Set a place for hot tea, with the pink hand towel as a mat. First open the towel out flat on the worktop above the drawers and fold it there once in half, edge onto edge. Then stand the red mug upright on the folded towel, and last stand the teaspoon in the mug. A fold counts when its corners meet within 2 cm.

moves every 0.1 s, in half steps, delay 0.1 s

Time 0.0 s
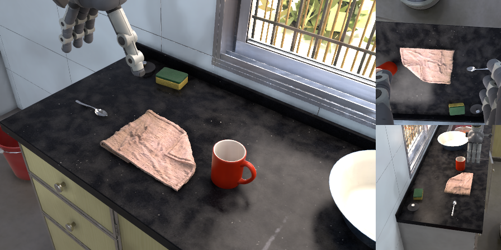C539 R460597426500600500421500561152t500408676i530590678m500590678r470590678e451489335

hold
Ri500503499r500503499
Ri500513494r500513494
Ri500520490r500520490
Ri500528482r500528482
Ri500522485r500522485
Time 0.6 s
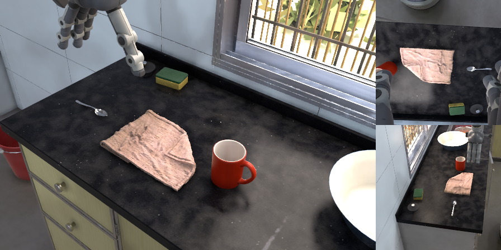C539 R460597426500600500421500561152t500408676i530605671m500590678r470605671e451489335

Ri500515489r500515489
Ri500507494r500507494
hold
Rt500501500m500499500
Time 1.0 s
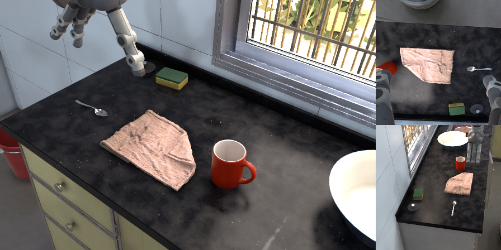C539 R460597426500600500421500561152t500407676i530623659m500590678r470623659e451489335

R512506497500504500500t500503502m500495502
R529514492502510500500t500511504i500500499m500482505r500500499
R553526488504516500500t500504500i500504497m500496500r500504497
R571534483506522497500m500500498
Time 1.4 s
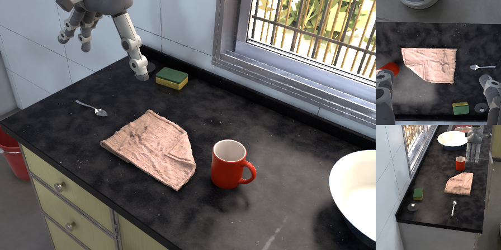C539 R464599425500600501424500565144t500413678i530619662m500580681r470619662e452489335

R582540480506528497500t500499497m500504496
R588544477506530497500t500502498m500500498
R592544479508530497500m500497499
R592546479508530497500t500505500m500495500
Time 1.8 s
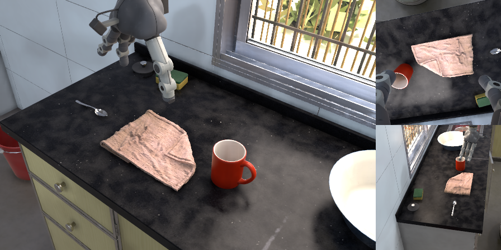C539 R483608421503600505439498579144t500415676i530623659m500582678r470623659e457491334

R590544477508530497500t500504500m500495500
R590544477508530497500t500505500m500495500
R592544479508530497500t500509500m500495500
R592546479506530497500t500509500m500495500
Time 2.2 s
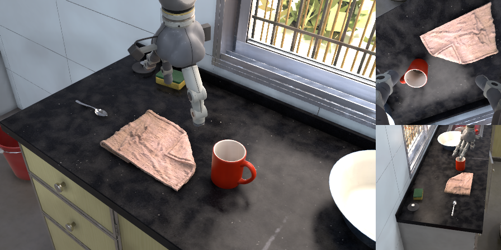C539 R503618417506599509459494591132t500420676i530623659m500576678r470623659e464494335

R588544479506528497500t500508500m500495500
R582542480507526495500t500501499m500495500
R571534483505524495500
R555526485504518498500t500500499
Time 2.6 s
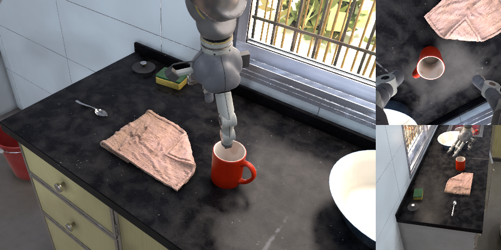C539 R522628413510599512479490597119t500428676i530623659m500570678r470623659e473500336

R533516492504510498500t500503500
Rt500504501i500501499m500492501r500501499
Rt500510502i500498502m500481501r500498502
Rt500503501i500502498m500495501r500502498
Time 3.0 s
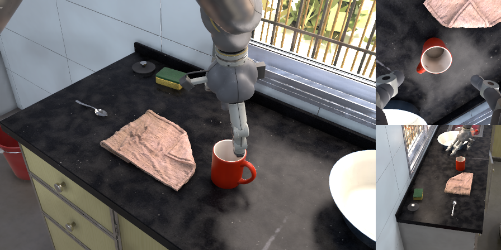C539 R528630411512598513486489598112t500429676i530622659m500565678r470622659e476503337

Rt500498499m500504499
R502508500t500497499m500507499
R500520500m500502499
R500536502t500502500
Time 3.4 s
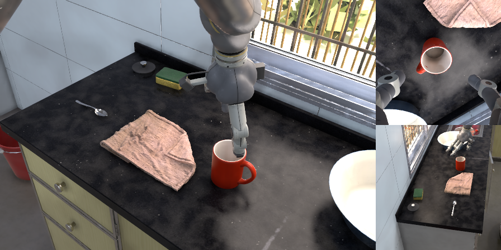C539 R528632411512598513486489598110t500430676i530622660m500563678r470622660e476503337

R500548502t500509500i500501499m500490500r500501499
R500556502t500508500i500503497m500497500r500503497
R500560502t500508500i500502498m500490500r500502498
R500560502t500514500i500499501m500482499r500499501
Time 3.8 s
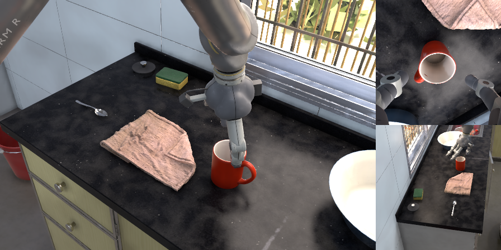C539 R528643412512598513486489598097t500437676i530621660m500557678r470621660e479508341

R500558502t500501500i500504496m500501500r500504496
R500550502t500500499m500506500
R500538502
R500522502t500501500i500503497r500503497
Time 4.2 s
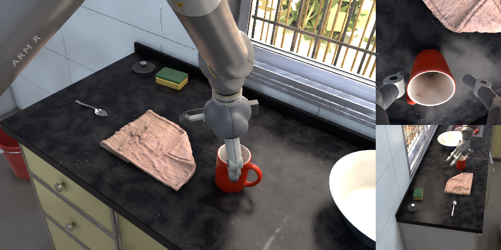C539 R528655412512599513486489598093t500439676i530621661m500555678r470621661e482515345

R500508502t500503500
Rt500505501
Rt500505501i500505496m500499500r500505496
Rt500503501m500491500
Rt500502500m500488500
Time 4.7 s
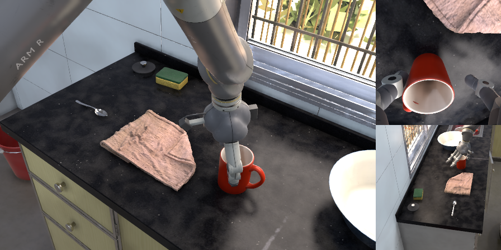C539 R529656412512598513486489598096t500437676i530620661m500557678r470620661e482517346

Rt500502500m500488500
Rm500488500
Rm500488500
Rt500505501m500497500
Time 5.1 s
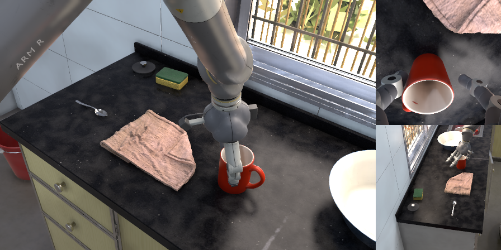C539 R528656412512598513486489598084t500436676i530623659m500544678r470623659e482517346

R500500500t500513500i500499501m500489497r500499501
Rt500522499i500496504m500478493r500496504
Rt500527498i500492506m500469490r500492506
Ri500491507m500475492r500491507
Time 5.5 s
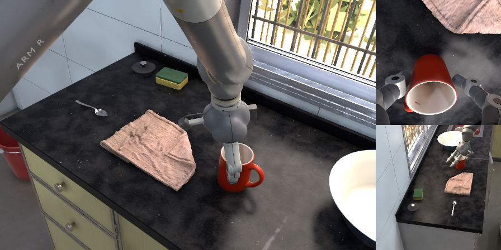C539 R528656412512598513486489598065t500444676i530621660m500532676r470621660e482517346

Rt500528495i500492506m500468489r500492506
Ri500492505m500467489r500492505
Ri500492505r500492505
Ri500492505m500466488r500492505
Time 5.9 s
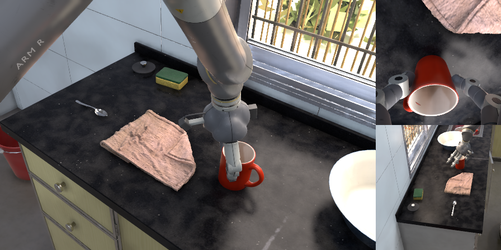C539 R528656412512598513486489598060t500449676i530611668m500532676r470611668e482517346

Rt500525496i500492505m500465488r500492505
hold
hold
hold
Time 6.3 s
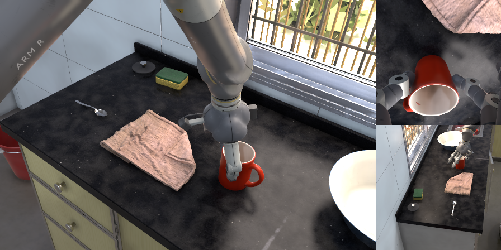C539 R528656412512598513486489598060t500449676i530602674m500532677r470602674e482517346

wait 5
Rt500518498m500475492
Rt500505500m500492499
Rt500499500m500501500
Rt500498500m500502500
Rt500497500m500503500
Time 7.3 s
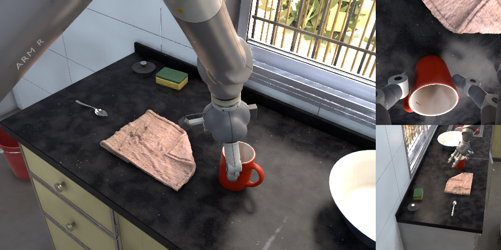C539 R528656412512598513486489598063t500447676i530600674m500534677r470600674e482517346

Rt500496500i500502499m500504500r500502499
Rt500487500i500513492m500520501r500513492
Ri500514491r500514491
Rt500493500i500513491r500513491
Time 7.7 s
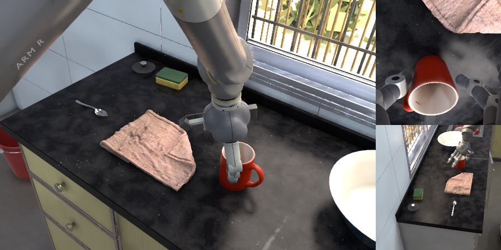C539 R528656412512598513486489598082t500440676i530607671m500545678r470607671e482517346

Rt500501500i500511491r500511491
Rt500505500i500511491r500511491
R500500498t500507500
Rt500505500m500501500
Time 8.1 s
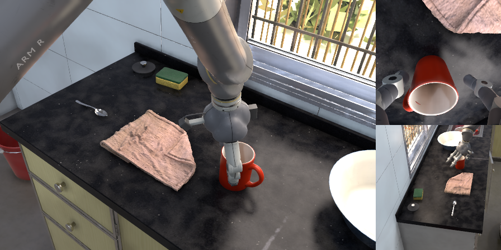C539 R528656412512598513486489598093t500438676i530621660m500555678r470621660e482517346

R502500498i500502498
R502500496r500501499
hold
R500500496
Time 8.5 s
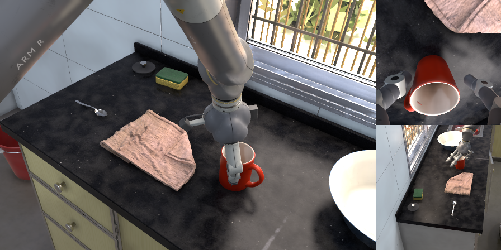C539 R529656411512598513486489598090t500442676i530624657m500555678r470624657e483517346

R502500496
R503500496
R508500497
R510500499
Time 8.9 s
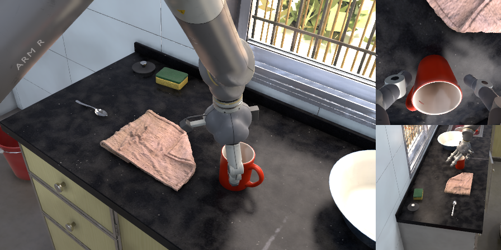C539 R529656411512598513486489598090t500442676i530624657m500555678r470624657e483516346

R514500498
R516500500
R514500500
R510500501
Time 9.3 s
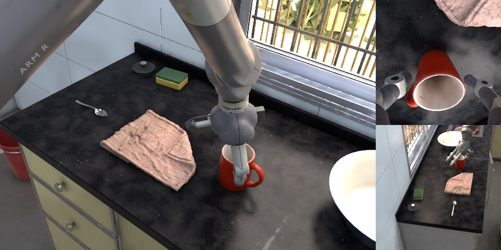C539 R532657411512598513486489598090t500442676i530624657m500555678r470624657e484518345

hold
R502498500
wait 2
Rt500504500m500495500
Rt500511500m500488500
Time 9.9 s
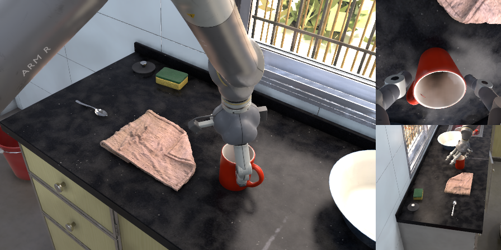C539 R533656411512598513486489598090t500442676i530624657m500555678r470624657e485518345

Rt500512500m500488500
Rt500512500m500488500
R500500500t500502500m500499500
Rt500508499i500497503m500485498r500497503
Rt500518497i500493506m500470493r500493506
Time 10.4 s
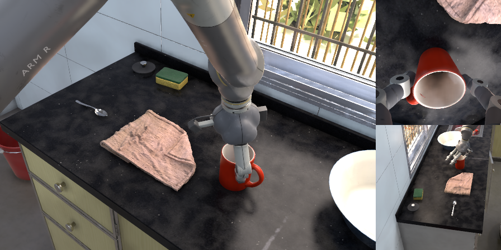C539 R533656411512598513486489598073t500450676i530624657m500547679r470624657e485518345

Rt500525495i500493506m500460489
Ri500492506r500492506
Rt500526495i500492506m500460489r500492506
Ri500492506r500492506
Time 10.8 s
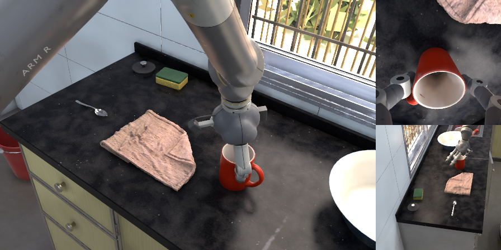C539 R533657411512598513486489598070t500451676i530617663m500545678r470617663e485518345

Ri500492505r500492505
Ri500492505r500492505
Ri500492505r500492505
Ri500492505r500492505
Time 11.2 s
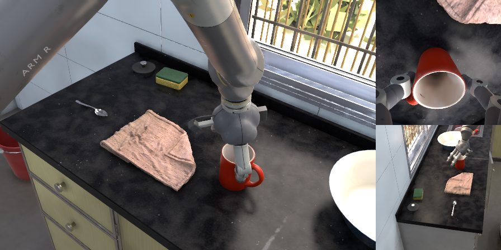C539 R533657411512598513486489598070t500452676i530607670m500545678r470607670e485518345

Ri500492504r500493504
hold
hold
Ri500496501r500498501
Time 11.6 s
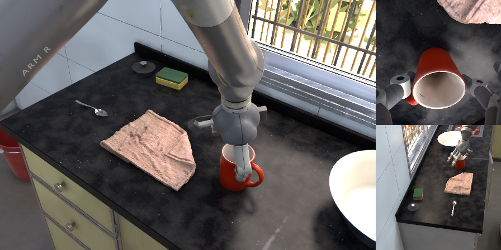C539 R533657411512598513486489598070t500452676i530597675m500545678r470599675e485518345

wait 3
R505476505
R509456511
R507462509
R500484502
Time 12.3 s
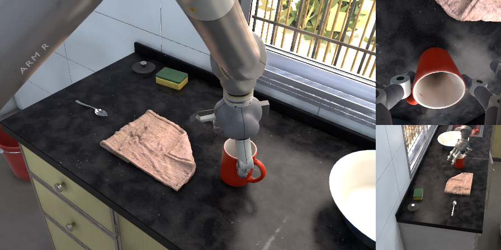C539 R535652412512598513486489598070t500451676i530594676m500545678r470598675e484516344

hold
hold
R511498511
R525498525
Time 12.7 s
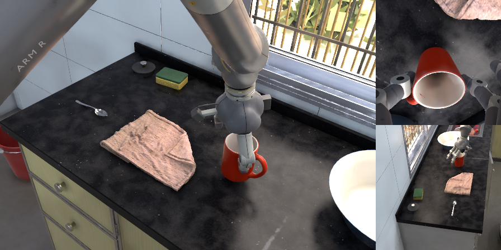C539 R535650412512598513486489598070t500451676i530594676m500545678r470598676e484516344

R537500540
R546500551
R553498556
R553502556
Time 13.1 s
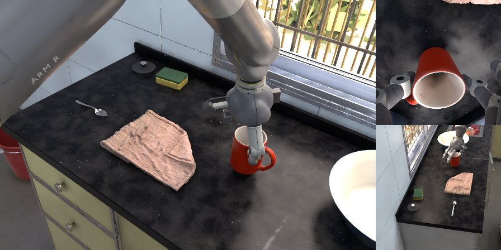C539 R542650421512599513486489598070t500451676i530594676m500545678r470598676e487524347

R548508551
R541512541
R530516531
R519520522
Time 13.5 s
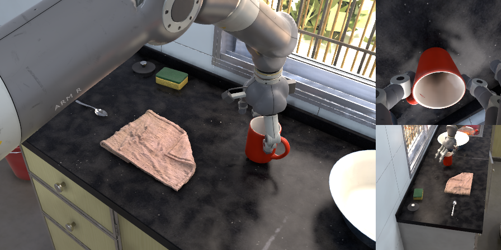C539 R553652432511599512486489598070t500451676i530594676m500545678r470598676e491540353

R510516513
R505510505
R502504500
hold
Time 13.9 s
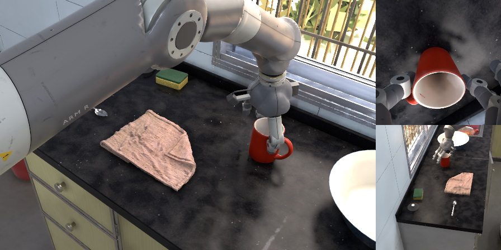C539 R555656435512598513486489598070t500451676i530594676m500545678r470598676e492547355

hold
R500500500t500513498m500479496
Rt500500501m500499500
Rt500498500m500501500
Rt500497500m500502500
Rt500497500m500503500
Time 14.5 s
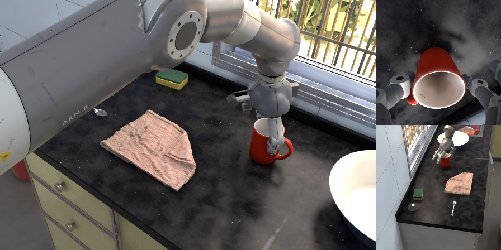C539 R555656435512598513486489598075t500450676i530594676m500548678r470598676e492547355

Rt500492500i500509496m500507500r500508496
Ri500519490m500510500r500515491
Ri500518490m500507500r500520487
Ri500516490m500503500r500517488
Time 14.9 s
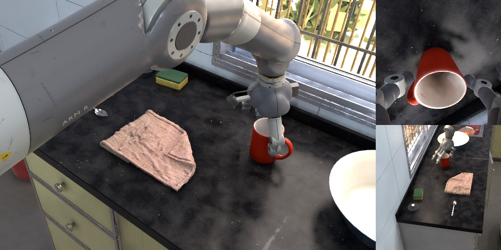C539 R556656435512598513486489598089t500444676i530606670m500556678r470607670e492547355

Ri500513491r500512491
Ri500511492r500507494
Ri500507494r500504496
Rr500503497
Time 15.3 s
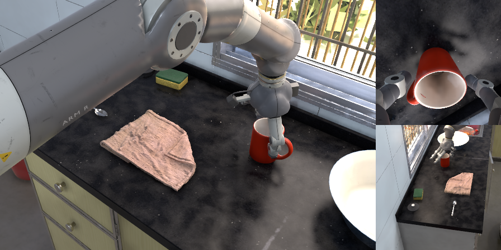C539 R555656435512598513486489598092t500441676i530623659m500557678r470622660e492547355

Rr500504496
Ri500503497
Ri500504496
R496494500
R490482499
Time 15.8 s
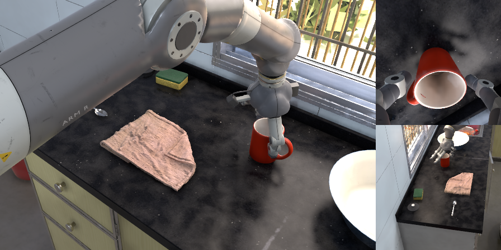C539 R555656435512598513486489598092t500441676i530622660m500557678r470621660e492547355

R479468496i500505496
R465458494
R449456494t500507500i500502498m500492500r500503497
R435460492t500511500m500488500
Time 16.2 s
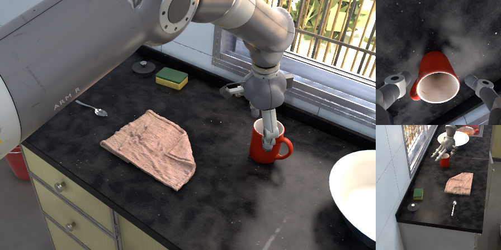C539 R550649434512598513486488598092t500441676i530625657m500557678r470621660e489539354

R424470491498500502500m500488500
R418482492t500511500m500488500
R419494494497498504500t500511500m500488500
R419504496495498507500t500511500m500488500
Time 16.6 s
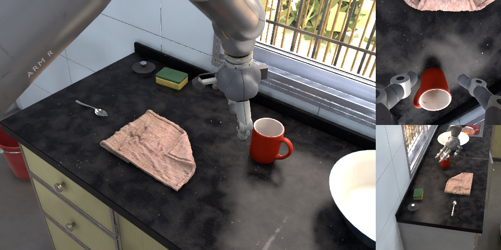C539 R533644432511599513486489598066t500453676i530624657m500543678r470620661e482524352

R421510496495498507500t500512500m500488500
R421512496495498507500t500513500m500488500
R421510496495498507500t500513500m500495500
R421512498495498507500t500506500m500494500
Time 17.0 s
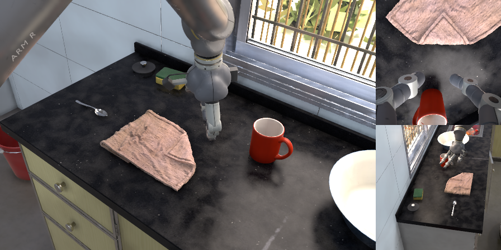C539 R515646431507599510485492598038t500466676i530624657m500528678r470620661e475518353

R423512497495498505500t500506500m500496500
R421512496495496505500t500503499i500499501m500494499
R423510495495496507500i500500499m500498500
R427510497497498506500t500502500i500500499r500503497
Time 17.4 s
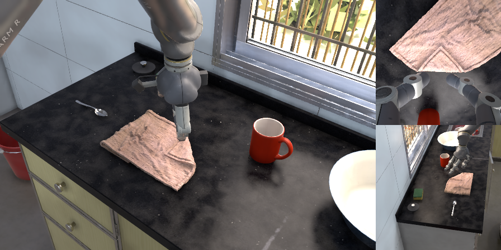C539 R497648430503600506482495598027t500473676i530624657m500523678r470620661e469515355

R439508497497498504500t500501500i500501499
R453506498
R469504498498500502500r500503497
R488502499
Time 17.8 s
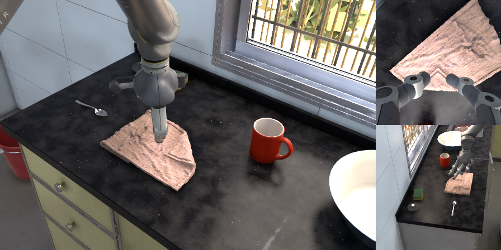C539 R485650429500600504482496598026t500474676i530625656m500523678r470619662e464514357

Rr500503497
Rr500503497
Rr500503497
R500504500t500501500m500498500r500508493
R500514500t500504499i500497503m500493498r500507494
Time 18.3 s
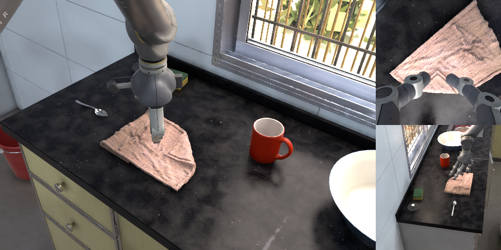C539 R484650429500600504482496598026t500474676i530625657m500523678r470616664e464514357

R500524500t500505500i500500501m500495500r500508493
R498532500m500495500
R498536502t500504501m500497501
R500538502t500504500m500496500
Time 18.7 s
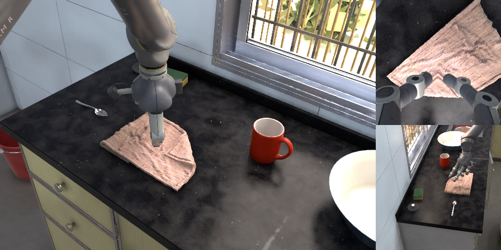C539 R484655429500600504482496598017t500478676i530625657m500518678r470621661e465517359

R502538502t500505500i500501499m500496500
R506540499t500502499i500501499m500498499
R514534502t500504499i500499501m500493498r500501499
R527528505t500501500i500501499m500499500r500503497
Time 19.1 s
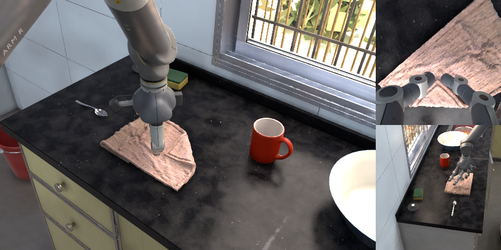C539 R485664429500600503482497598008t500482676i530623658m500514678r470621660e466523362

R537518506t500503499i500500499m500495499r500502498
R545508507t500501500i500502498m500502501r500504496
R551502508t500502499i500502498m500498499r500504496
R553500508t500500501i500503497m500503501r500505496
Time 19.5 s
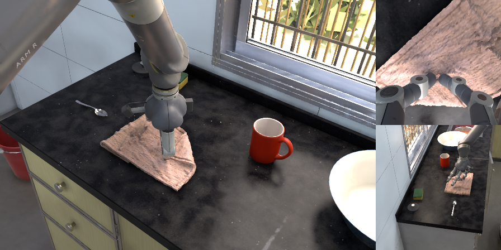C539 R492668431500600503482497598003t500484675i530620661m500510677r470620661e470528363

R554498510t500500501i500505496m500502501
R554498510t500500501i500504497m500499500
R558496509t500504498i500501499m500493497r500500499
R560496509t500505498i500495504m500490497r500495504
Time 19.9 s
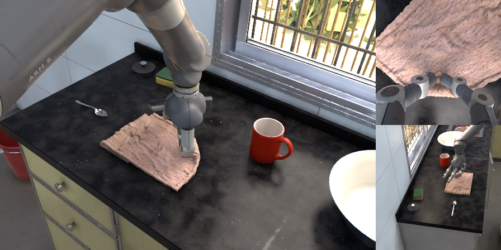C539 R504668433500600503482497598004t500484676i530622659m500512678r470622659e476533362

R562494511t500504498i500492506m500495498r500492506
R561498509t500501500i500492506m500499500
R560498509i500493505r500501500
R558498509t500500501i500494504m500501501r500506496
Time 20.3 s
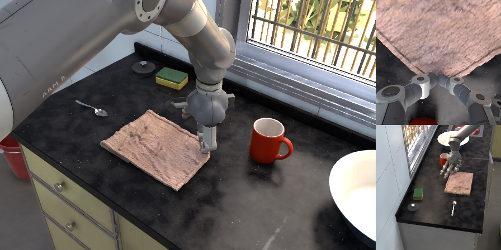C539 R517667435499600503482497598000t500487675i530616664m500507676r470611668e481540361

R545486507500500500500i500497502m500501501r500505496
R526470497500496500500t500499500i500505497m500503501r500507494
R500458482500486500500t500494500i500512491m500510501r500509493
R476454465500470500500t500492500i500512490m500511501r500509492
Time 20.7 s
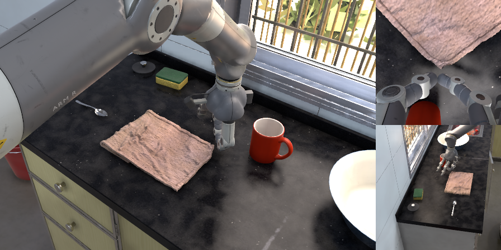C539 R527664436499600503481497598000t500486676i530613667m500509677r470615665e484544361

R460458450500458498500i500507494
R453464441498450498500t500491500m500509500
R448468438498446500500i500505496m500507500
R450472438498444500500t500491500m500509500
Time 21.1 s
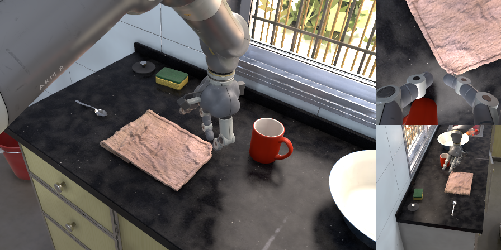C539 R520655426499600503453497588018t500478676i530622659m500520678r470624657e484527353

R455474445498450500500
R462478456498460500500t500495500m500505500
R475486473496474500500t500497500
R490496487
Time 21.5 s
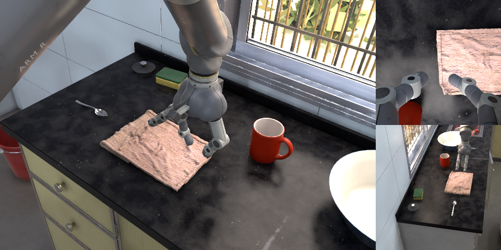C539 R510649414499600502424498564035t500470676i530623658m500528678r470624657e482514344

R498500498498498502500
hold
hold
R501510522502506504500
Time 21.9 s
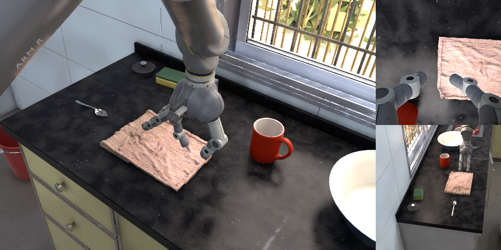C539 R509648413499600501420498560037t500469676i530623658m500530678r470624657e482513343

R502522546507514505500
R502534566509520507500
R501538578511524509500
R500540585513526510500
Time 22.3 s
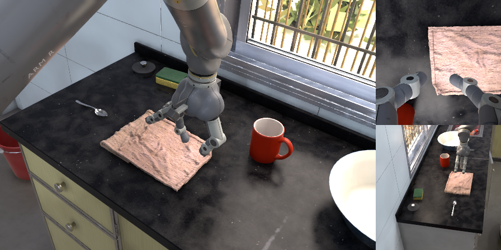C539 R509653422495600505426493567038t500469676i530623658m500530678r470624657e484520347

R504540584513526510500
R509542571511522509500
R514540553509516507500
R526534529506508503500
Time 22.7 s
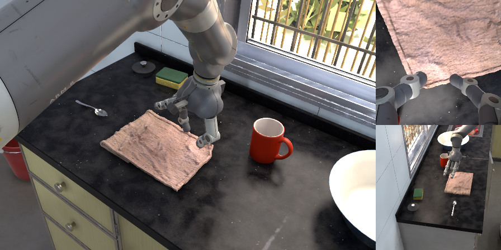C539 R509662439489598514441482579038t500469676i530623658m500530678r470624657e487536355

R533526510
R538514501
R540506501
R540502501
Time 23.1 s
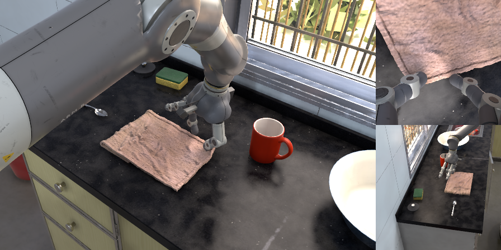C539 R515667443488598517444479580038t500469676i530623658m500530678r470624657e490546356

R538500499
R534490500
R526480499
R508468487498496498500
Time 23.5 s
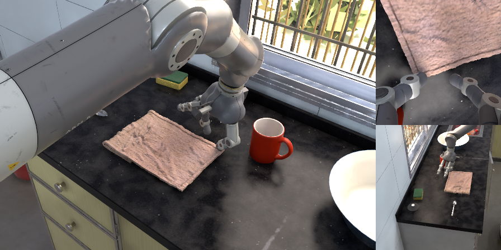C539 R524667444488598517444479580037t500469676i530623658m500530678r470624657e492550356

R489460473496490497500
R470464451493484493500
R456474433491478491500
R448478424489472489500
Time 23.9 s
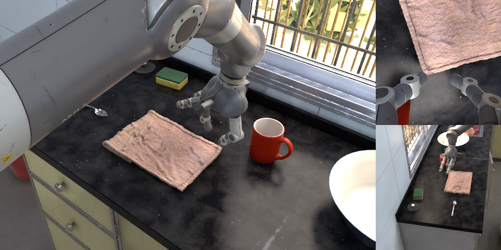C539 R522660437490599514438483577037t500469676i530623658m500530678r470624657e491540353

R446480424487472490500
R454484437489478491500
R466490452491482493500
R483494474
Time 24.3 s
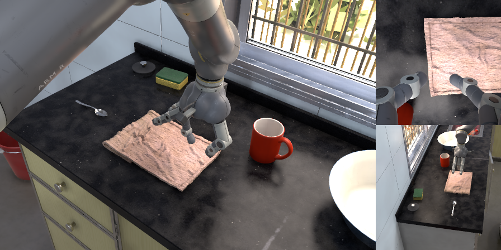C539 R512655422496600505423494564038t500469676i530623658m500530678r470624657e486523348

R495498493
hold
hold
R504512503
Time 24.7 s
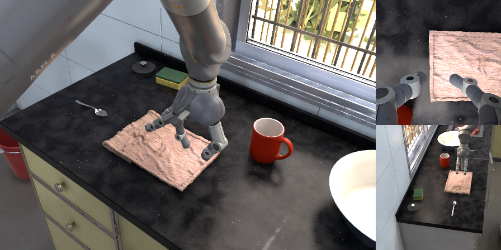C539 R510655418497600503421496561038t500469676i530623658m500530678r470624657e484520347

R509526509
R512538513
R511540511
R509540509
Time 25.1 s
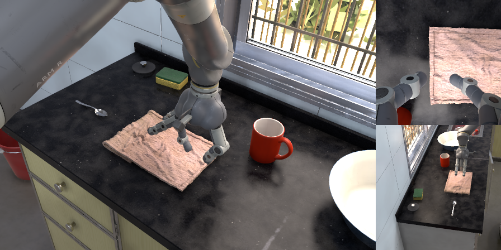C539 R511660420497600502421496561038t500469676i530623658m500530678r470624657e486525349

R507538507
R505532505
R502524502
R500516500
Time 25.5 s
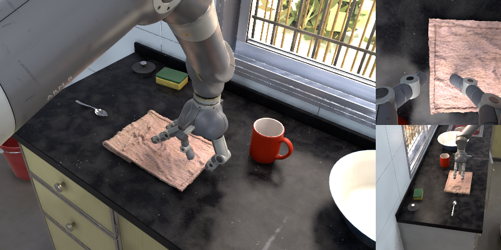C539 R513668421497600502421496561038t500469676i530623658m500530678r470624657e488532352

R498512500
hold
R500506500
hold
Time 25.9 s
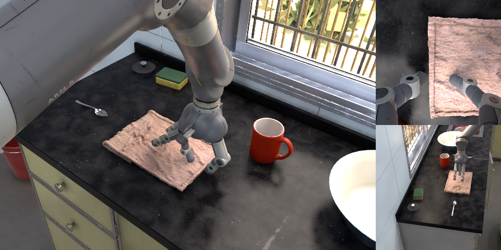C539 R513670421498600502421497561037t500468676i530623658m500529678r470624657e488533353

hold
Rt500504500m500496500
hold
Rm500496500
Rt500504500m500496500
Rt500504500m500496500
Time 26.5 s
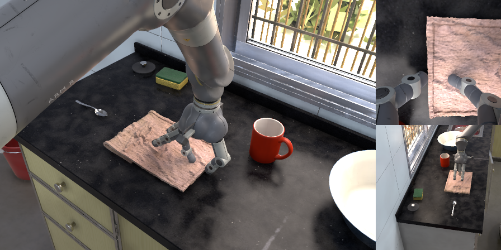C539 R513670421498600502421497561032t500470676i530623658m500526678r470624657e488533353

Rt500504500m500496500
Rt500505500m500496500
Rm500496500
Rt500505500m500496500
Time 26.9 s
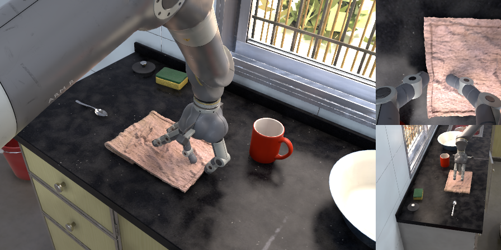C539 R513670421498600502421497561026t500473676i530623658m500522678r470624657e488533353

Rt500505500m500496500
Rt500505500m500496500
Rt500505500m500496501
Rt500505500m500496501
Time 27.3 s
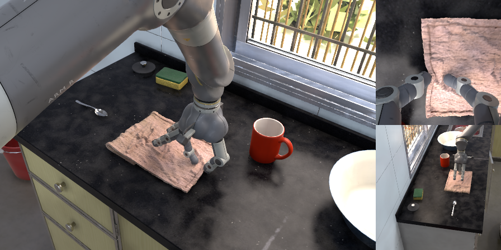C539 R513670421498600502421497561019t500476676i530623658m500519678r470624657e488533353

Rt500506500m500496500
Rt500506500m500495500
Rt500506500m500495500
Rt500506500m500495500
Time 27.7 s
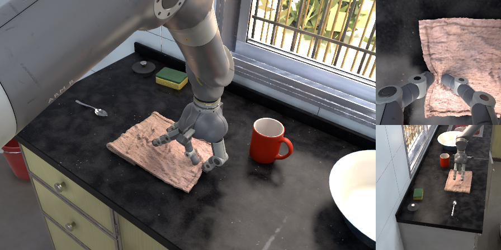C539 R513670422498600503421497561011t500481676i530623658m500515678r470624657e488533353

Rt500506500m500495500
Rt500506500m500495500
Rt500507499m500495500
Rt500507499m500494500
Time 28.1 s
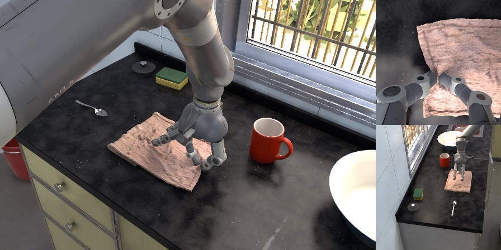C539 R513670422498600503421497561001t500486677i530623658m500510678r470624657e488533353

Rt500507499m500499499
Rt500505498i500501499m500495498r500499501
Rt500508497i500498501m500489496r500497503
Rt500510496i500494505m500484494r500493506
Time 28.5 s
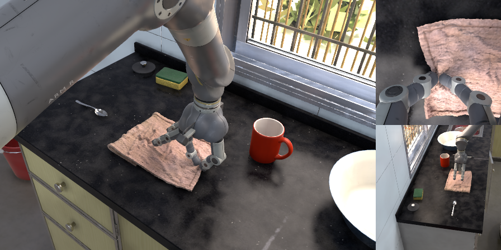C539 R513670422498600503421496561000t500488677i530623659m500511679r470624657e488533353

Rt500510496i500492507r500492506
Ri500493505r500492506
Ri500494504r500492506
Ri500495503r500492505
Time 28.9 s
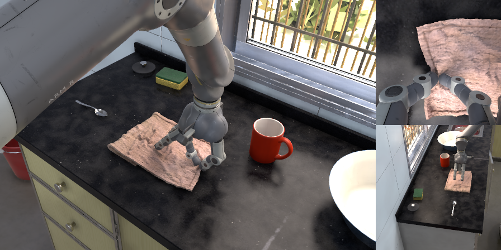C539 R513670422497600503421496561000t500488677i530612667m500510679r470615664e488533353

Ri500493504r500492505
Ri500493504r500492505
Ri500492504r500492505
Ri500493504r500492504
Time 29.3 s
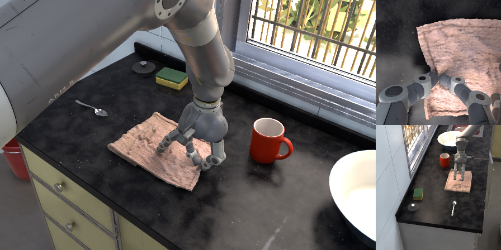C539 R513670422497600503421496561000t500488677i530605672m500510679r470606670e488533353

Ri500494503r500492504
Ri500494503r500493504
Rr500495503
Ri500497501
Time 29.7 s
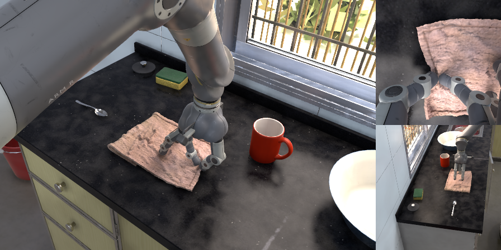C539 R513670422497600503421496561000t500488677i530597675m500510679r470597675e488533353

hold
Ri500499500
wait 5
R501502494
R506496487
R515492474
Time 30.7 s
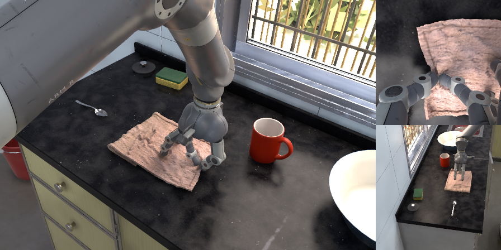C539 R513670421497600503421496561000t500488677i530595676m500510679r470595676e488533353

R522488463
R532488452
R537492443
R545498436
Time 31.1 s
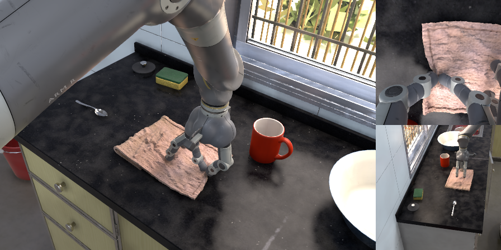C539 R518668414497600503421496561000t500488677i530595676m500510679r470595676e491529348

R551498435498500500500
R553500437
R555500441
R559500442
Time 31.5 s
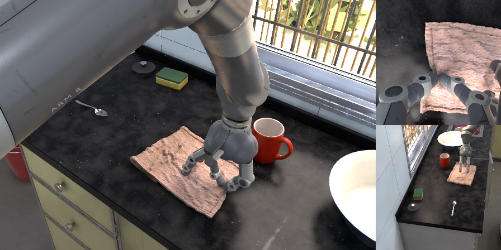C539 R529667400497600502421497561000t500488677i530595676m500510679r470595676e496527339

R562500444
R560502446
R558502449
R553502455
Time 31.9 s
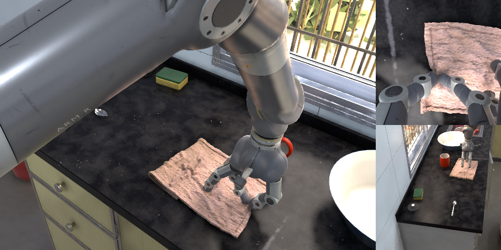C539 R542667388497600502421496561000t500488677i530595676m500510679r470595676e503528331

R544504462
R533506472
R520506481
R511502491
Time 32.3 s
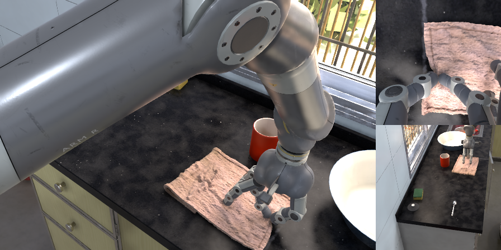C539 R552668379497600502421496561000t500488677i530595676m500510679r470595676e507530325

hold
hold
hold
R497488504
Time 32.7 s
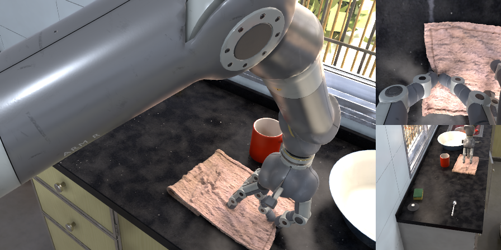C539 R554668378497600502421497561000t500488677i530595676m500510679r470595676e507531324

R491476507
R482464516
R473458523
R460454535498500498500
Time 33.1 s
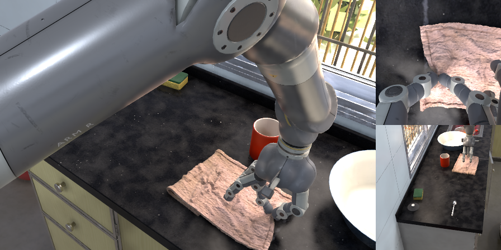C539 R551663381497600502421497561000t500488677i530595676m500510679r470595676e505527325

R449454544498500496500
R440458552
R436462556498500498500
R433468559
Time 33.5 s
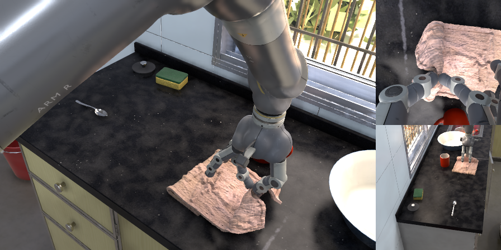C539 R539653391500600501421499561000t500488677i530595676m500510679r470595676e498519329

R431472561
R431478561500500502500
R431482561502500504500
R429488563502498504500
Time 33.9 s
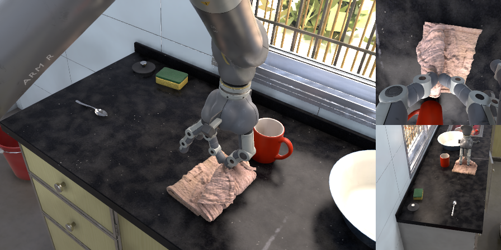C539 R524647404499600501421499561000t500488677i530595676m500510679r470595676e489514336

R429494563502498504500
R429500563502500504500
R429506561505500505500
R429512561505500505500
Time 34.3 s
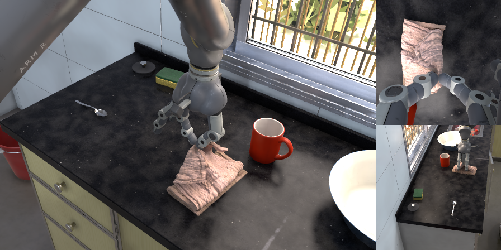C539 R508646418497600502420496560000t500488677i530595676m500510679r470595676e483514343

R431516561504500503500
R431522561504500503500
R433524561504500503500
R433526559504500503500
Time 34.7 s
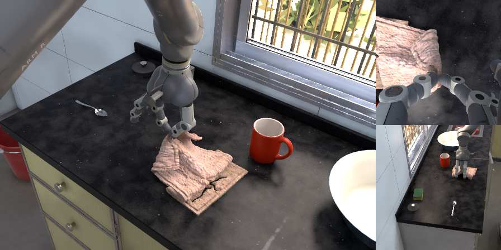C539 R492650431494600505421492560000t500488677i530595676m500510679r470595676e479519351

R433526559504500503500
R434526556504500503500
R438524556504500503500
R444524551
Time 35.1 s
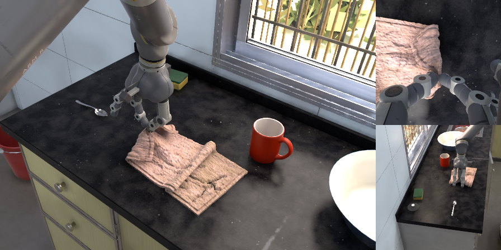C539 R477656444491599508421488560000t500488677i530595676m500510679r470595676e473526360

R449526544502500502500
R458528535502500502500
R467526528
R478522519
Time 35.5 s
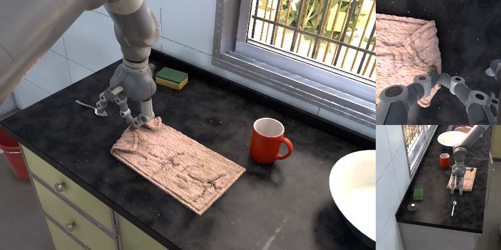C539 R466662453489599508421487560000t500488677i530595676m500510679r470595676e468534367

R485518512
R493508507
R498502502
hold
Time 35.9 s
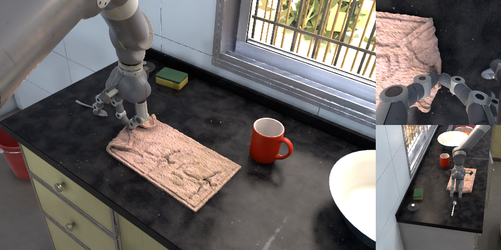C539 R464665455490599509421486560000t500488677i530595676m500510679r470595676e466538370

hold
Rt500508496i500503499m500488494r500502499
Rt500500498i500514493m500498497r500514492
Rt500490499i500519489m500509499r500517491
Rt500487499i500521487m500513499r500522487
Rt500487500i500518487m500513500r500518487
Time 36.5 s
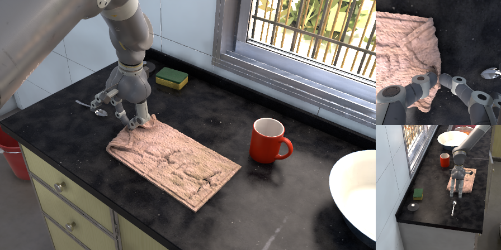C539 R464665455489599509421486560006t500484676i530609669m500513678r470609669e466538370

Rt500493500i500512490m500507500r500513490
hold
hold
hold
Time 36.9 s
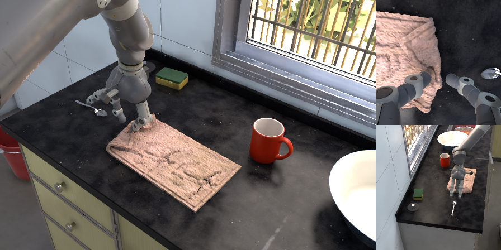C539 R464665455489599509421486560025t500475676i530623658m500523678r470624657e466538370

hold
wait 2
R500502500502502504500
R498506500507504509500
R495506505507504511500
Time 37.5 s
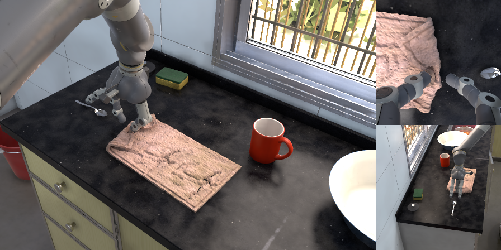C539 R463666455488599510422484561025t500475676i530624657m500523678r470625657e466538369

R484504516507504511500
R473504525505502507500
R463500531
R456498534
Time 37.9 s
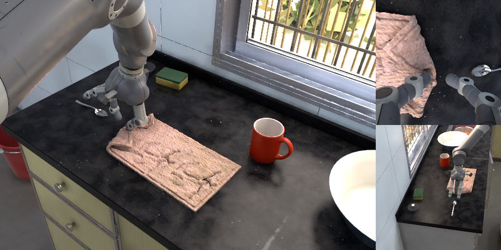C539 R459667459481597515425476562025t500475676i530624657m500523678r470625657e470541369

R456498536
R460492533
R467480528
R483466510500500498500t500497500m500503500
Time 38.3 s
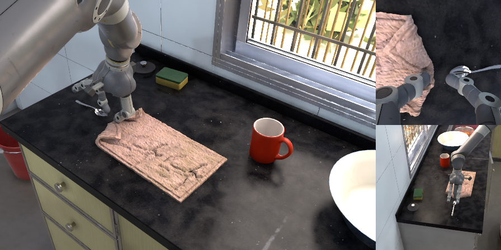C539 R450665466481597515425476562025t500474676i530624657m500523678r470625657e463544373

R502450486497500492500
R521442457490500487500t500494500m500506500
R534442435486500482500
R536450431483500480500t500497500
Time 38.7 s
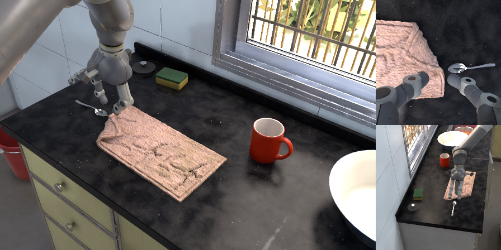C539 R452654461489599511423484562033t500471676i530624657m500527678r470625657e459535371

R531460440486500482500
R521476461488502487500
R510490483
hold
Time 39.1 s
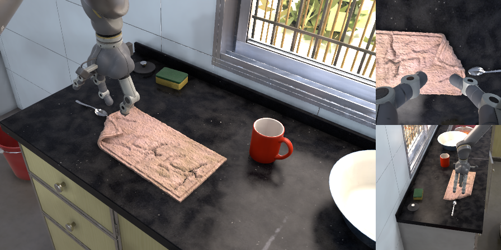C539 R458647450500600502423498564037t500469676i530624657m500529678r470625657e455523367

hold
hold
R504506500500510500500t500501500m500499500
R508514499502522500500t500504499i500498502m500494499r500498502
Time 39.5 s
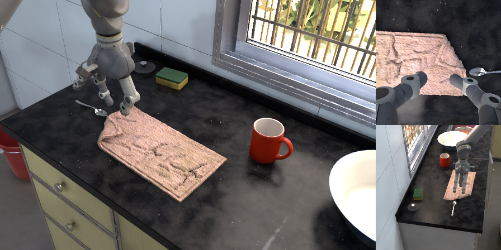C539 R458647450500600502424499565037t500469676i530624657m500529678r470625657e455523367

R512522499502534502500t500505500i500501500m500496500r500500499
R514526496502544502500t500505500m500496500
R516526498502546502500t500504501m500497501r500501499
R516528498502546502500t500504500m500496500
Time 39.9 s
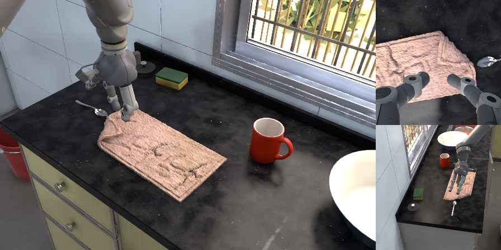C539 R460652450500600503445497583028t500473676i530626656m500525678r470621660e454524368

R516528498504546502500t500505500i500499501m500496500
R516526496504546502500t500506500m500495500
R514526496502546502500t500505500m500496500
R514528498502546502500t500505500m500496500
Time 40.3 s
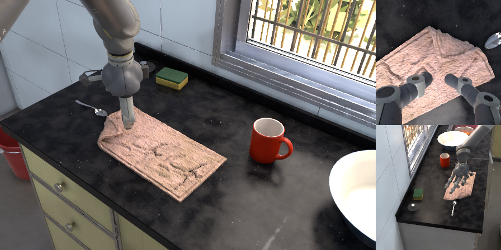C539 R464658450500600505478495597018t500479676i530625657m500520678r470623659e454527369

R510530499504538502500t500505500m500495500
R502528500502530502500
R490528499502518500500t500501500m500499500
R478526501t500504499i500499501m500496499r500501499
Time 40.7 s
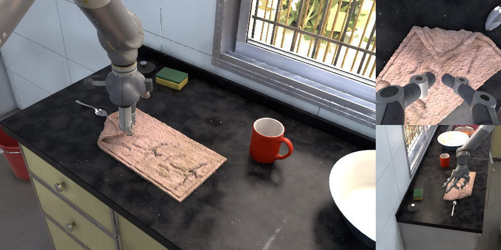C539 R465665450500600507505493600008t500483676i530625657m500515678r470623659e453530371

R466518502500500500500t500501500i500500499m500498500r500502498
R456506503t500503499i500499500m500496499r500501499
R450502504t500505498i500497502m500493497r500499501
R448500502t500500501i500503497m500500501r500504497
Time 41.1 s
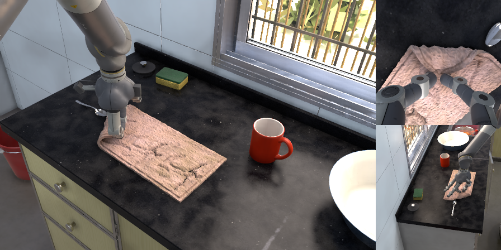C539 R457668450500600507506493600004t500485675i530620661m500512677r470622660e448532373

R446498503t500499501i500503497
R446494505i500507494m500503502r500503497
R444496505
R444498503t500499500
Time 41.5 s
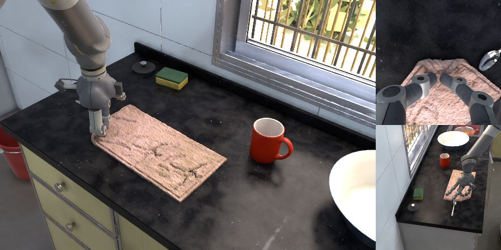C539 R445667451501600507506493600003t500486676i530620662m500512678r470623658e442530374

R446502503i500504496r500503497
R448504504r500504496
R450504504
R456496503t500499500i500504496m500501500
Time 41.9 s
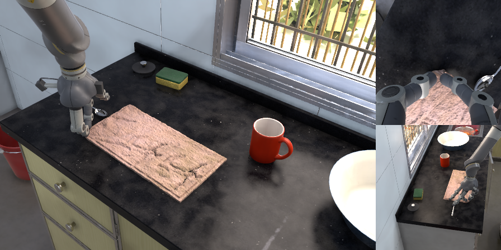C539 R433668451501600507506493600004t500485676i530622660m500513678r470622660e434530375

R468478500
R484462498500504500500t500496500m500504500r500505496
R509450495498516500500t500495500m500505500
R535442492498528502500t500497500m500504500r500503497
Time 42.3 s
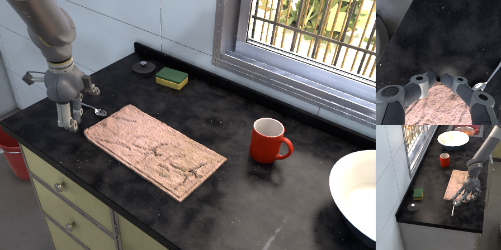C539 R427662451501600507509493599008t500483676i530622660m500515678r470624658e430528374

R559442487496538502500t500493500m500507500
R569448484496542500500
R559458485496538500500
R543468489496530500500
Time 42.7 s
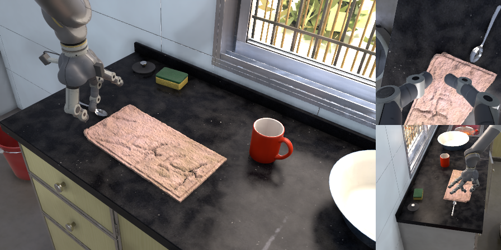C539 R440650449502600505536495593021t500477676i530622660m500521678r470625656e433519370

R524482495498516500500
R508494499
hold
hold
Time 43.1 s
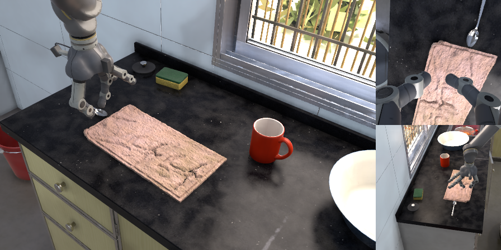C539 R444647447502600503546496589024t500475676i530622660m500522678r470625656e434517368

R499518512504500498500
R501536526509500495500
R503554538515500492500
R503564540519500490500
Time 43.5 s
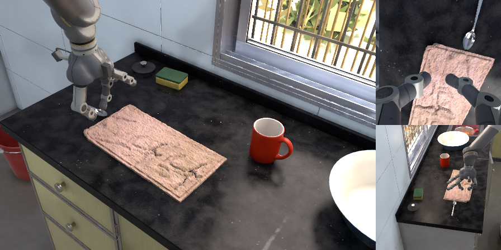C539 R444652452504600508546491588024t500475676i530622660m500522678r470625656e433520370

R498564532517500492500
R487554522511500495500
R479538509508500497500
R470524500
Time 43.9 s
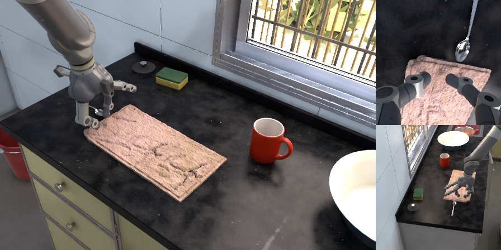C539 R443665458509598517545481587024t500475676i530622660m500522678r470625656e429528375

R465512494
R461506493
R461502495
R463496494
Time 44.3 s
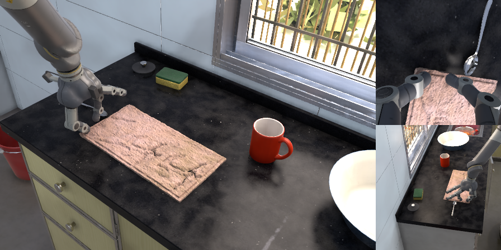C539 R435668457509598519545479587024t500475676i530622660m500522678r470625656e424530375

R473480495
R487466495498502500500
R515454492496510502500
R539452485493520505500t500499500m500501500
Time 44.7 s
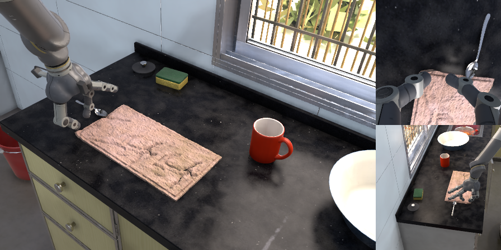C539 R430663456509598518547480586024t500475676i530622660m500522678r470625656e420526373

R562452478489530507500
R577456472487538510500
R587466467489544509500t500499500m500501500
R588478463491548509500t500498500m500502500
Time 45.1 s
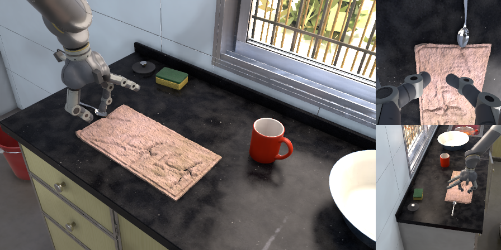C539 R445653451507599508568489573025t500475676i530622660m500523678r470625656e427521371

R590488461495550507500
R592494459498552502500t500498500m500502500
R593496454500554502500
R591496457500554502500t500498500m500502500
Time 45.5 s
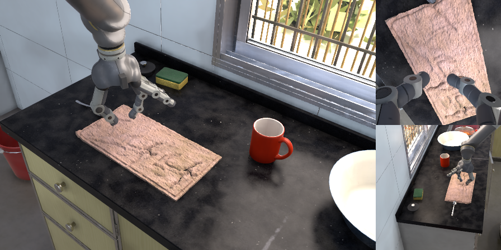C539 R465650442505600503591494541029t500473676i530622660m500525678r470625656e435518369

R593496456498552502500
R593498456498552502500t500498500m500502500
R591498455500552502500
R591496455500552502500t500498500m500502500
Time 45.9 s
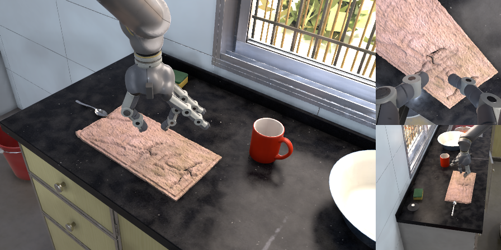C539 R486650432504600501600496502033t500471676i530622660m500527678r470625656e443517367

R593496456500554500500
R591498457500554500500t500498500m500502500
R591496457500552502500
R589496457498550502500
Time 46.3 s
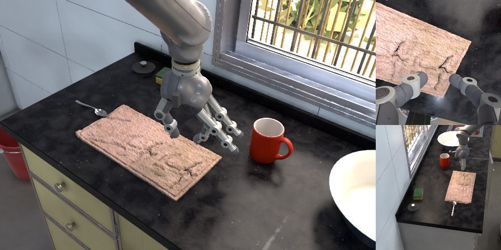C539 R506649423503600500592497461036t500469676i530622660m500529678r470625656e450518366

R576498465498542502500
R555498475500532500500
R529498486500516500500
R509500495500504500500
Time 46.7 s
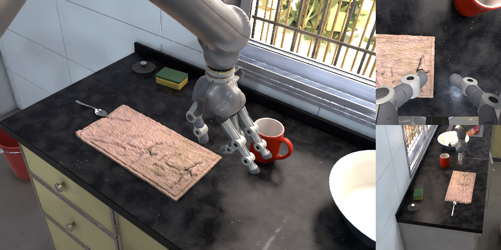C539 R521648416501600499577499436038t500469676i530622660m500530678r470625656e458522365

hold
R498500500
hold
hold
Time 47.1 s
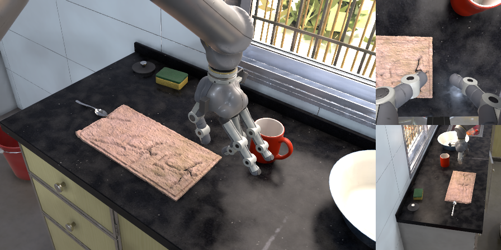C539 R521649416501600499577499436038t500469676i530622660m500530678r470625656e459522365

R490514499
R478532499
R465548496500498500500
R461558497502496500500
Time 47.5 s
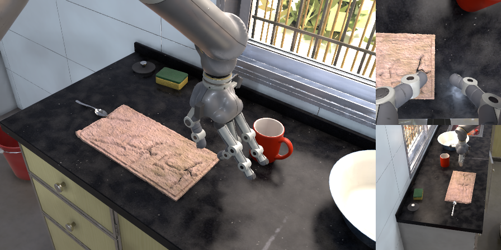C539 R518653416501600499577499436038t500469676i530622660m500530678r470625656e458523366

R463560496
R469554498
R482544500
R492536499
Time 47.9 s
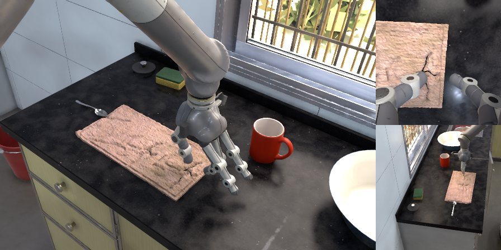C539 R511666415501600499578499437038t500469676i530622660m500530678r470625656e456527369

R498524498
R500516498
R500508500
Rt500499500
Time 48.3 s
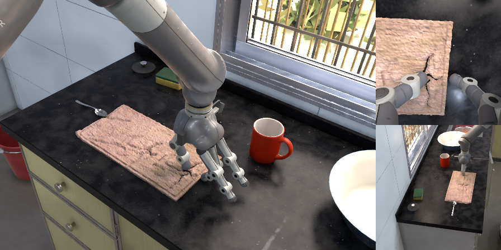C539 R510670415501600500578499437037t500469676i530622660m500530678r470625656e457530370

hold
hold
Rt500504501i500503497m500494500
hold
Rm500494500
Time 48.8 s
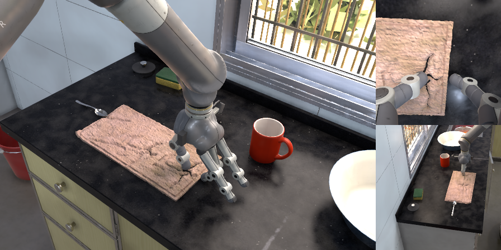C539 R510670415500600500578500437036t500470675i530622660m500529678r470625656e458530370

Rt500505500m500494500
Rt500506500m500494500
Rm500494500
Rt500505500m500494500
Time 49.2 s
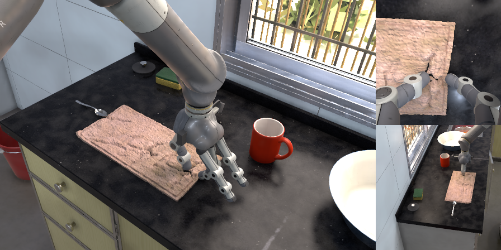C539 R510670415500600500578500437024t500474676i530621660m500521679r470625656e458530370

Rt500505500m500494500
Rt500505500m500494500
Rt500505500m500494499
R502506498498498500500t500505500m500494499
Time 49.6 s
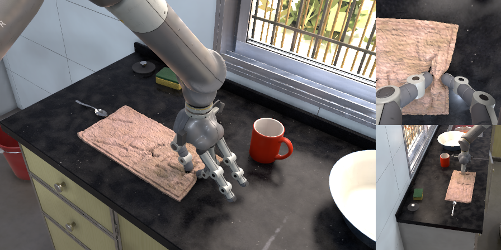C539 R510670415500600500578500437012t500479676i530621660m500514679r470625656e457530370

Rt500505500m500494500
Rt500505500m500495500
Rt500499500m500495500
Rt500499500m500493499
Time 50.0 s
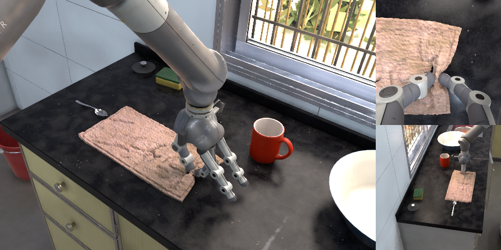C539 R510670415500600500579500438003t500482676i530621660m500509679r470625656e458530370

Rt500504499i500503497m500493497r500498502
Rt500507498i500500499m500490495r500493506
R500508498t500510497i500496503m500487493
Ri500494505r500492506
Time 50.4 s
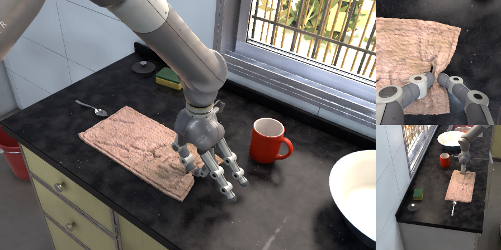C539 R510670415500600500578500438002t500482676i530619662m500507679r470623658e458530370

Ri500494504r500492506
Ri500496503r500492506
Ri500497502r500492505
Ri500495503r500492505
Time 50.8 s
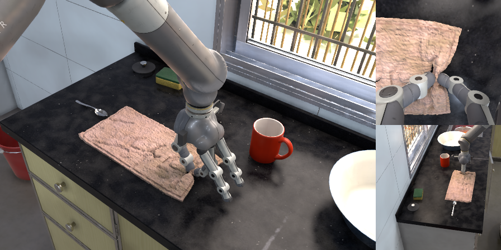C539 R510670415500600500579500438002t500483676i530611668m500507679r470613666e458530370

Ri500497502r500492505
Ri500497502r500492505
Ri500496502r500492505
Ri500498501r500492504
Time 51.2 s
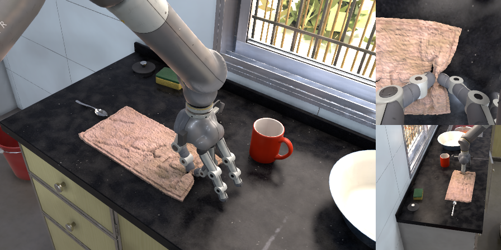C539 R510670415500600500579500438002t500483676i530607671m500508679r470604672e458530370

Ri500498501
Ri500497501
Rr500497501
Ri500497502
Ri500495502
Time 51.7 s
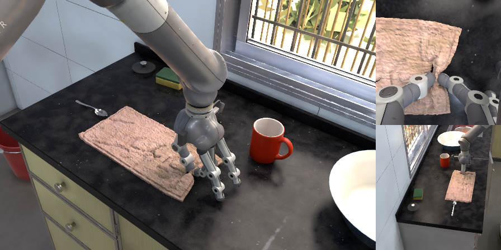C539 R510670415500600500579500438002t500483676i530601674m500508679r470595676e458530370

Ri500496502
Ri500498501
Ri500497501
Ri500498501
hold
Ri500499500
hold
R505502493
R513494488
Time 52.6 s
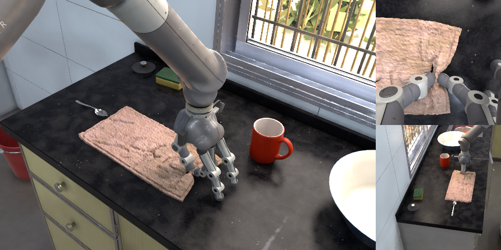C539 R510670415500600500579500438002t500483676i530595676m500508679r470594676e458530370

R520490483
R524490481
R526494479
R525498477
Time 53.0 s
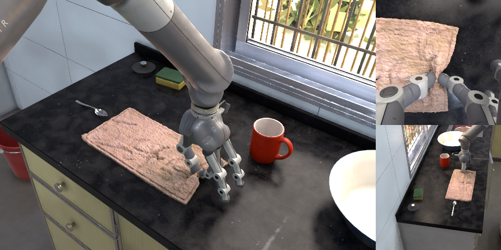C539 R514668412500600500578500438001t500483676i530595676m500508679r470594676e460529368

R522500481
hold
hold
hold
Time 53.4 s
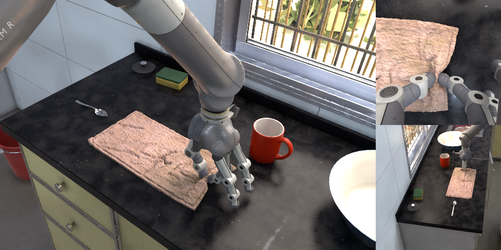C539 R518668408500600500579500438001t500483676i530595676m500508679r470594676e463528367

hold
R496492502
R493482507
R485472512
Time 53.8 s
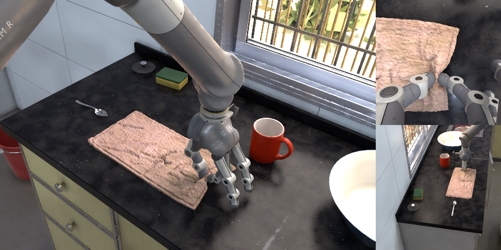C539 R518668409500600500579500438001t500483676i530595676m500508679r470594676e462528367

R478468517
R467468526
R458470535
R449478542
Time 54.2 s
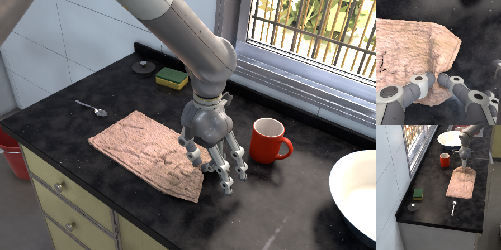C539 R513661413500600500579500438001t500483676i530595676m500508679r470594676e457524367

R441486547
R438494550
R436500552
R436502552
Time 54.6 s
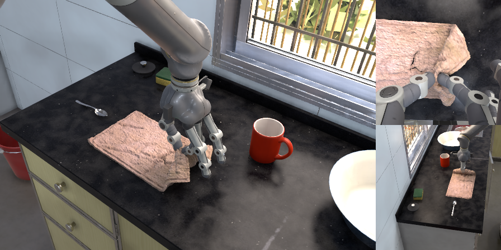C539 R500657423500600500578499438001t500483676i530595676m500508679r470594676e448523369

R436502552
R436504552
R436506552
R438508550
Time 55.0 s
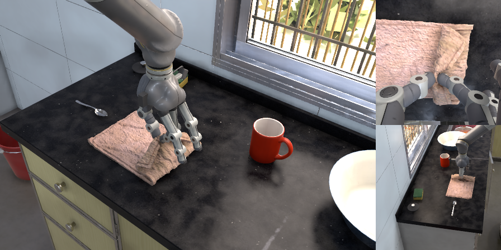C539 R486658434501600499579499438001t500483676i530595676m500508679r470594676e439527373

R440508550
R443510545
R447512543
R452514538
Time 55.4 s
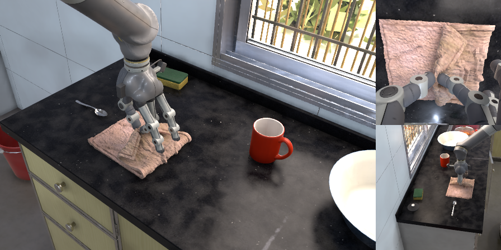C539 R472660445500600499578499438001t500483676i530595676m500508679r470594676e432532376

R460514533
R471514524
R482510516
R491506507
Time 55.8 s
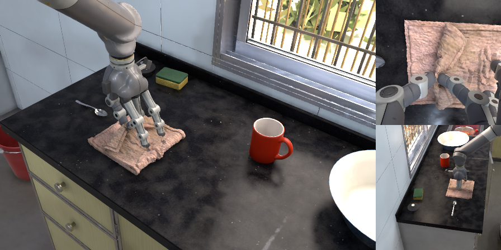C539 R463663452501600499579499438001t500483676i530595676m500508679r470594676e428538379

hold
hold
hold
hold
hold
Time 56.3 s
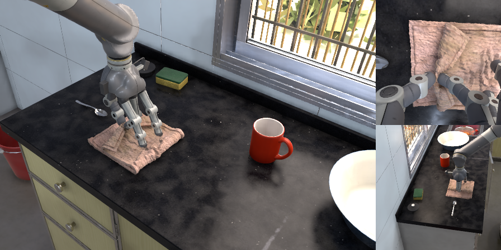C539 R462664453500600500579499438001t500483676i530595676m500508679r470594676e427539379

R497498504
R493498511m500487494r500501500
R495500509t500503498i500508496m500495496r500508496
Rt500495500i500520489m500508499r500520489
Rt500489500i500522487m500517499r500522487
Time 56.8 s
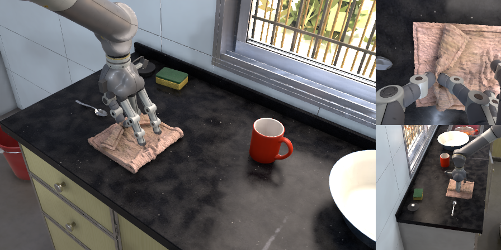C539 R461664454500600500579499438002t500483676i530596676m500508679r470596676e427540379

Rt500488500i500520487m500518500r500519487
Rt500491500i500514489r500513489
Rt500496500m500506500r500508493
hold
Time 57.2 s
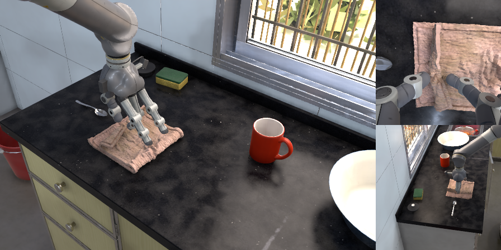C539 R461664454500600500579499438029t500473676i530621660m500525678r470619661e427540379

hold
hold
hold
hold
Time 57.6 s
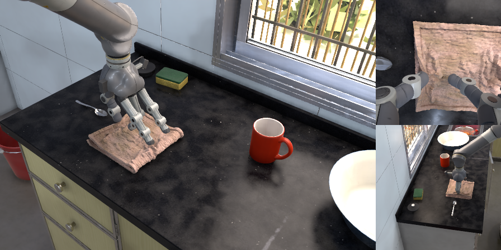C539 R461664454500600500579499438032t500471676i530625657m500527678r470624657e427540379

R498498500
R496494502
R493486507
R489476509
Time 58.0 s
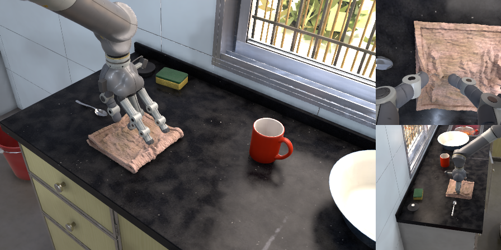C539 R460663455500600500579500438032t500471676i530625657m500527678r470624657e427540379

R485466512
R490456517
R494448521
R503444522
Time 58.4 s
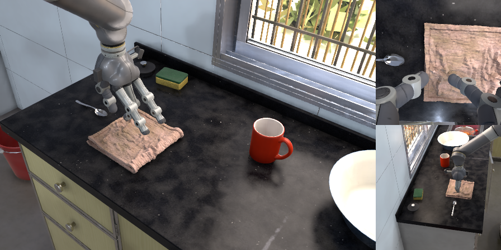C539 R458656457500600500579500438032t500471676i530625657m500527678r470624657e425537378

R509446521498500498500
R515454520
R514466518
R511482511
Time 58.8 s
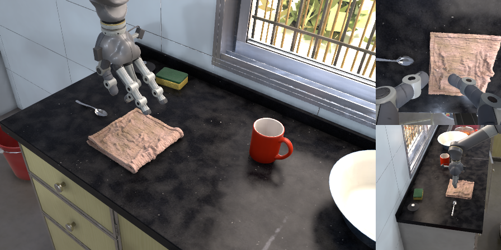C539 R459644462501600499578498438032t500471676i530625657m500527678r470624657e426536378

R504494502
hold
hold
hold
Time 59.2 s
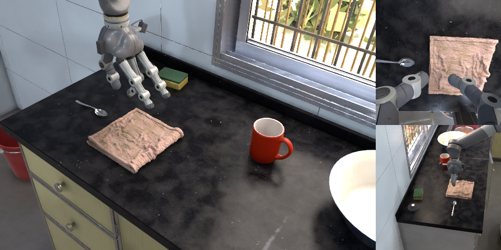C539 R460642463501600499579498438032t500471676i530625657m500527678r470624657e427537378

Rt500491503m500509503
Rt500470507m500529506
Rt500449504m500548504
Rt500445497m500549498
Rt500461494m500537494
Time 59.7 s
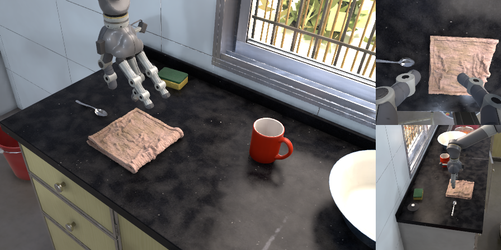C539 R460642463501600499579498438082t500448682i530625657m500553684r470624657e427537378

Rm500520495
Rt500490496
Rt500495498
R504500500t500500499m500498500
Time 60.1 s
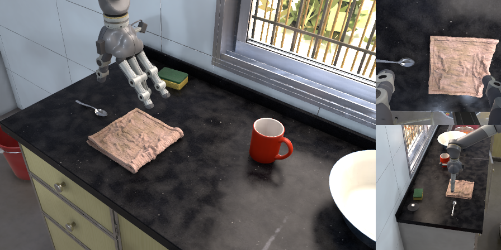C539 R460642463501600499579498438152t500410677i530625657m500590678r470624657e427537378

R519498494502496500500t500505502i500498502m500490503r500498502
R541496487502492498500t500503500i500499500m500498500r500501500
R564492480502486498500t500503501i500499501m500495501r500500501
R581490474502482496500t500510503i500495504m500486504r500495504
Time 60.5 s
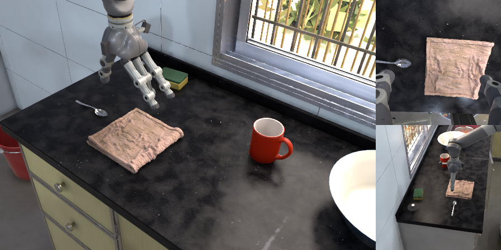C539 R465642462502600500580498441149t500412677i530624658m500584680r470624657e429535378

R593490471502480496500t500503499i500501499m500499499r500500499
R597490468503480496500m500501497r500502498
R599488468503480496500t500499497m500505496
R599490466502480496500t500501498m500500498
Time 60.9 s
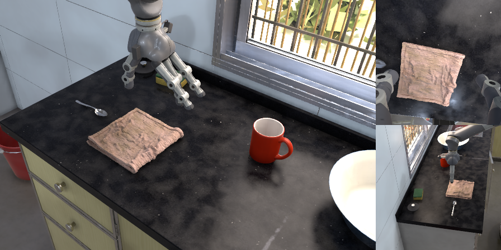C539 R484640457505600502588497453139t500417677i530623658m500580680r470623658e438531375

R599488468502480496500t500504499m500497499
R599490468503480496500t500505501i500499501m500491502r500498502
R599490468503478496500t500514503i500495504m500478503r500494505
R599490468503478496500t500503500i500501500m500495500r500501500
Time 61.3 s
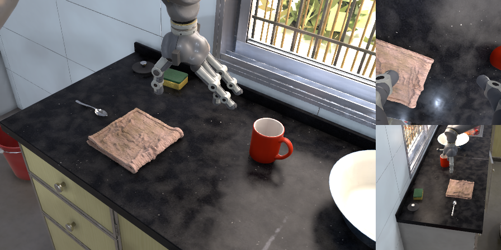C539 R506637450507600505595495468134t500420676i530624657m500577678r470625657e450529372

R599490470503480496500t500501499
R599488468503480496500t500498499m500505498r500503497
R599488468502480496500t500501499m500501499
R597490468503480496500t500505499m500497499
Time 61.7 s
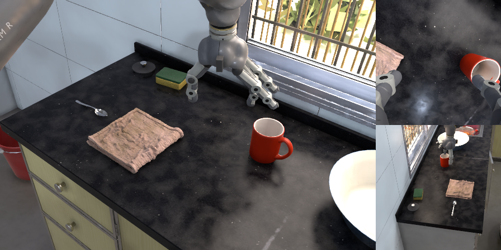C539 R528635443509599508598492484124t500424676i530625657m500571679r470624657e463529367

R593492471503480496500t500504500m500497500
R587490471503482496500t500511501i500496503m500484501r500497503
R570492477502486496500t500501501i500499500m500496501r500500501
R550496484502490498500t500510501i500496504m500485501r500497503
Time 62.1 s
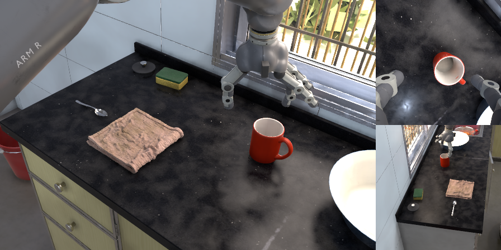C539 R549633437511599512599489499113t500429676i530624658m500565678r470624657e476533362

R525496493502494498500t500498499i500503498m500508499r500501499
Rr500501499
hold
hold
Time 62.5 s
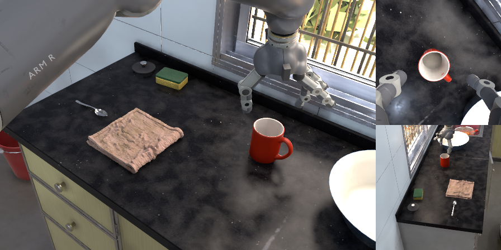C539 R556632435511598513599488504108t500432676i530624658m500563679r470623658e480535360

R500514500t500502500m500499500
R500526500t500505500m500496500
R498542502t500507500i500500499m500494500r500499501
R500550502t500512501i500497503m500485501r500494505
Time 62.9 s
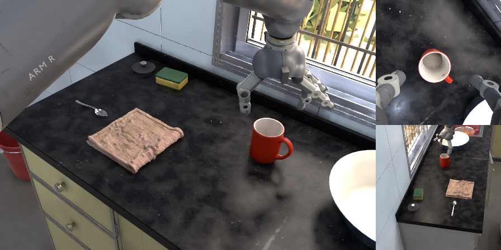C539 R556635435511598513599488504111t500432676i530624658m500566678r470624657e480537361

R500556502t500502500i500501499m500496500r500501500
R500558502m500498500
R500556502t500499499
R500552502t500502500
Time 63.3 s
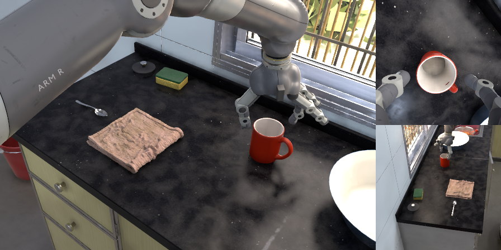C539 R556647435511599513599488504097t500437676i530623658m500558678r470623658e482544362

R500544500t500504500i500499501m500492500r500499501
R500532500t500509500i500494505m500484499r500494505
R500514500t500501500i500500499m500501500r500501500
Ri500502498
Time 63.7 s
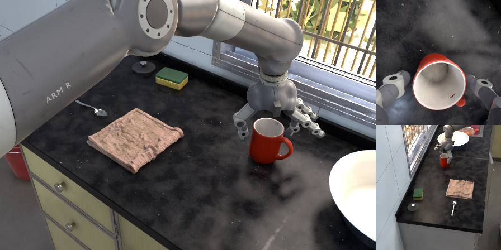C539 R556657436511599513599488504088t500440676i530623658m500552678r470623658e483550363

Rm500510500
Rr500501499
Rt500504500m500496500
Rt500512498m500488499
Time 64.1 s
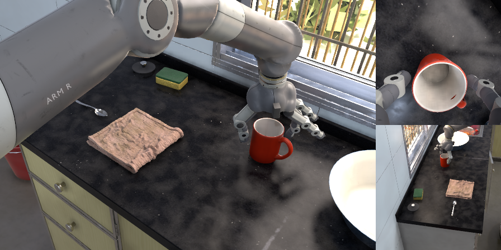C539 R556657435511598513599488504095t500440676i530625656m500558678r470625657e483550363

Rt500512498
Rt500510497m500488493
Rt500510491m500487485
Rt500508499i500498502m500491500r500499501
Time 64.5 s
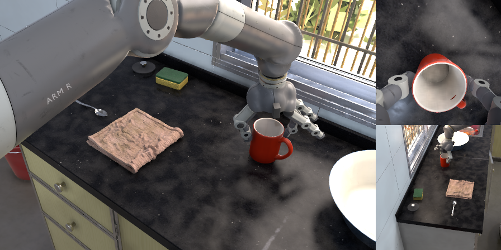C539 R556657435511598513599488504074t500450674i530625656m500547675r470624657e483550363

Rt500517500i500493506m500479502r500494505
Rt500525499i500493506m500467500r500493506
Rt500526497i500493506m500461492r500492506
R500500500t500526494i500492506m500460488r500492506
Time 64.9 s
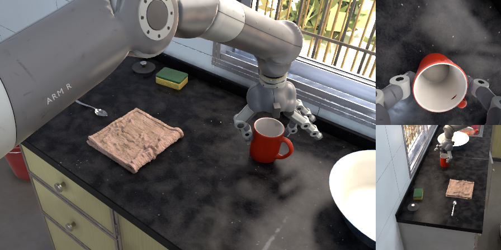C539 R556657436511598513599488504071t500452674i530619661m500547677r470619661e483550363

Ri500492506r500492506
Ri500492506r500492505
Ri500492505m500461489r500492505
Ri500492505r500492505
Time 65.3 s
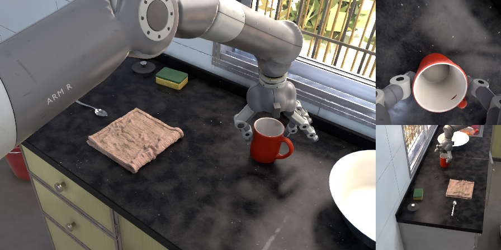C539 R556657436511598513599488504071t500453674i530611668m500546677r470609668e483550363

Rr500492505
Ri500494503r500492505
Ri500495503r500492504
hold
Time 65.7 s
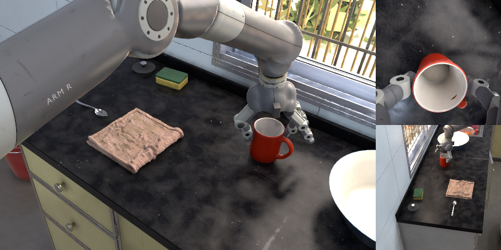C539 R556657436511598513599488504071t500453674i530602673m500547677r470600674e483550363

Ri500496502
Ri500498501r500498501
hold
Ri500499500
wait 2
R492478499i500497501
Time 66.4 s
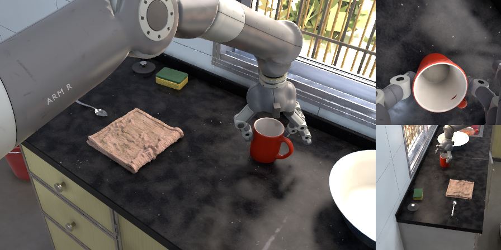C539 R556657436511598513599488504071t500453674i530597675m500547677r470595676e483550363

R484458500
R482446504
R484450502
R492468501
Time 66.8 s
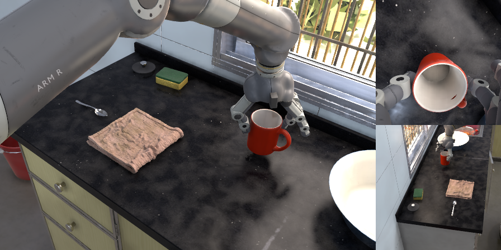C539 R553649436512598513599488504071t500453674i530595676m500547677r470595676e481543363

hold
hold
R500498500
R496498500
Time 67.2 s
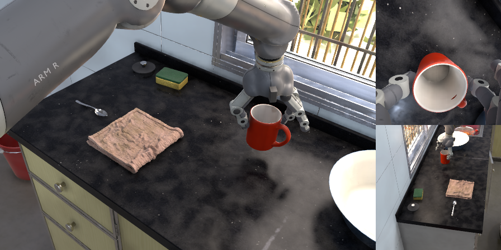C539 R552647436511598513599488504071t500452674i530595676m500546677r470595676e479540363

R480498502
R460496505
R437496510
R419496512
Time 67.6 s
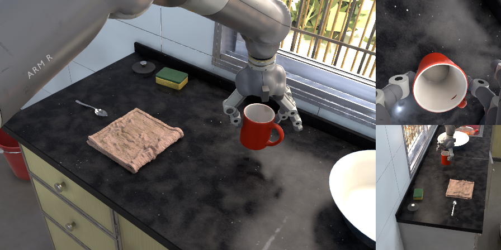C539 R547647437511598513599488504071t500452674i530595676m500546677r470595676e477537363

R411496513
R407496513
R403498514
R403498516
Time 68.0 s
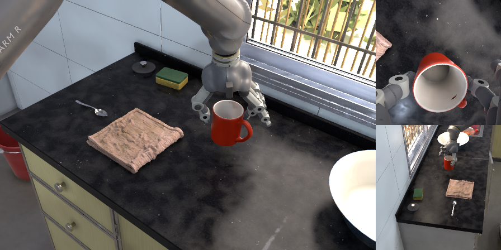C539 R527647439512598514599488504071t500452674i530595676m500546677r470595676e465528365

R405496516
R405496514
R405498512
R405498514
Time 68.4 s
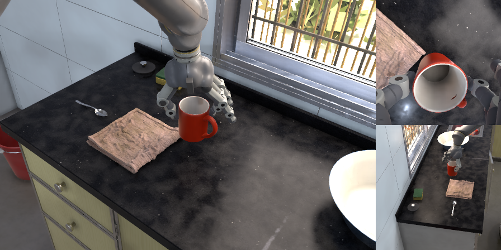C539 R505646442512598514599488504071t500452674i530595676m500546677r470595676e452521367

R405498514
R405496516
R409500513
R417506512
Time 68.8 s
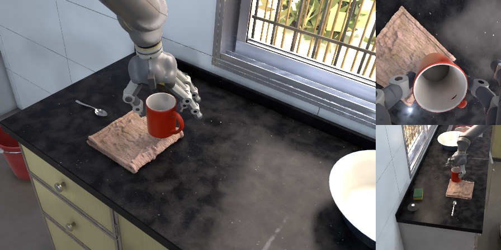C539 R484646445512598513599488504071t500452674i530595676m500546677r470595676e440518368

R431516510
R445524509
R462528505
R476526503
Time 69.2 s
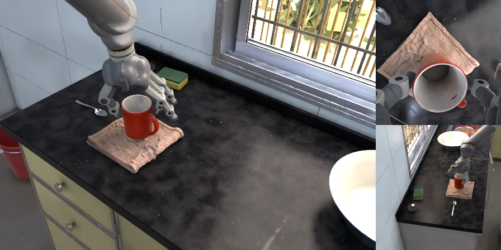C539 R470651448512598513599488504071t500452674i530595676m500546677r470595676e431519369

R490520501
R496512500
hold
hold
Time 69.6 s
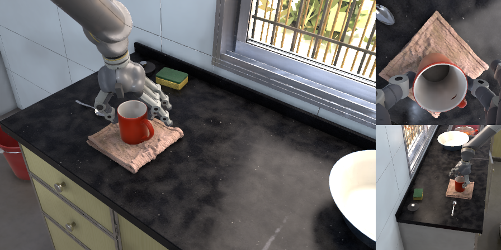C539 R468655448512598513599488504071t500452674i530595676m500547677r470595676e429521371

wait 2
R500500500t500513498m500479497
Rt500500501m500499500
Rt500499500m500501501
Rt500498500m500502501
Rt500497500m500503501
Rt500492501i500509496m500507501r500508496
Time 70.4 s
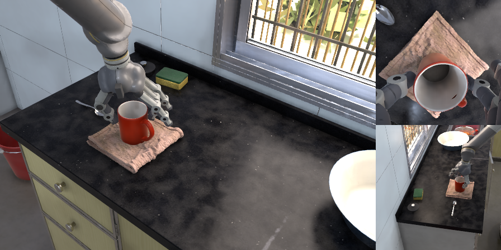C539 R468655448512598513599488504076t500450675i530595676m500550678r470595676e429522371

Rt500486501i500530481m500507500r500530480
Rt500488501m500505500
Rt500490501m500499500r500520485
Rt500500501i500504496m500487499r500504497
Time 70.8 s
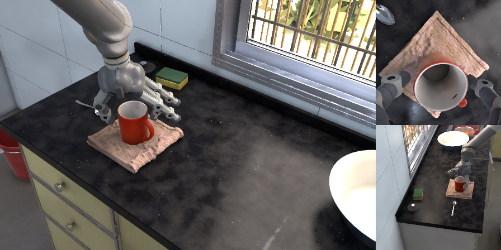C539 R468655448512598513599488504094t500438676i530621660m500556678r470621660e429521371

R500492500t500494500i500502498m500501500r500502498
R500474500t500502499
R500452500t500504499i500503497m500508500
R500434498i500505496
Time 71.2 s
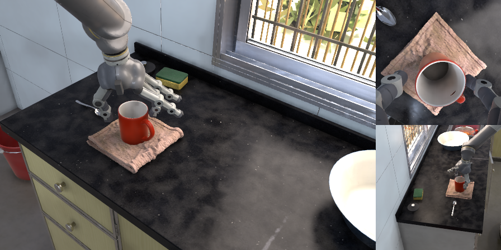C539 R468651448512598513599488504096t500435676i530621660m500555678r470624657e429520370

R500426498m500503500
R502422500i500504496
R502430500i500501499m500501500
R500446500
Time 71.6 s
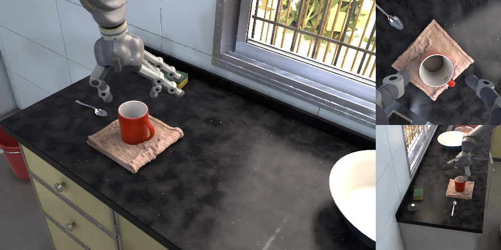C539 R468635448512598514599488504096t500439676i530625657m500558678r470624657e428511364

R498468500
R500486500
hold
hold
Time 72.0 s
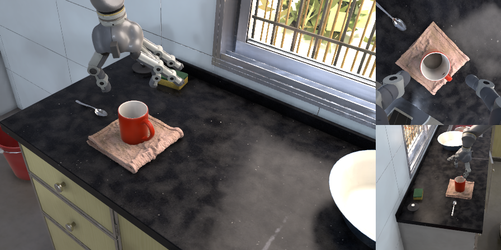C539 R468629448511598513599488504095t500439676i530625657m500558678r470625657e427508362

hold
R493502507500496500500t500505500m500495500
R486502514500490500500t500509500m500491500
R478502521500484498500t500502500i500499501m500497500r500499501
R473504525500480498500t500503500i500495505m500495500r500496504
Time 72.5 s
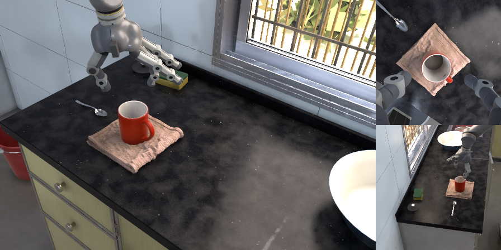C539 R466629449511598514599488507088t500443676i530625657m500554678r470625657e427508362

R469504528500478498500t500503500i500500499m500495500r500501500
R469504530500478498500t500511494i500501499m500491495r500501499
R467504530500478498500t500512492m500488488
R470504532500476498500t500512489m500487483
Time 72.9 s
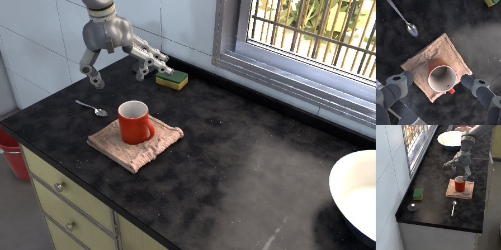C539 R460630455510598515596486523076t500448675i530621660m500547677r470624657e426511364

R470502532500476498500t500513486m500489487
R469504530500476498500t500508496i500501499m500499502r500498502
R467506530500476498500t500498501i500502498m500499498r500501500
R468510532500476498500t500501498m500495497
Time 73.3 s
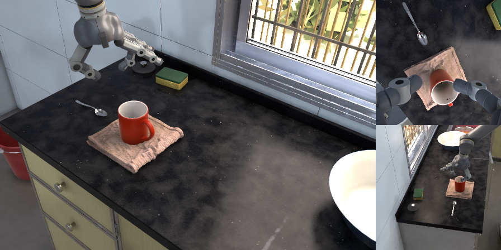C539 R453631462509598516590485541047t500463662i530622659m500534662r470624657e425515367

R466522532500478498500t500506495m500491495
R466534532500478498500t500509495m500492498
R464544535500478500500t500509498
R464552537500478500500t500506499m500495500
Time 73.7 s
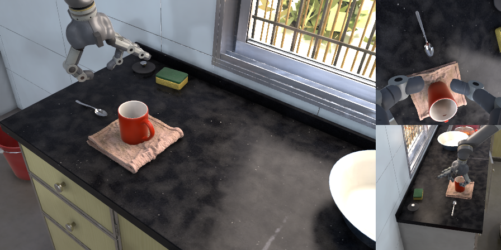C539 R445636469508598517581484556036t500467659i530622660m500527660r470625656e424522371

R464558537500478498500m500499500r500499501
R464560537502478498500t500504499i500500499m500497499r500496504
R464558535502478498500t500503500i500503497m500498500r500499500
R467552530502480498500t500499500m500499500
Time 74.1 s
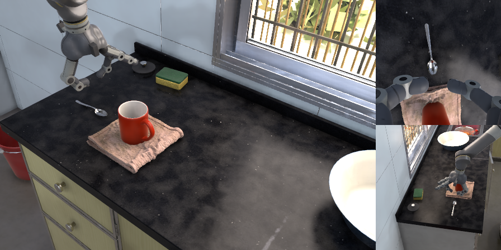C539 R436648477506598517570483570027t500473658i530621660m500524660r470624657e423535377

R475542525500484500500t500500499i500503497m500496499r500498501
R480530519500488500500t500499500i500505496m500499500r500502499
R489514509t500502499i500502498m500497499r500499501
R496504502t500501500i500505495m500499500r500501499
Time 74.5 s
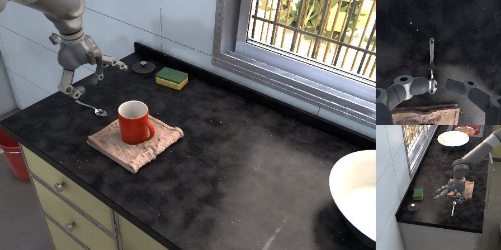C539 R431658483505598517560483578023t500474657i530619662m500521659r470623658e422548381

Rt500503499i500502498m500497499r500497502
Rt500501501i500505496m500502501r500505496
R500500500t500500501m500501501r500506495
R500510500500500504500t500501501m500502501r500505496
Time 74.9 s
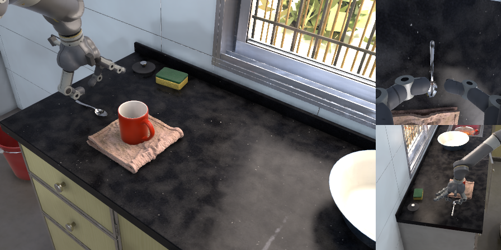C539 R430658483505598518560483578020t500476657i530619662m500519659r470618662e422549381

R500522498501500508500m500500501r500504497
R502538498499500512500i500503497
R500546498500500514500t500501500
R498546498500498514500
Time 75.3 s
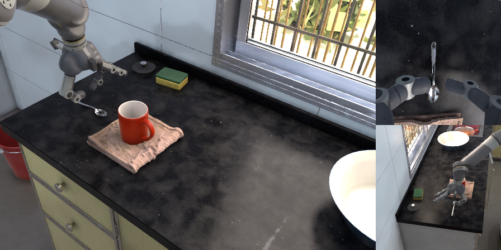C539 R430663483500598518561486578021t500476658i530623659m500521660r470624658e425552382

R498540500501498512500i500503497
R500532500
R500524498i500504496
R500516500
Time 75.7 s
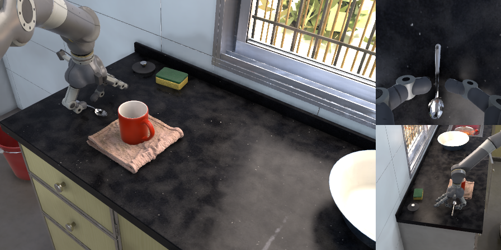C539 R429672483492598517561491579020t500477658i530622659m500521661r470624658e430559383

R500512500
hold
hold
Rt500504500i500503498m500495500
Rt500505500
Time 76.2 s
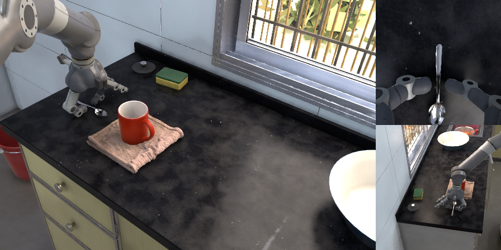C539 R429675483492598518561491579020t500477658i530622659m500521661r470624658e430561383

Rm500494500
Rt500504500m500494499
Rt500503500m500494499
Rt500503500m500495500
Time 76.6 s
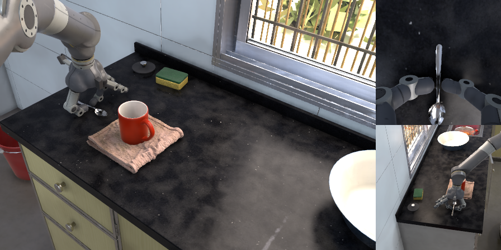C539 R429675483492598518561491579009t500482658i530624657m500514660r470624658e430561383

Rt500504500m500495500
Rt500504500m500496500
Rt500500499m500499499
Rt500501498i500497503m500497497r500499501
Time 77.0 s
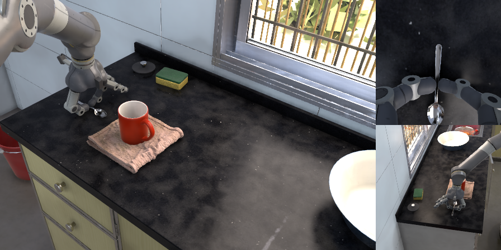C539 R429675483492598518561491579001t500485658i530625657m500510661r470624658e430561383

Ri500493506m500495497r500495504
Rt500503499i500493506r500492507
Rt500503499i500492506r500491507
Ri500492506r500492506
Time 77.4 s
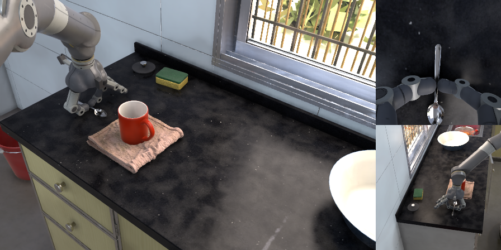C539 R429675483492598518561491579001t500484657i530619662m500508659r470619662e430561383

Ri500492506r500494505
Ri500492505r500494504
Ri500492505r500495503
hold
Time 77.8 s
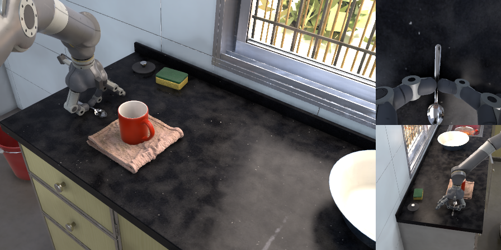C539 R429675483492598518561491579000t500485658i530610668m500508659r470611668e430561383

Ri500493504r500496502
Rr500495503
hold
R500502498498500502500i500498501r500494503
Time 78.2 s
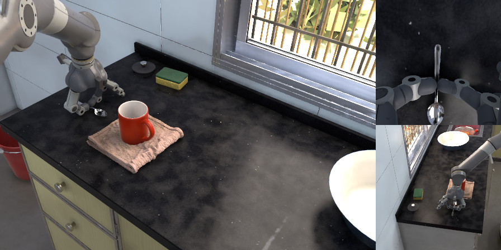C539 R429674483492598518561490579000t500485658i530602673m500508659r470608669e430561383

hold
hold
Rt500503499r500493504
hold
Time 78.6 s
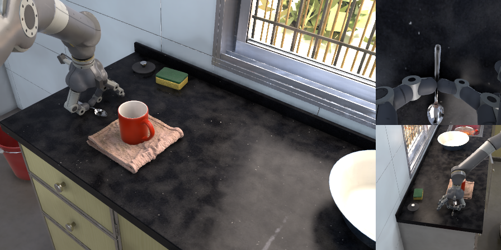C539 R429674483492598518561491579000t500485658i530601674m500508659r470607670e430561383

R495502493
R488500485
R481500474
R474498467
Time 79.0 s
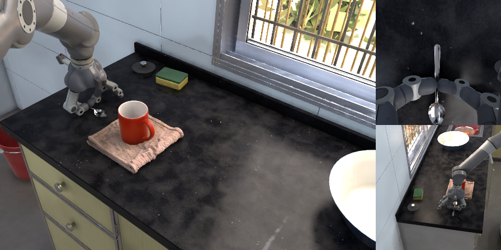C539 R428674482492598518561491579000t500486658i530601674m500508659r470606671e429558383

R469498459
R466500456
R469502459
R472502465
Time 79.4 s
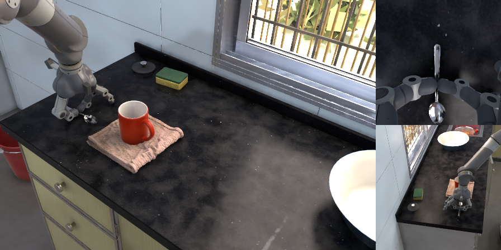C539 R422674473492598518561491579000t500486658i530601674m500508659r470604672e427548381

R479504472
R486504482
R495504491
hold
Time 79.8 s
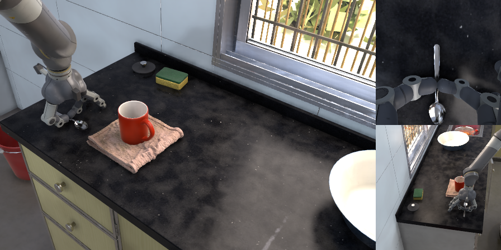C539 R417674467492598518561490579000t500486658i530601674m500508659r470605671e424542380

R500502498
hold
Rm500497499r500496502
Rt500501500m500499500r500499501
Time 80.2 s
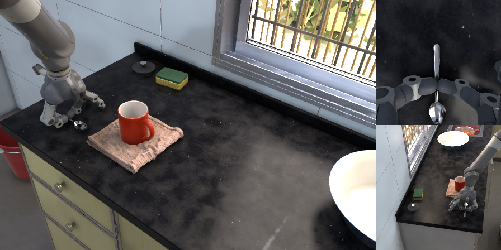C539 R417674467492598518561491579000t500486658i530601674m500508659r470605671e424542380

Rt500499500m500501500r500501500
Rt500498500m500502500r500499500
Rt500496500m500504500r500499500
Rt500495500m500505500
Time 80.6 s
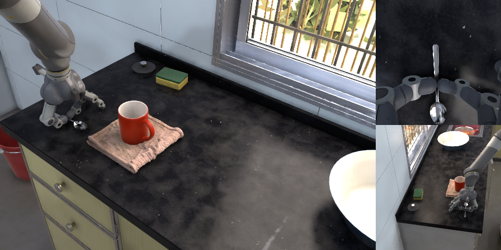C539 R417674467492598518561491579001t500485658i530601674m500509660r470606671e424542380

Rt500491500i500512493m500511500r500506496
Rt500494500i500516490r500508495
Ri500516489r500515489
Ri500513490m500504501r500515489
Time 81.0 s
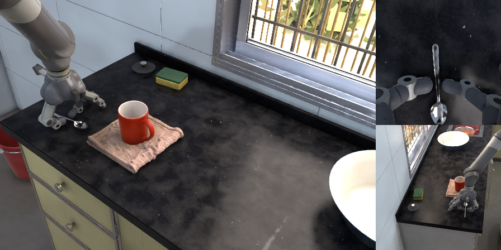C539 R417674467492598517561491579017t500478658i530609669m500518659r470610667e424542380

Ri500509492r500510492
Ri500507495
hold
hold
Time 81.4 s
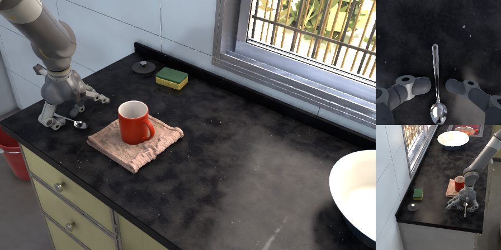C539 R417674467491598517561492579022t500476658i530623658m500522660r470624658e424542380

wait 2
R500498500
R500484500
R500468500
R495458505498500496500
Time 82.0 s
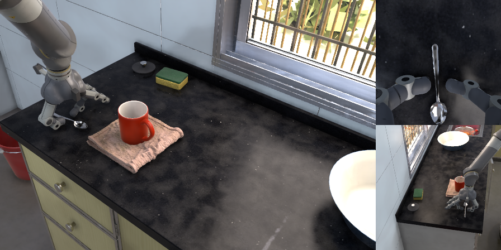C539 R417673467491598517561492579022t500476658i530624657m500522660r470624657e424541379

R489456509491500493500
R476454519485500490500
R471454526478500485500
R472464521480500486500
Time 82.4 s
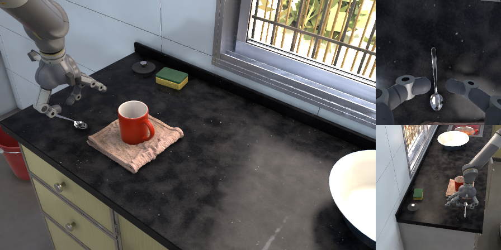C539 R415663469496599511561494579022t500476658i530624657m500522660r470624657e419540379

R485484510
hold
hold
hold
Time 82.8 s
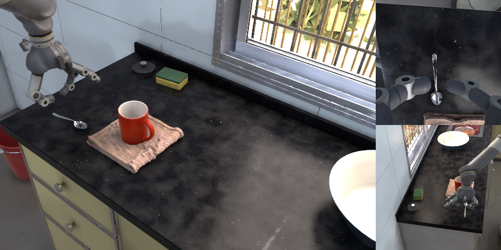C539 R411659471502600503561497579022t500476658i530624657m500522660r470624657e414547380

R498512498500496500500t500501500m500499500
R500524496500494500500
R500536496500492500500t500503499i500498502m500496498r500498502
R498544496500492500500t500501500i500500499m500499500r500501500
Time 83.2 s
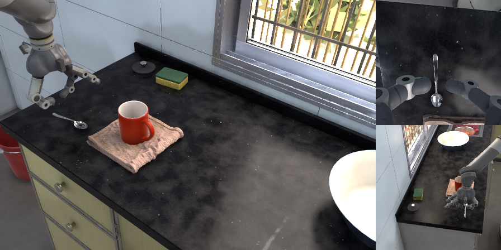C539 R411661471502600503559497581021t500477658i530624657m500521660r470624657e414549381

R498544496500492500500
R500540498500494500500i500501499
R500530498502496500500i500505496
R500524498i500505496
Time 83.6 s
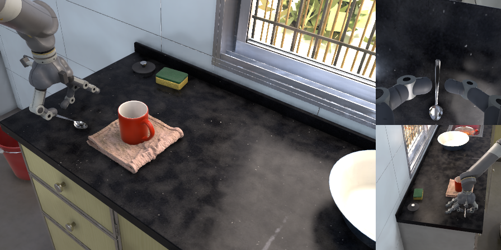C539 R411671471502600502554497584019t500478658i530621661m500520660r470625657e414555382

R500514500i500503497
R500512500
hold
Ri500503497
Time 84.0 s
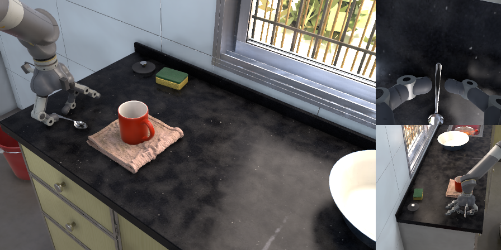C539 R411675470502600503553496585019t500478658i530623658m500520660r470625657e414557382

Rt500504500i500502498m500496500
Rt500505500m500495500
Rt500501500m500499500
Rt500502499i500501499m500497498r500497503
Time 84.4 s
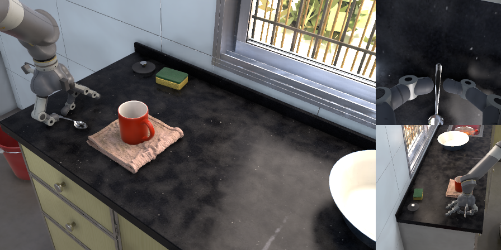C539 R411675470502600503553496585012t500481658i530621660m500517660r470625657e414557382

Rt500502499i500497502m500496498r500493506
Ri500494504r500493506
Rt500502499i500494504m500497499r500492506
Rt500501501i500510492m500501502r500505495
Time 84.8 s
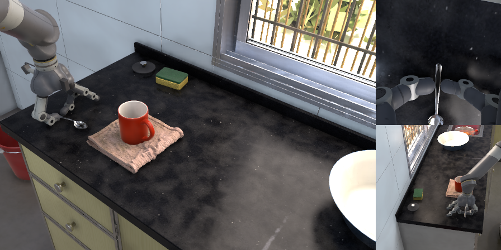C539 R411675470502600503553496585007t500483657i530614666m500513658r470619662e414557382

Rt500501500i500511491m500499500r500505495
Rt500500501i500510492m500502502r500508494
Rm500501501
Ri500505496
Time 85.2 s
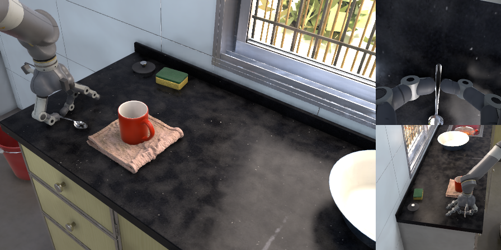C539 R411675470502600503553496585007t500483658i530621660m500514660r470624657e414557382

Ri500503497
hold
Ri500503497
Rt500504500i500503497m500496500
R500498500t500505500i500503497m500495500
R500496500t500505500m500495500
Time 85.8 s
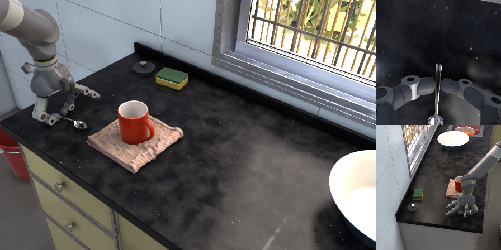C539 R411675470502600503553496585005t500484658i530622660m500513660r470625657e414557382

R500494500t500504500m500495500
Rt500500499i500503497m500498498r500499501
R500496498t500501498i500501499m500495496r500496504
R502494498t500502498i500497503m500494496r500493506
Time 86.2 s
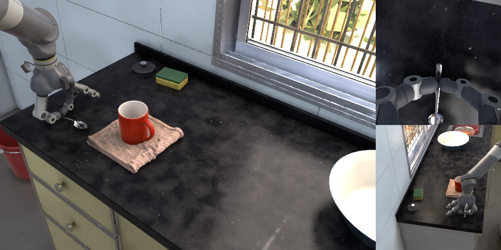C539 R411674470502600503553496585001t500486659i530621661m500511661r470625657e414557382

R500492500t500504498i500494504r500492507
R500490500i500494505r500492507
R500484500i500494504r500495504
R500478500i500492505r500496503
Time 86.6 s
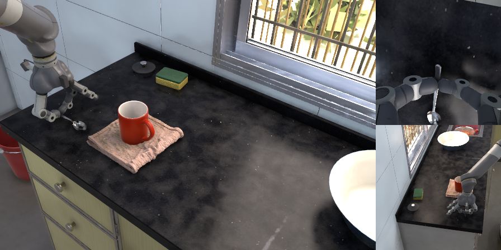C539 R411672470502600503553496585000t500487658i530615665m500509659r470615666e414555382

R500472500i500494504r500497502
R500466500i500494504
R502456498i500494503
R502450500i500496502m500497499r500498501
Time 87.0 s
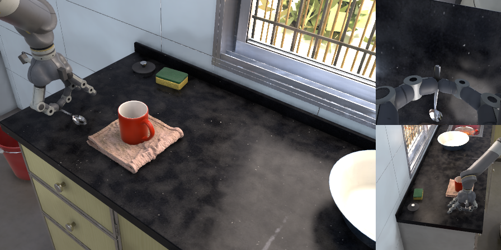C539 R411666470502600503553496585000t500487658i530607671m500509659r470611668e414551381

R500468500i500497501r500497502
R500490498498500500500i500497502r500496502
hold
Rr500497502
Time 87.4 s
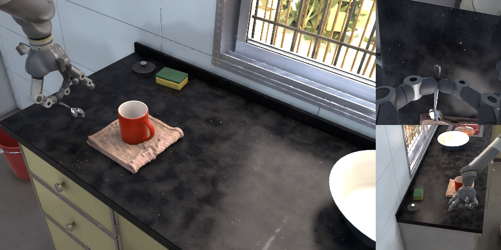C539 R411660470502600503553497585000t500487658i530602673m500509659r470607670e414546380

R502498500r500496502
R508484497502500504500
R513466494507500511500
R523444491512502517500t500503497i500500499r500497501
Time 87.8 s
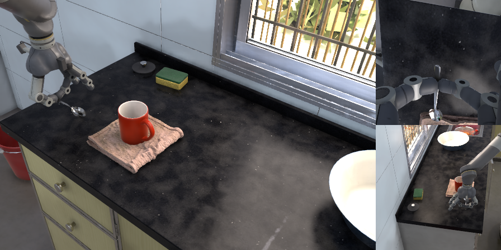C539 R412658470499600504553497585000t500487658i530600674m500509659r470603673e415544380

R531434488515502520500
R537428485517502526500
R542426483518502530500
R550430482518502532500
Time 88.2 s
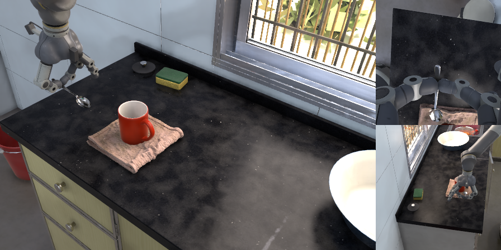C539 R418643468483597517555496583000t500487658i530600673m500509659r470600674e428526374

R556436479520502534500
R560442479520502534500e604460447
R564446476520502534500e590470449
R566456476520502534500e591486451
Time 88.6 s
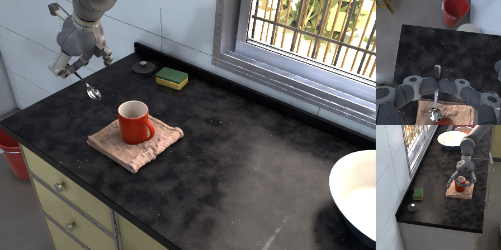C539 R430629464461587531557497582000t500487658i530600673m500509659r470600674e450514363

R572466475520502534500e601504451
R579476474520502534500e611520450
R583486472522502534500e613536450
R581494472520502532500e605546453
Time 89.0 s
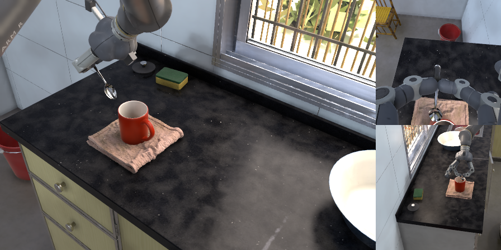C539 R446622459443569544559498580000t500487658i530600673m500509659r470600674e471513352

R577498472518502530500e593552456
R564498478515502524500
R546500482510500517500
R523500491505500509500
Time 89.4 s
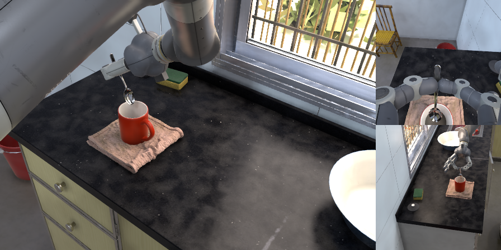C539 R461621453432551552561500579000t500487658i530600673m500509659r470600674e490522343

hold
hold
hold
R500510500
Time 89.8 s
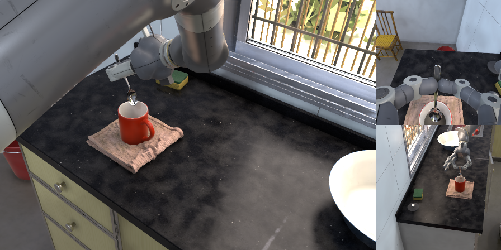C539 R462621453431549553561500579000t500487658i530600673m500509660r470600674e493525341

R500522500
R500534500
R500542498
R503548496
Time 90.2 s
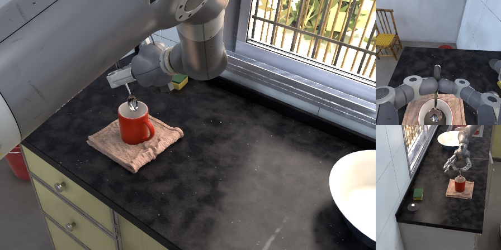C539 R462626453431549553561500580000t500487658i530600673m500509660r470600674e495528342

R505552495
R505554495
R505552495
R505546495
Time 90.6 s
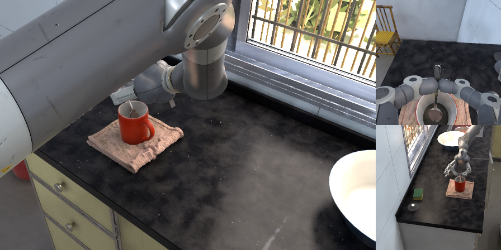C539 R463638452430549553561500580000t500487658i530600673m500509660r470600674e497536344

R505538495
R504530498
R502522498
R500514500
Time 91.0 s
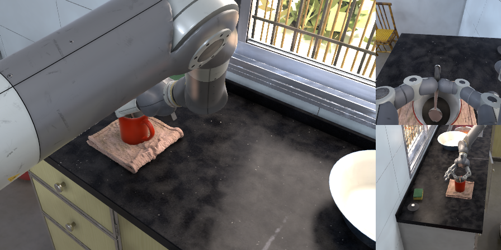C539 R464646451430549553561500580000t500487658i530600673m500509660r470600674e499542345

R500508500
R500504500
hold
hold
Rt500503498m500498500
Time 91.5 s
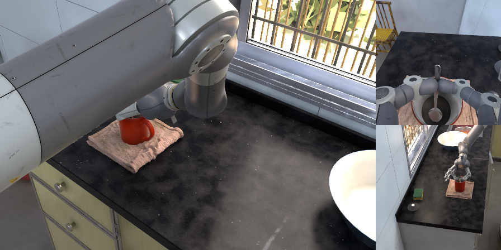C539 R464648451431549553561500579000t500487658i530600673m500509660r470600674e500544346

Rt500501499m500499500
Rt500499500m500501500
Rt500497500m500502500
Rt500496500m500504500
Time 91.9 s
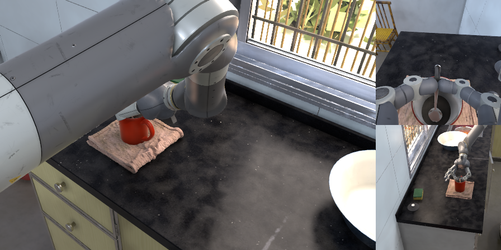C539 R464648451431549553561500579000t500487658i530600673m500509660r470600674e499544346

Rt500495500m500505500
Rt500497500i500512493m500505500r500512493
Ri500515491r500516490
Ri500515490r500516490
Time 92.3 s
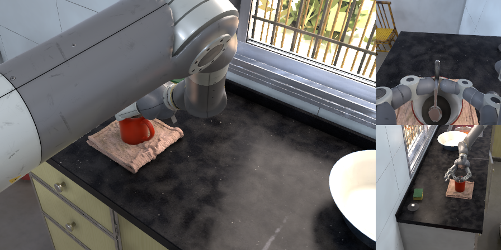C539 R464648451431549553561500579008t500482658i530602672m500513660r470602673e500544346

Ri500512492m500501500r500512491
Rt500496500i500509493m500504500r500510493
Rt500494500i500507494m500506500r500507494
hold
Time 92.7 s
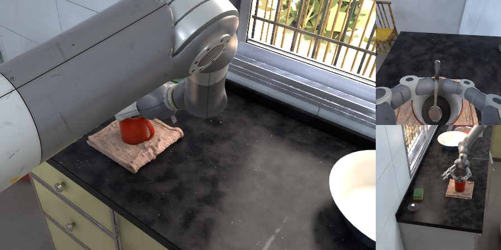C539 R464648451431549553561500579011t500482658i530621661m500516660r470620661e500544346

Rr500502498
Ri500502499
hold
hold
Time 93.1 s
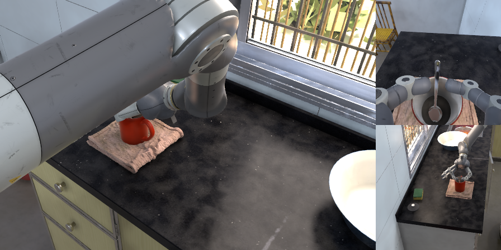C539 R464648451431549553561500579021t500477657i530624657m500521660r470624657e500544346

hold
Rt500498500m500503500
R507494495
R515488488t500496500m500504500
R524480481m500503500
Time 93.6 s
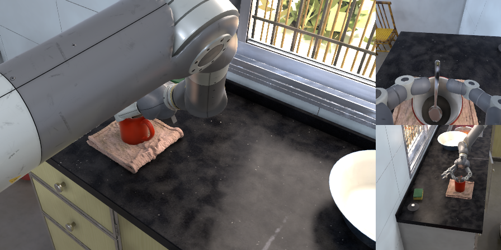C539 R465647451431549553561500579024t500475657i530625657m500523660r470624657e500544345

R529472476t500496500m500503500
R535460472t500494501m500505500
R537448469t500496501m500503500
R539438471t500494501m500506500
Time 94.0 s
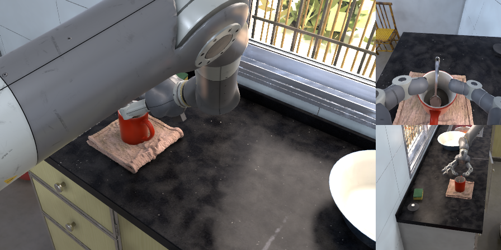C539 R471641446431549553561500579032t500471657i530625657m500527660r470624657e501538340

R535436472t500495500
R528446479
R520460483
R511480491
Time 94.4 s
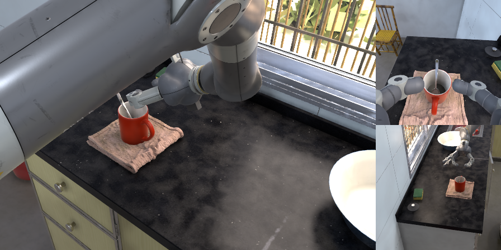C539 R479628440431549553561500579043t500466658i530625657m500532660r470624657e501528334

hold
hold
R498500502
hold
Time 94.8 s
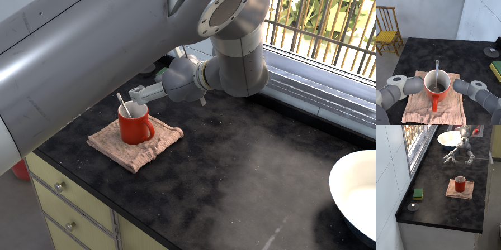C539 R480625439431549553561500579044t500465658i530625657m500533660r470624657e501527332

hold
hold
hold
hold
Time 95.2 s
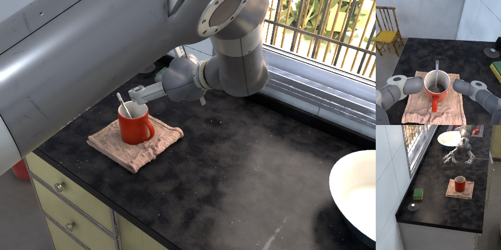C539 R480625439431549553561500579044t500465658i530625657m500533660r470624657e501527333

hold
hold
hold
hold
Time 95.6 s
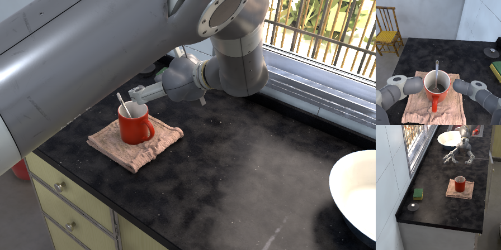C539 R480625439431549553561500579044t500465658i530625657m500533660r470624657e501527333

done
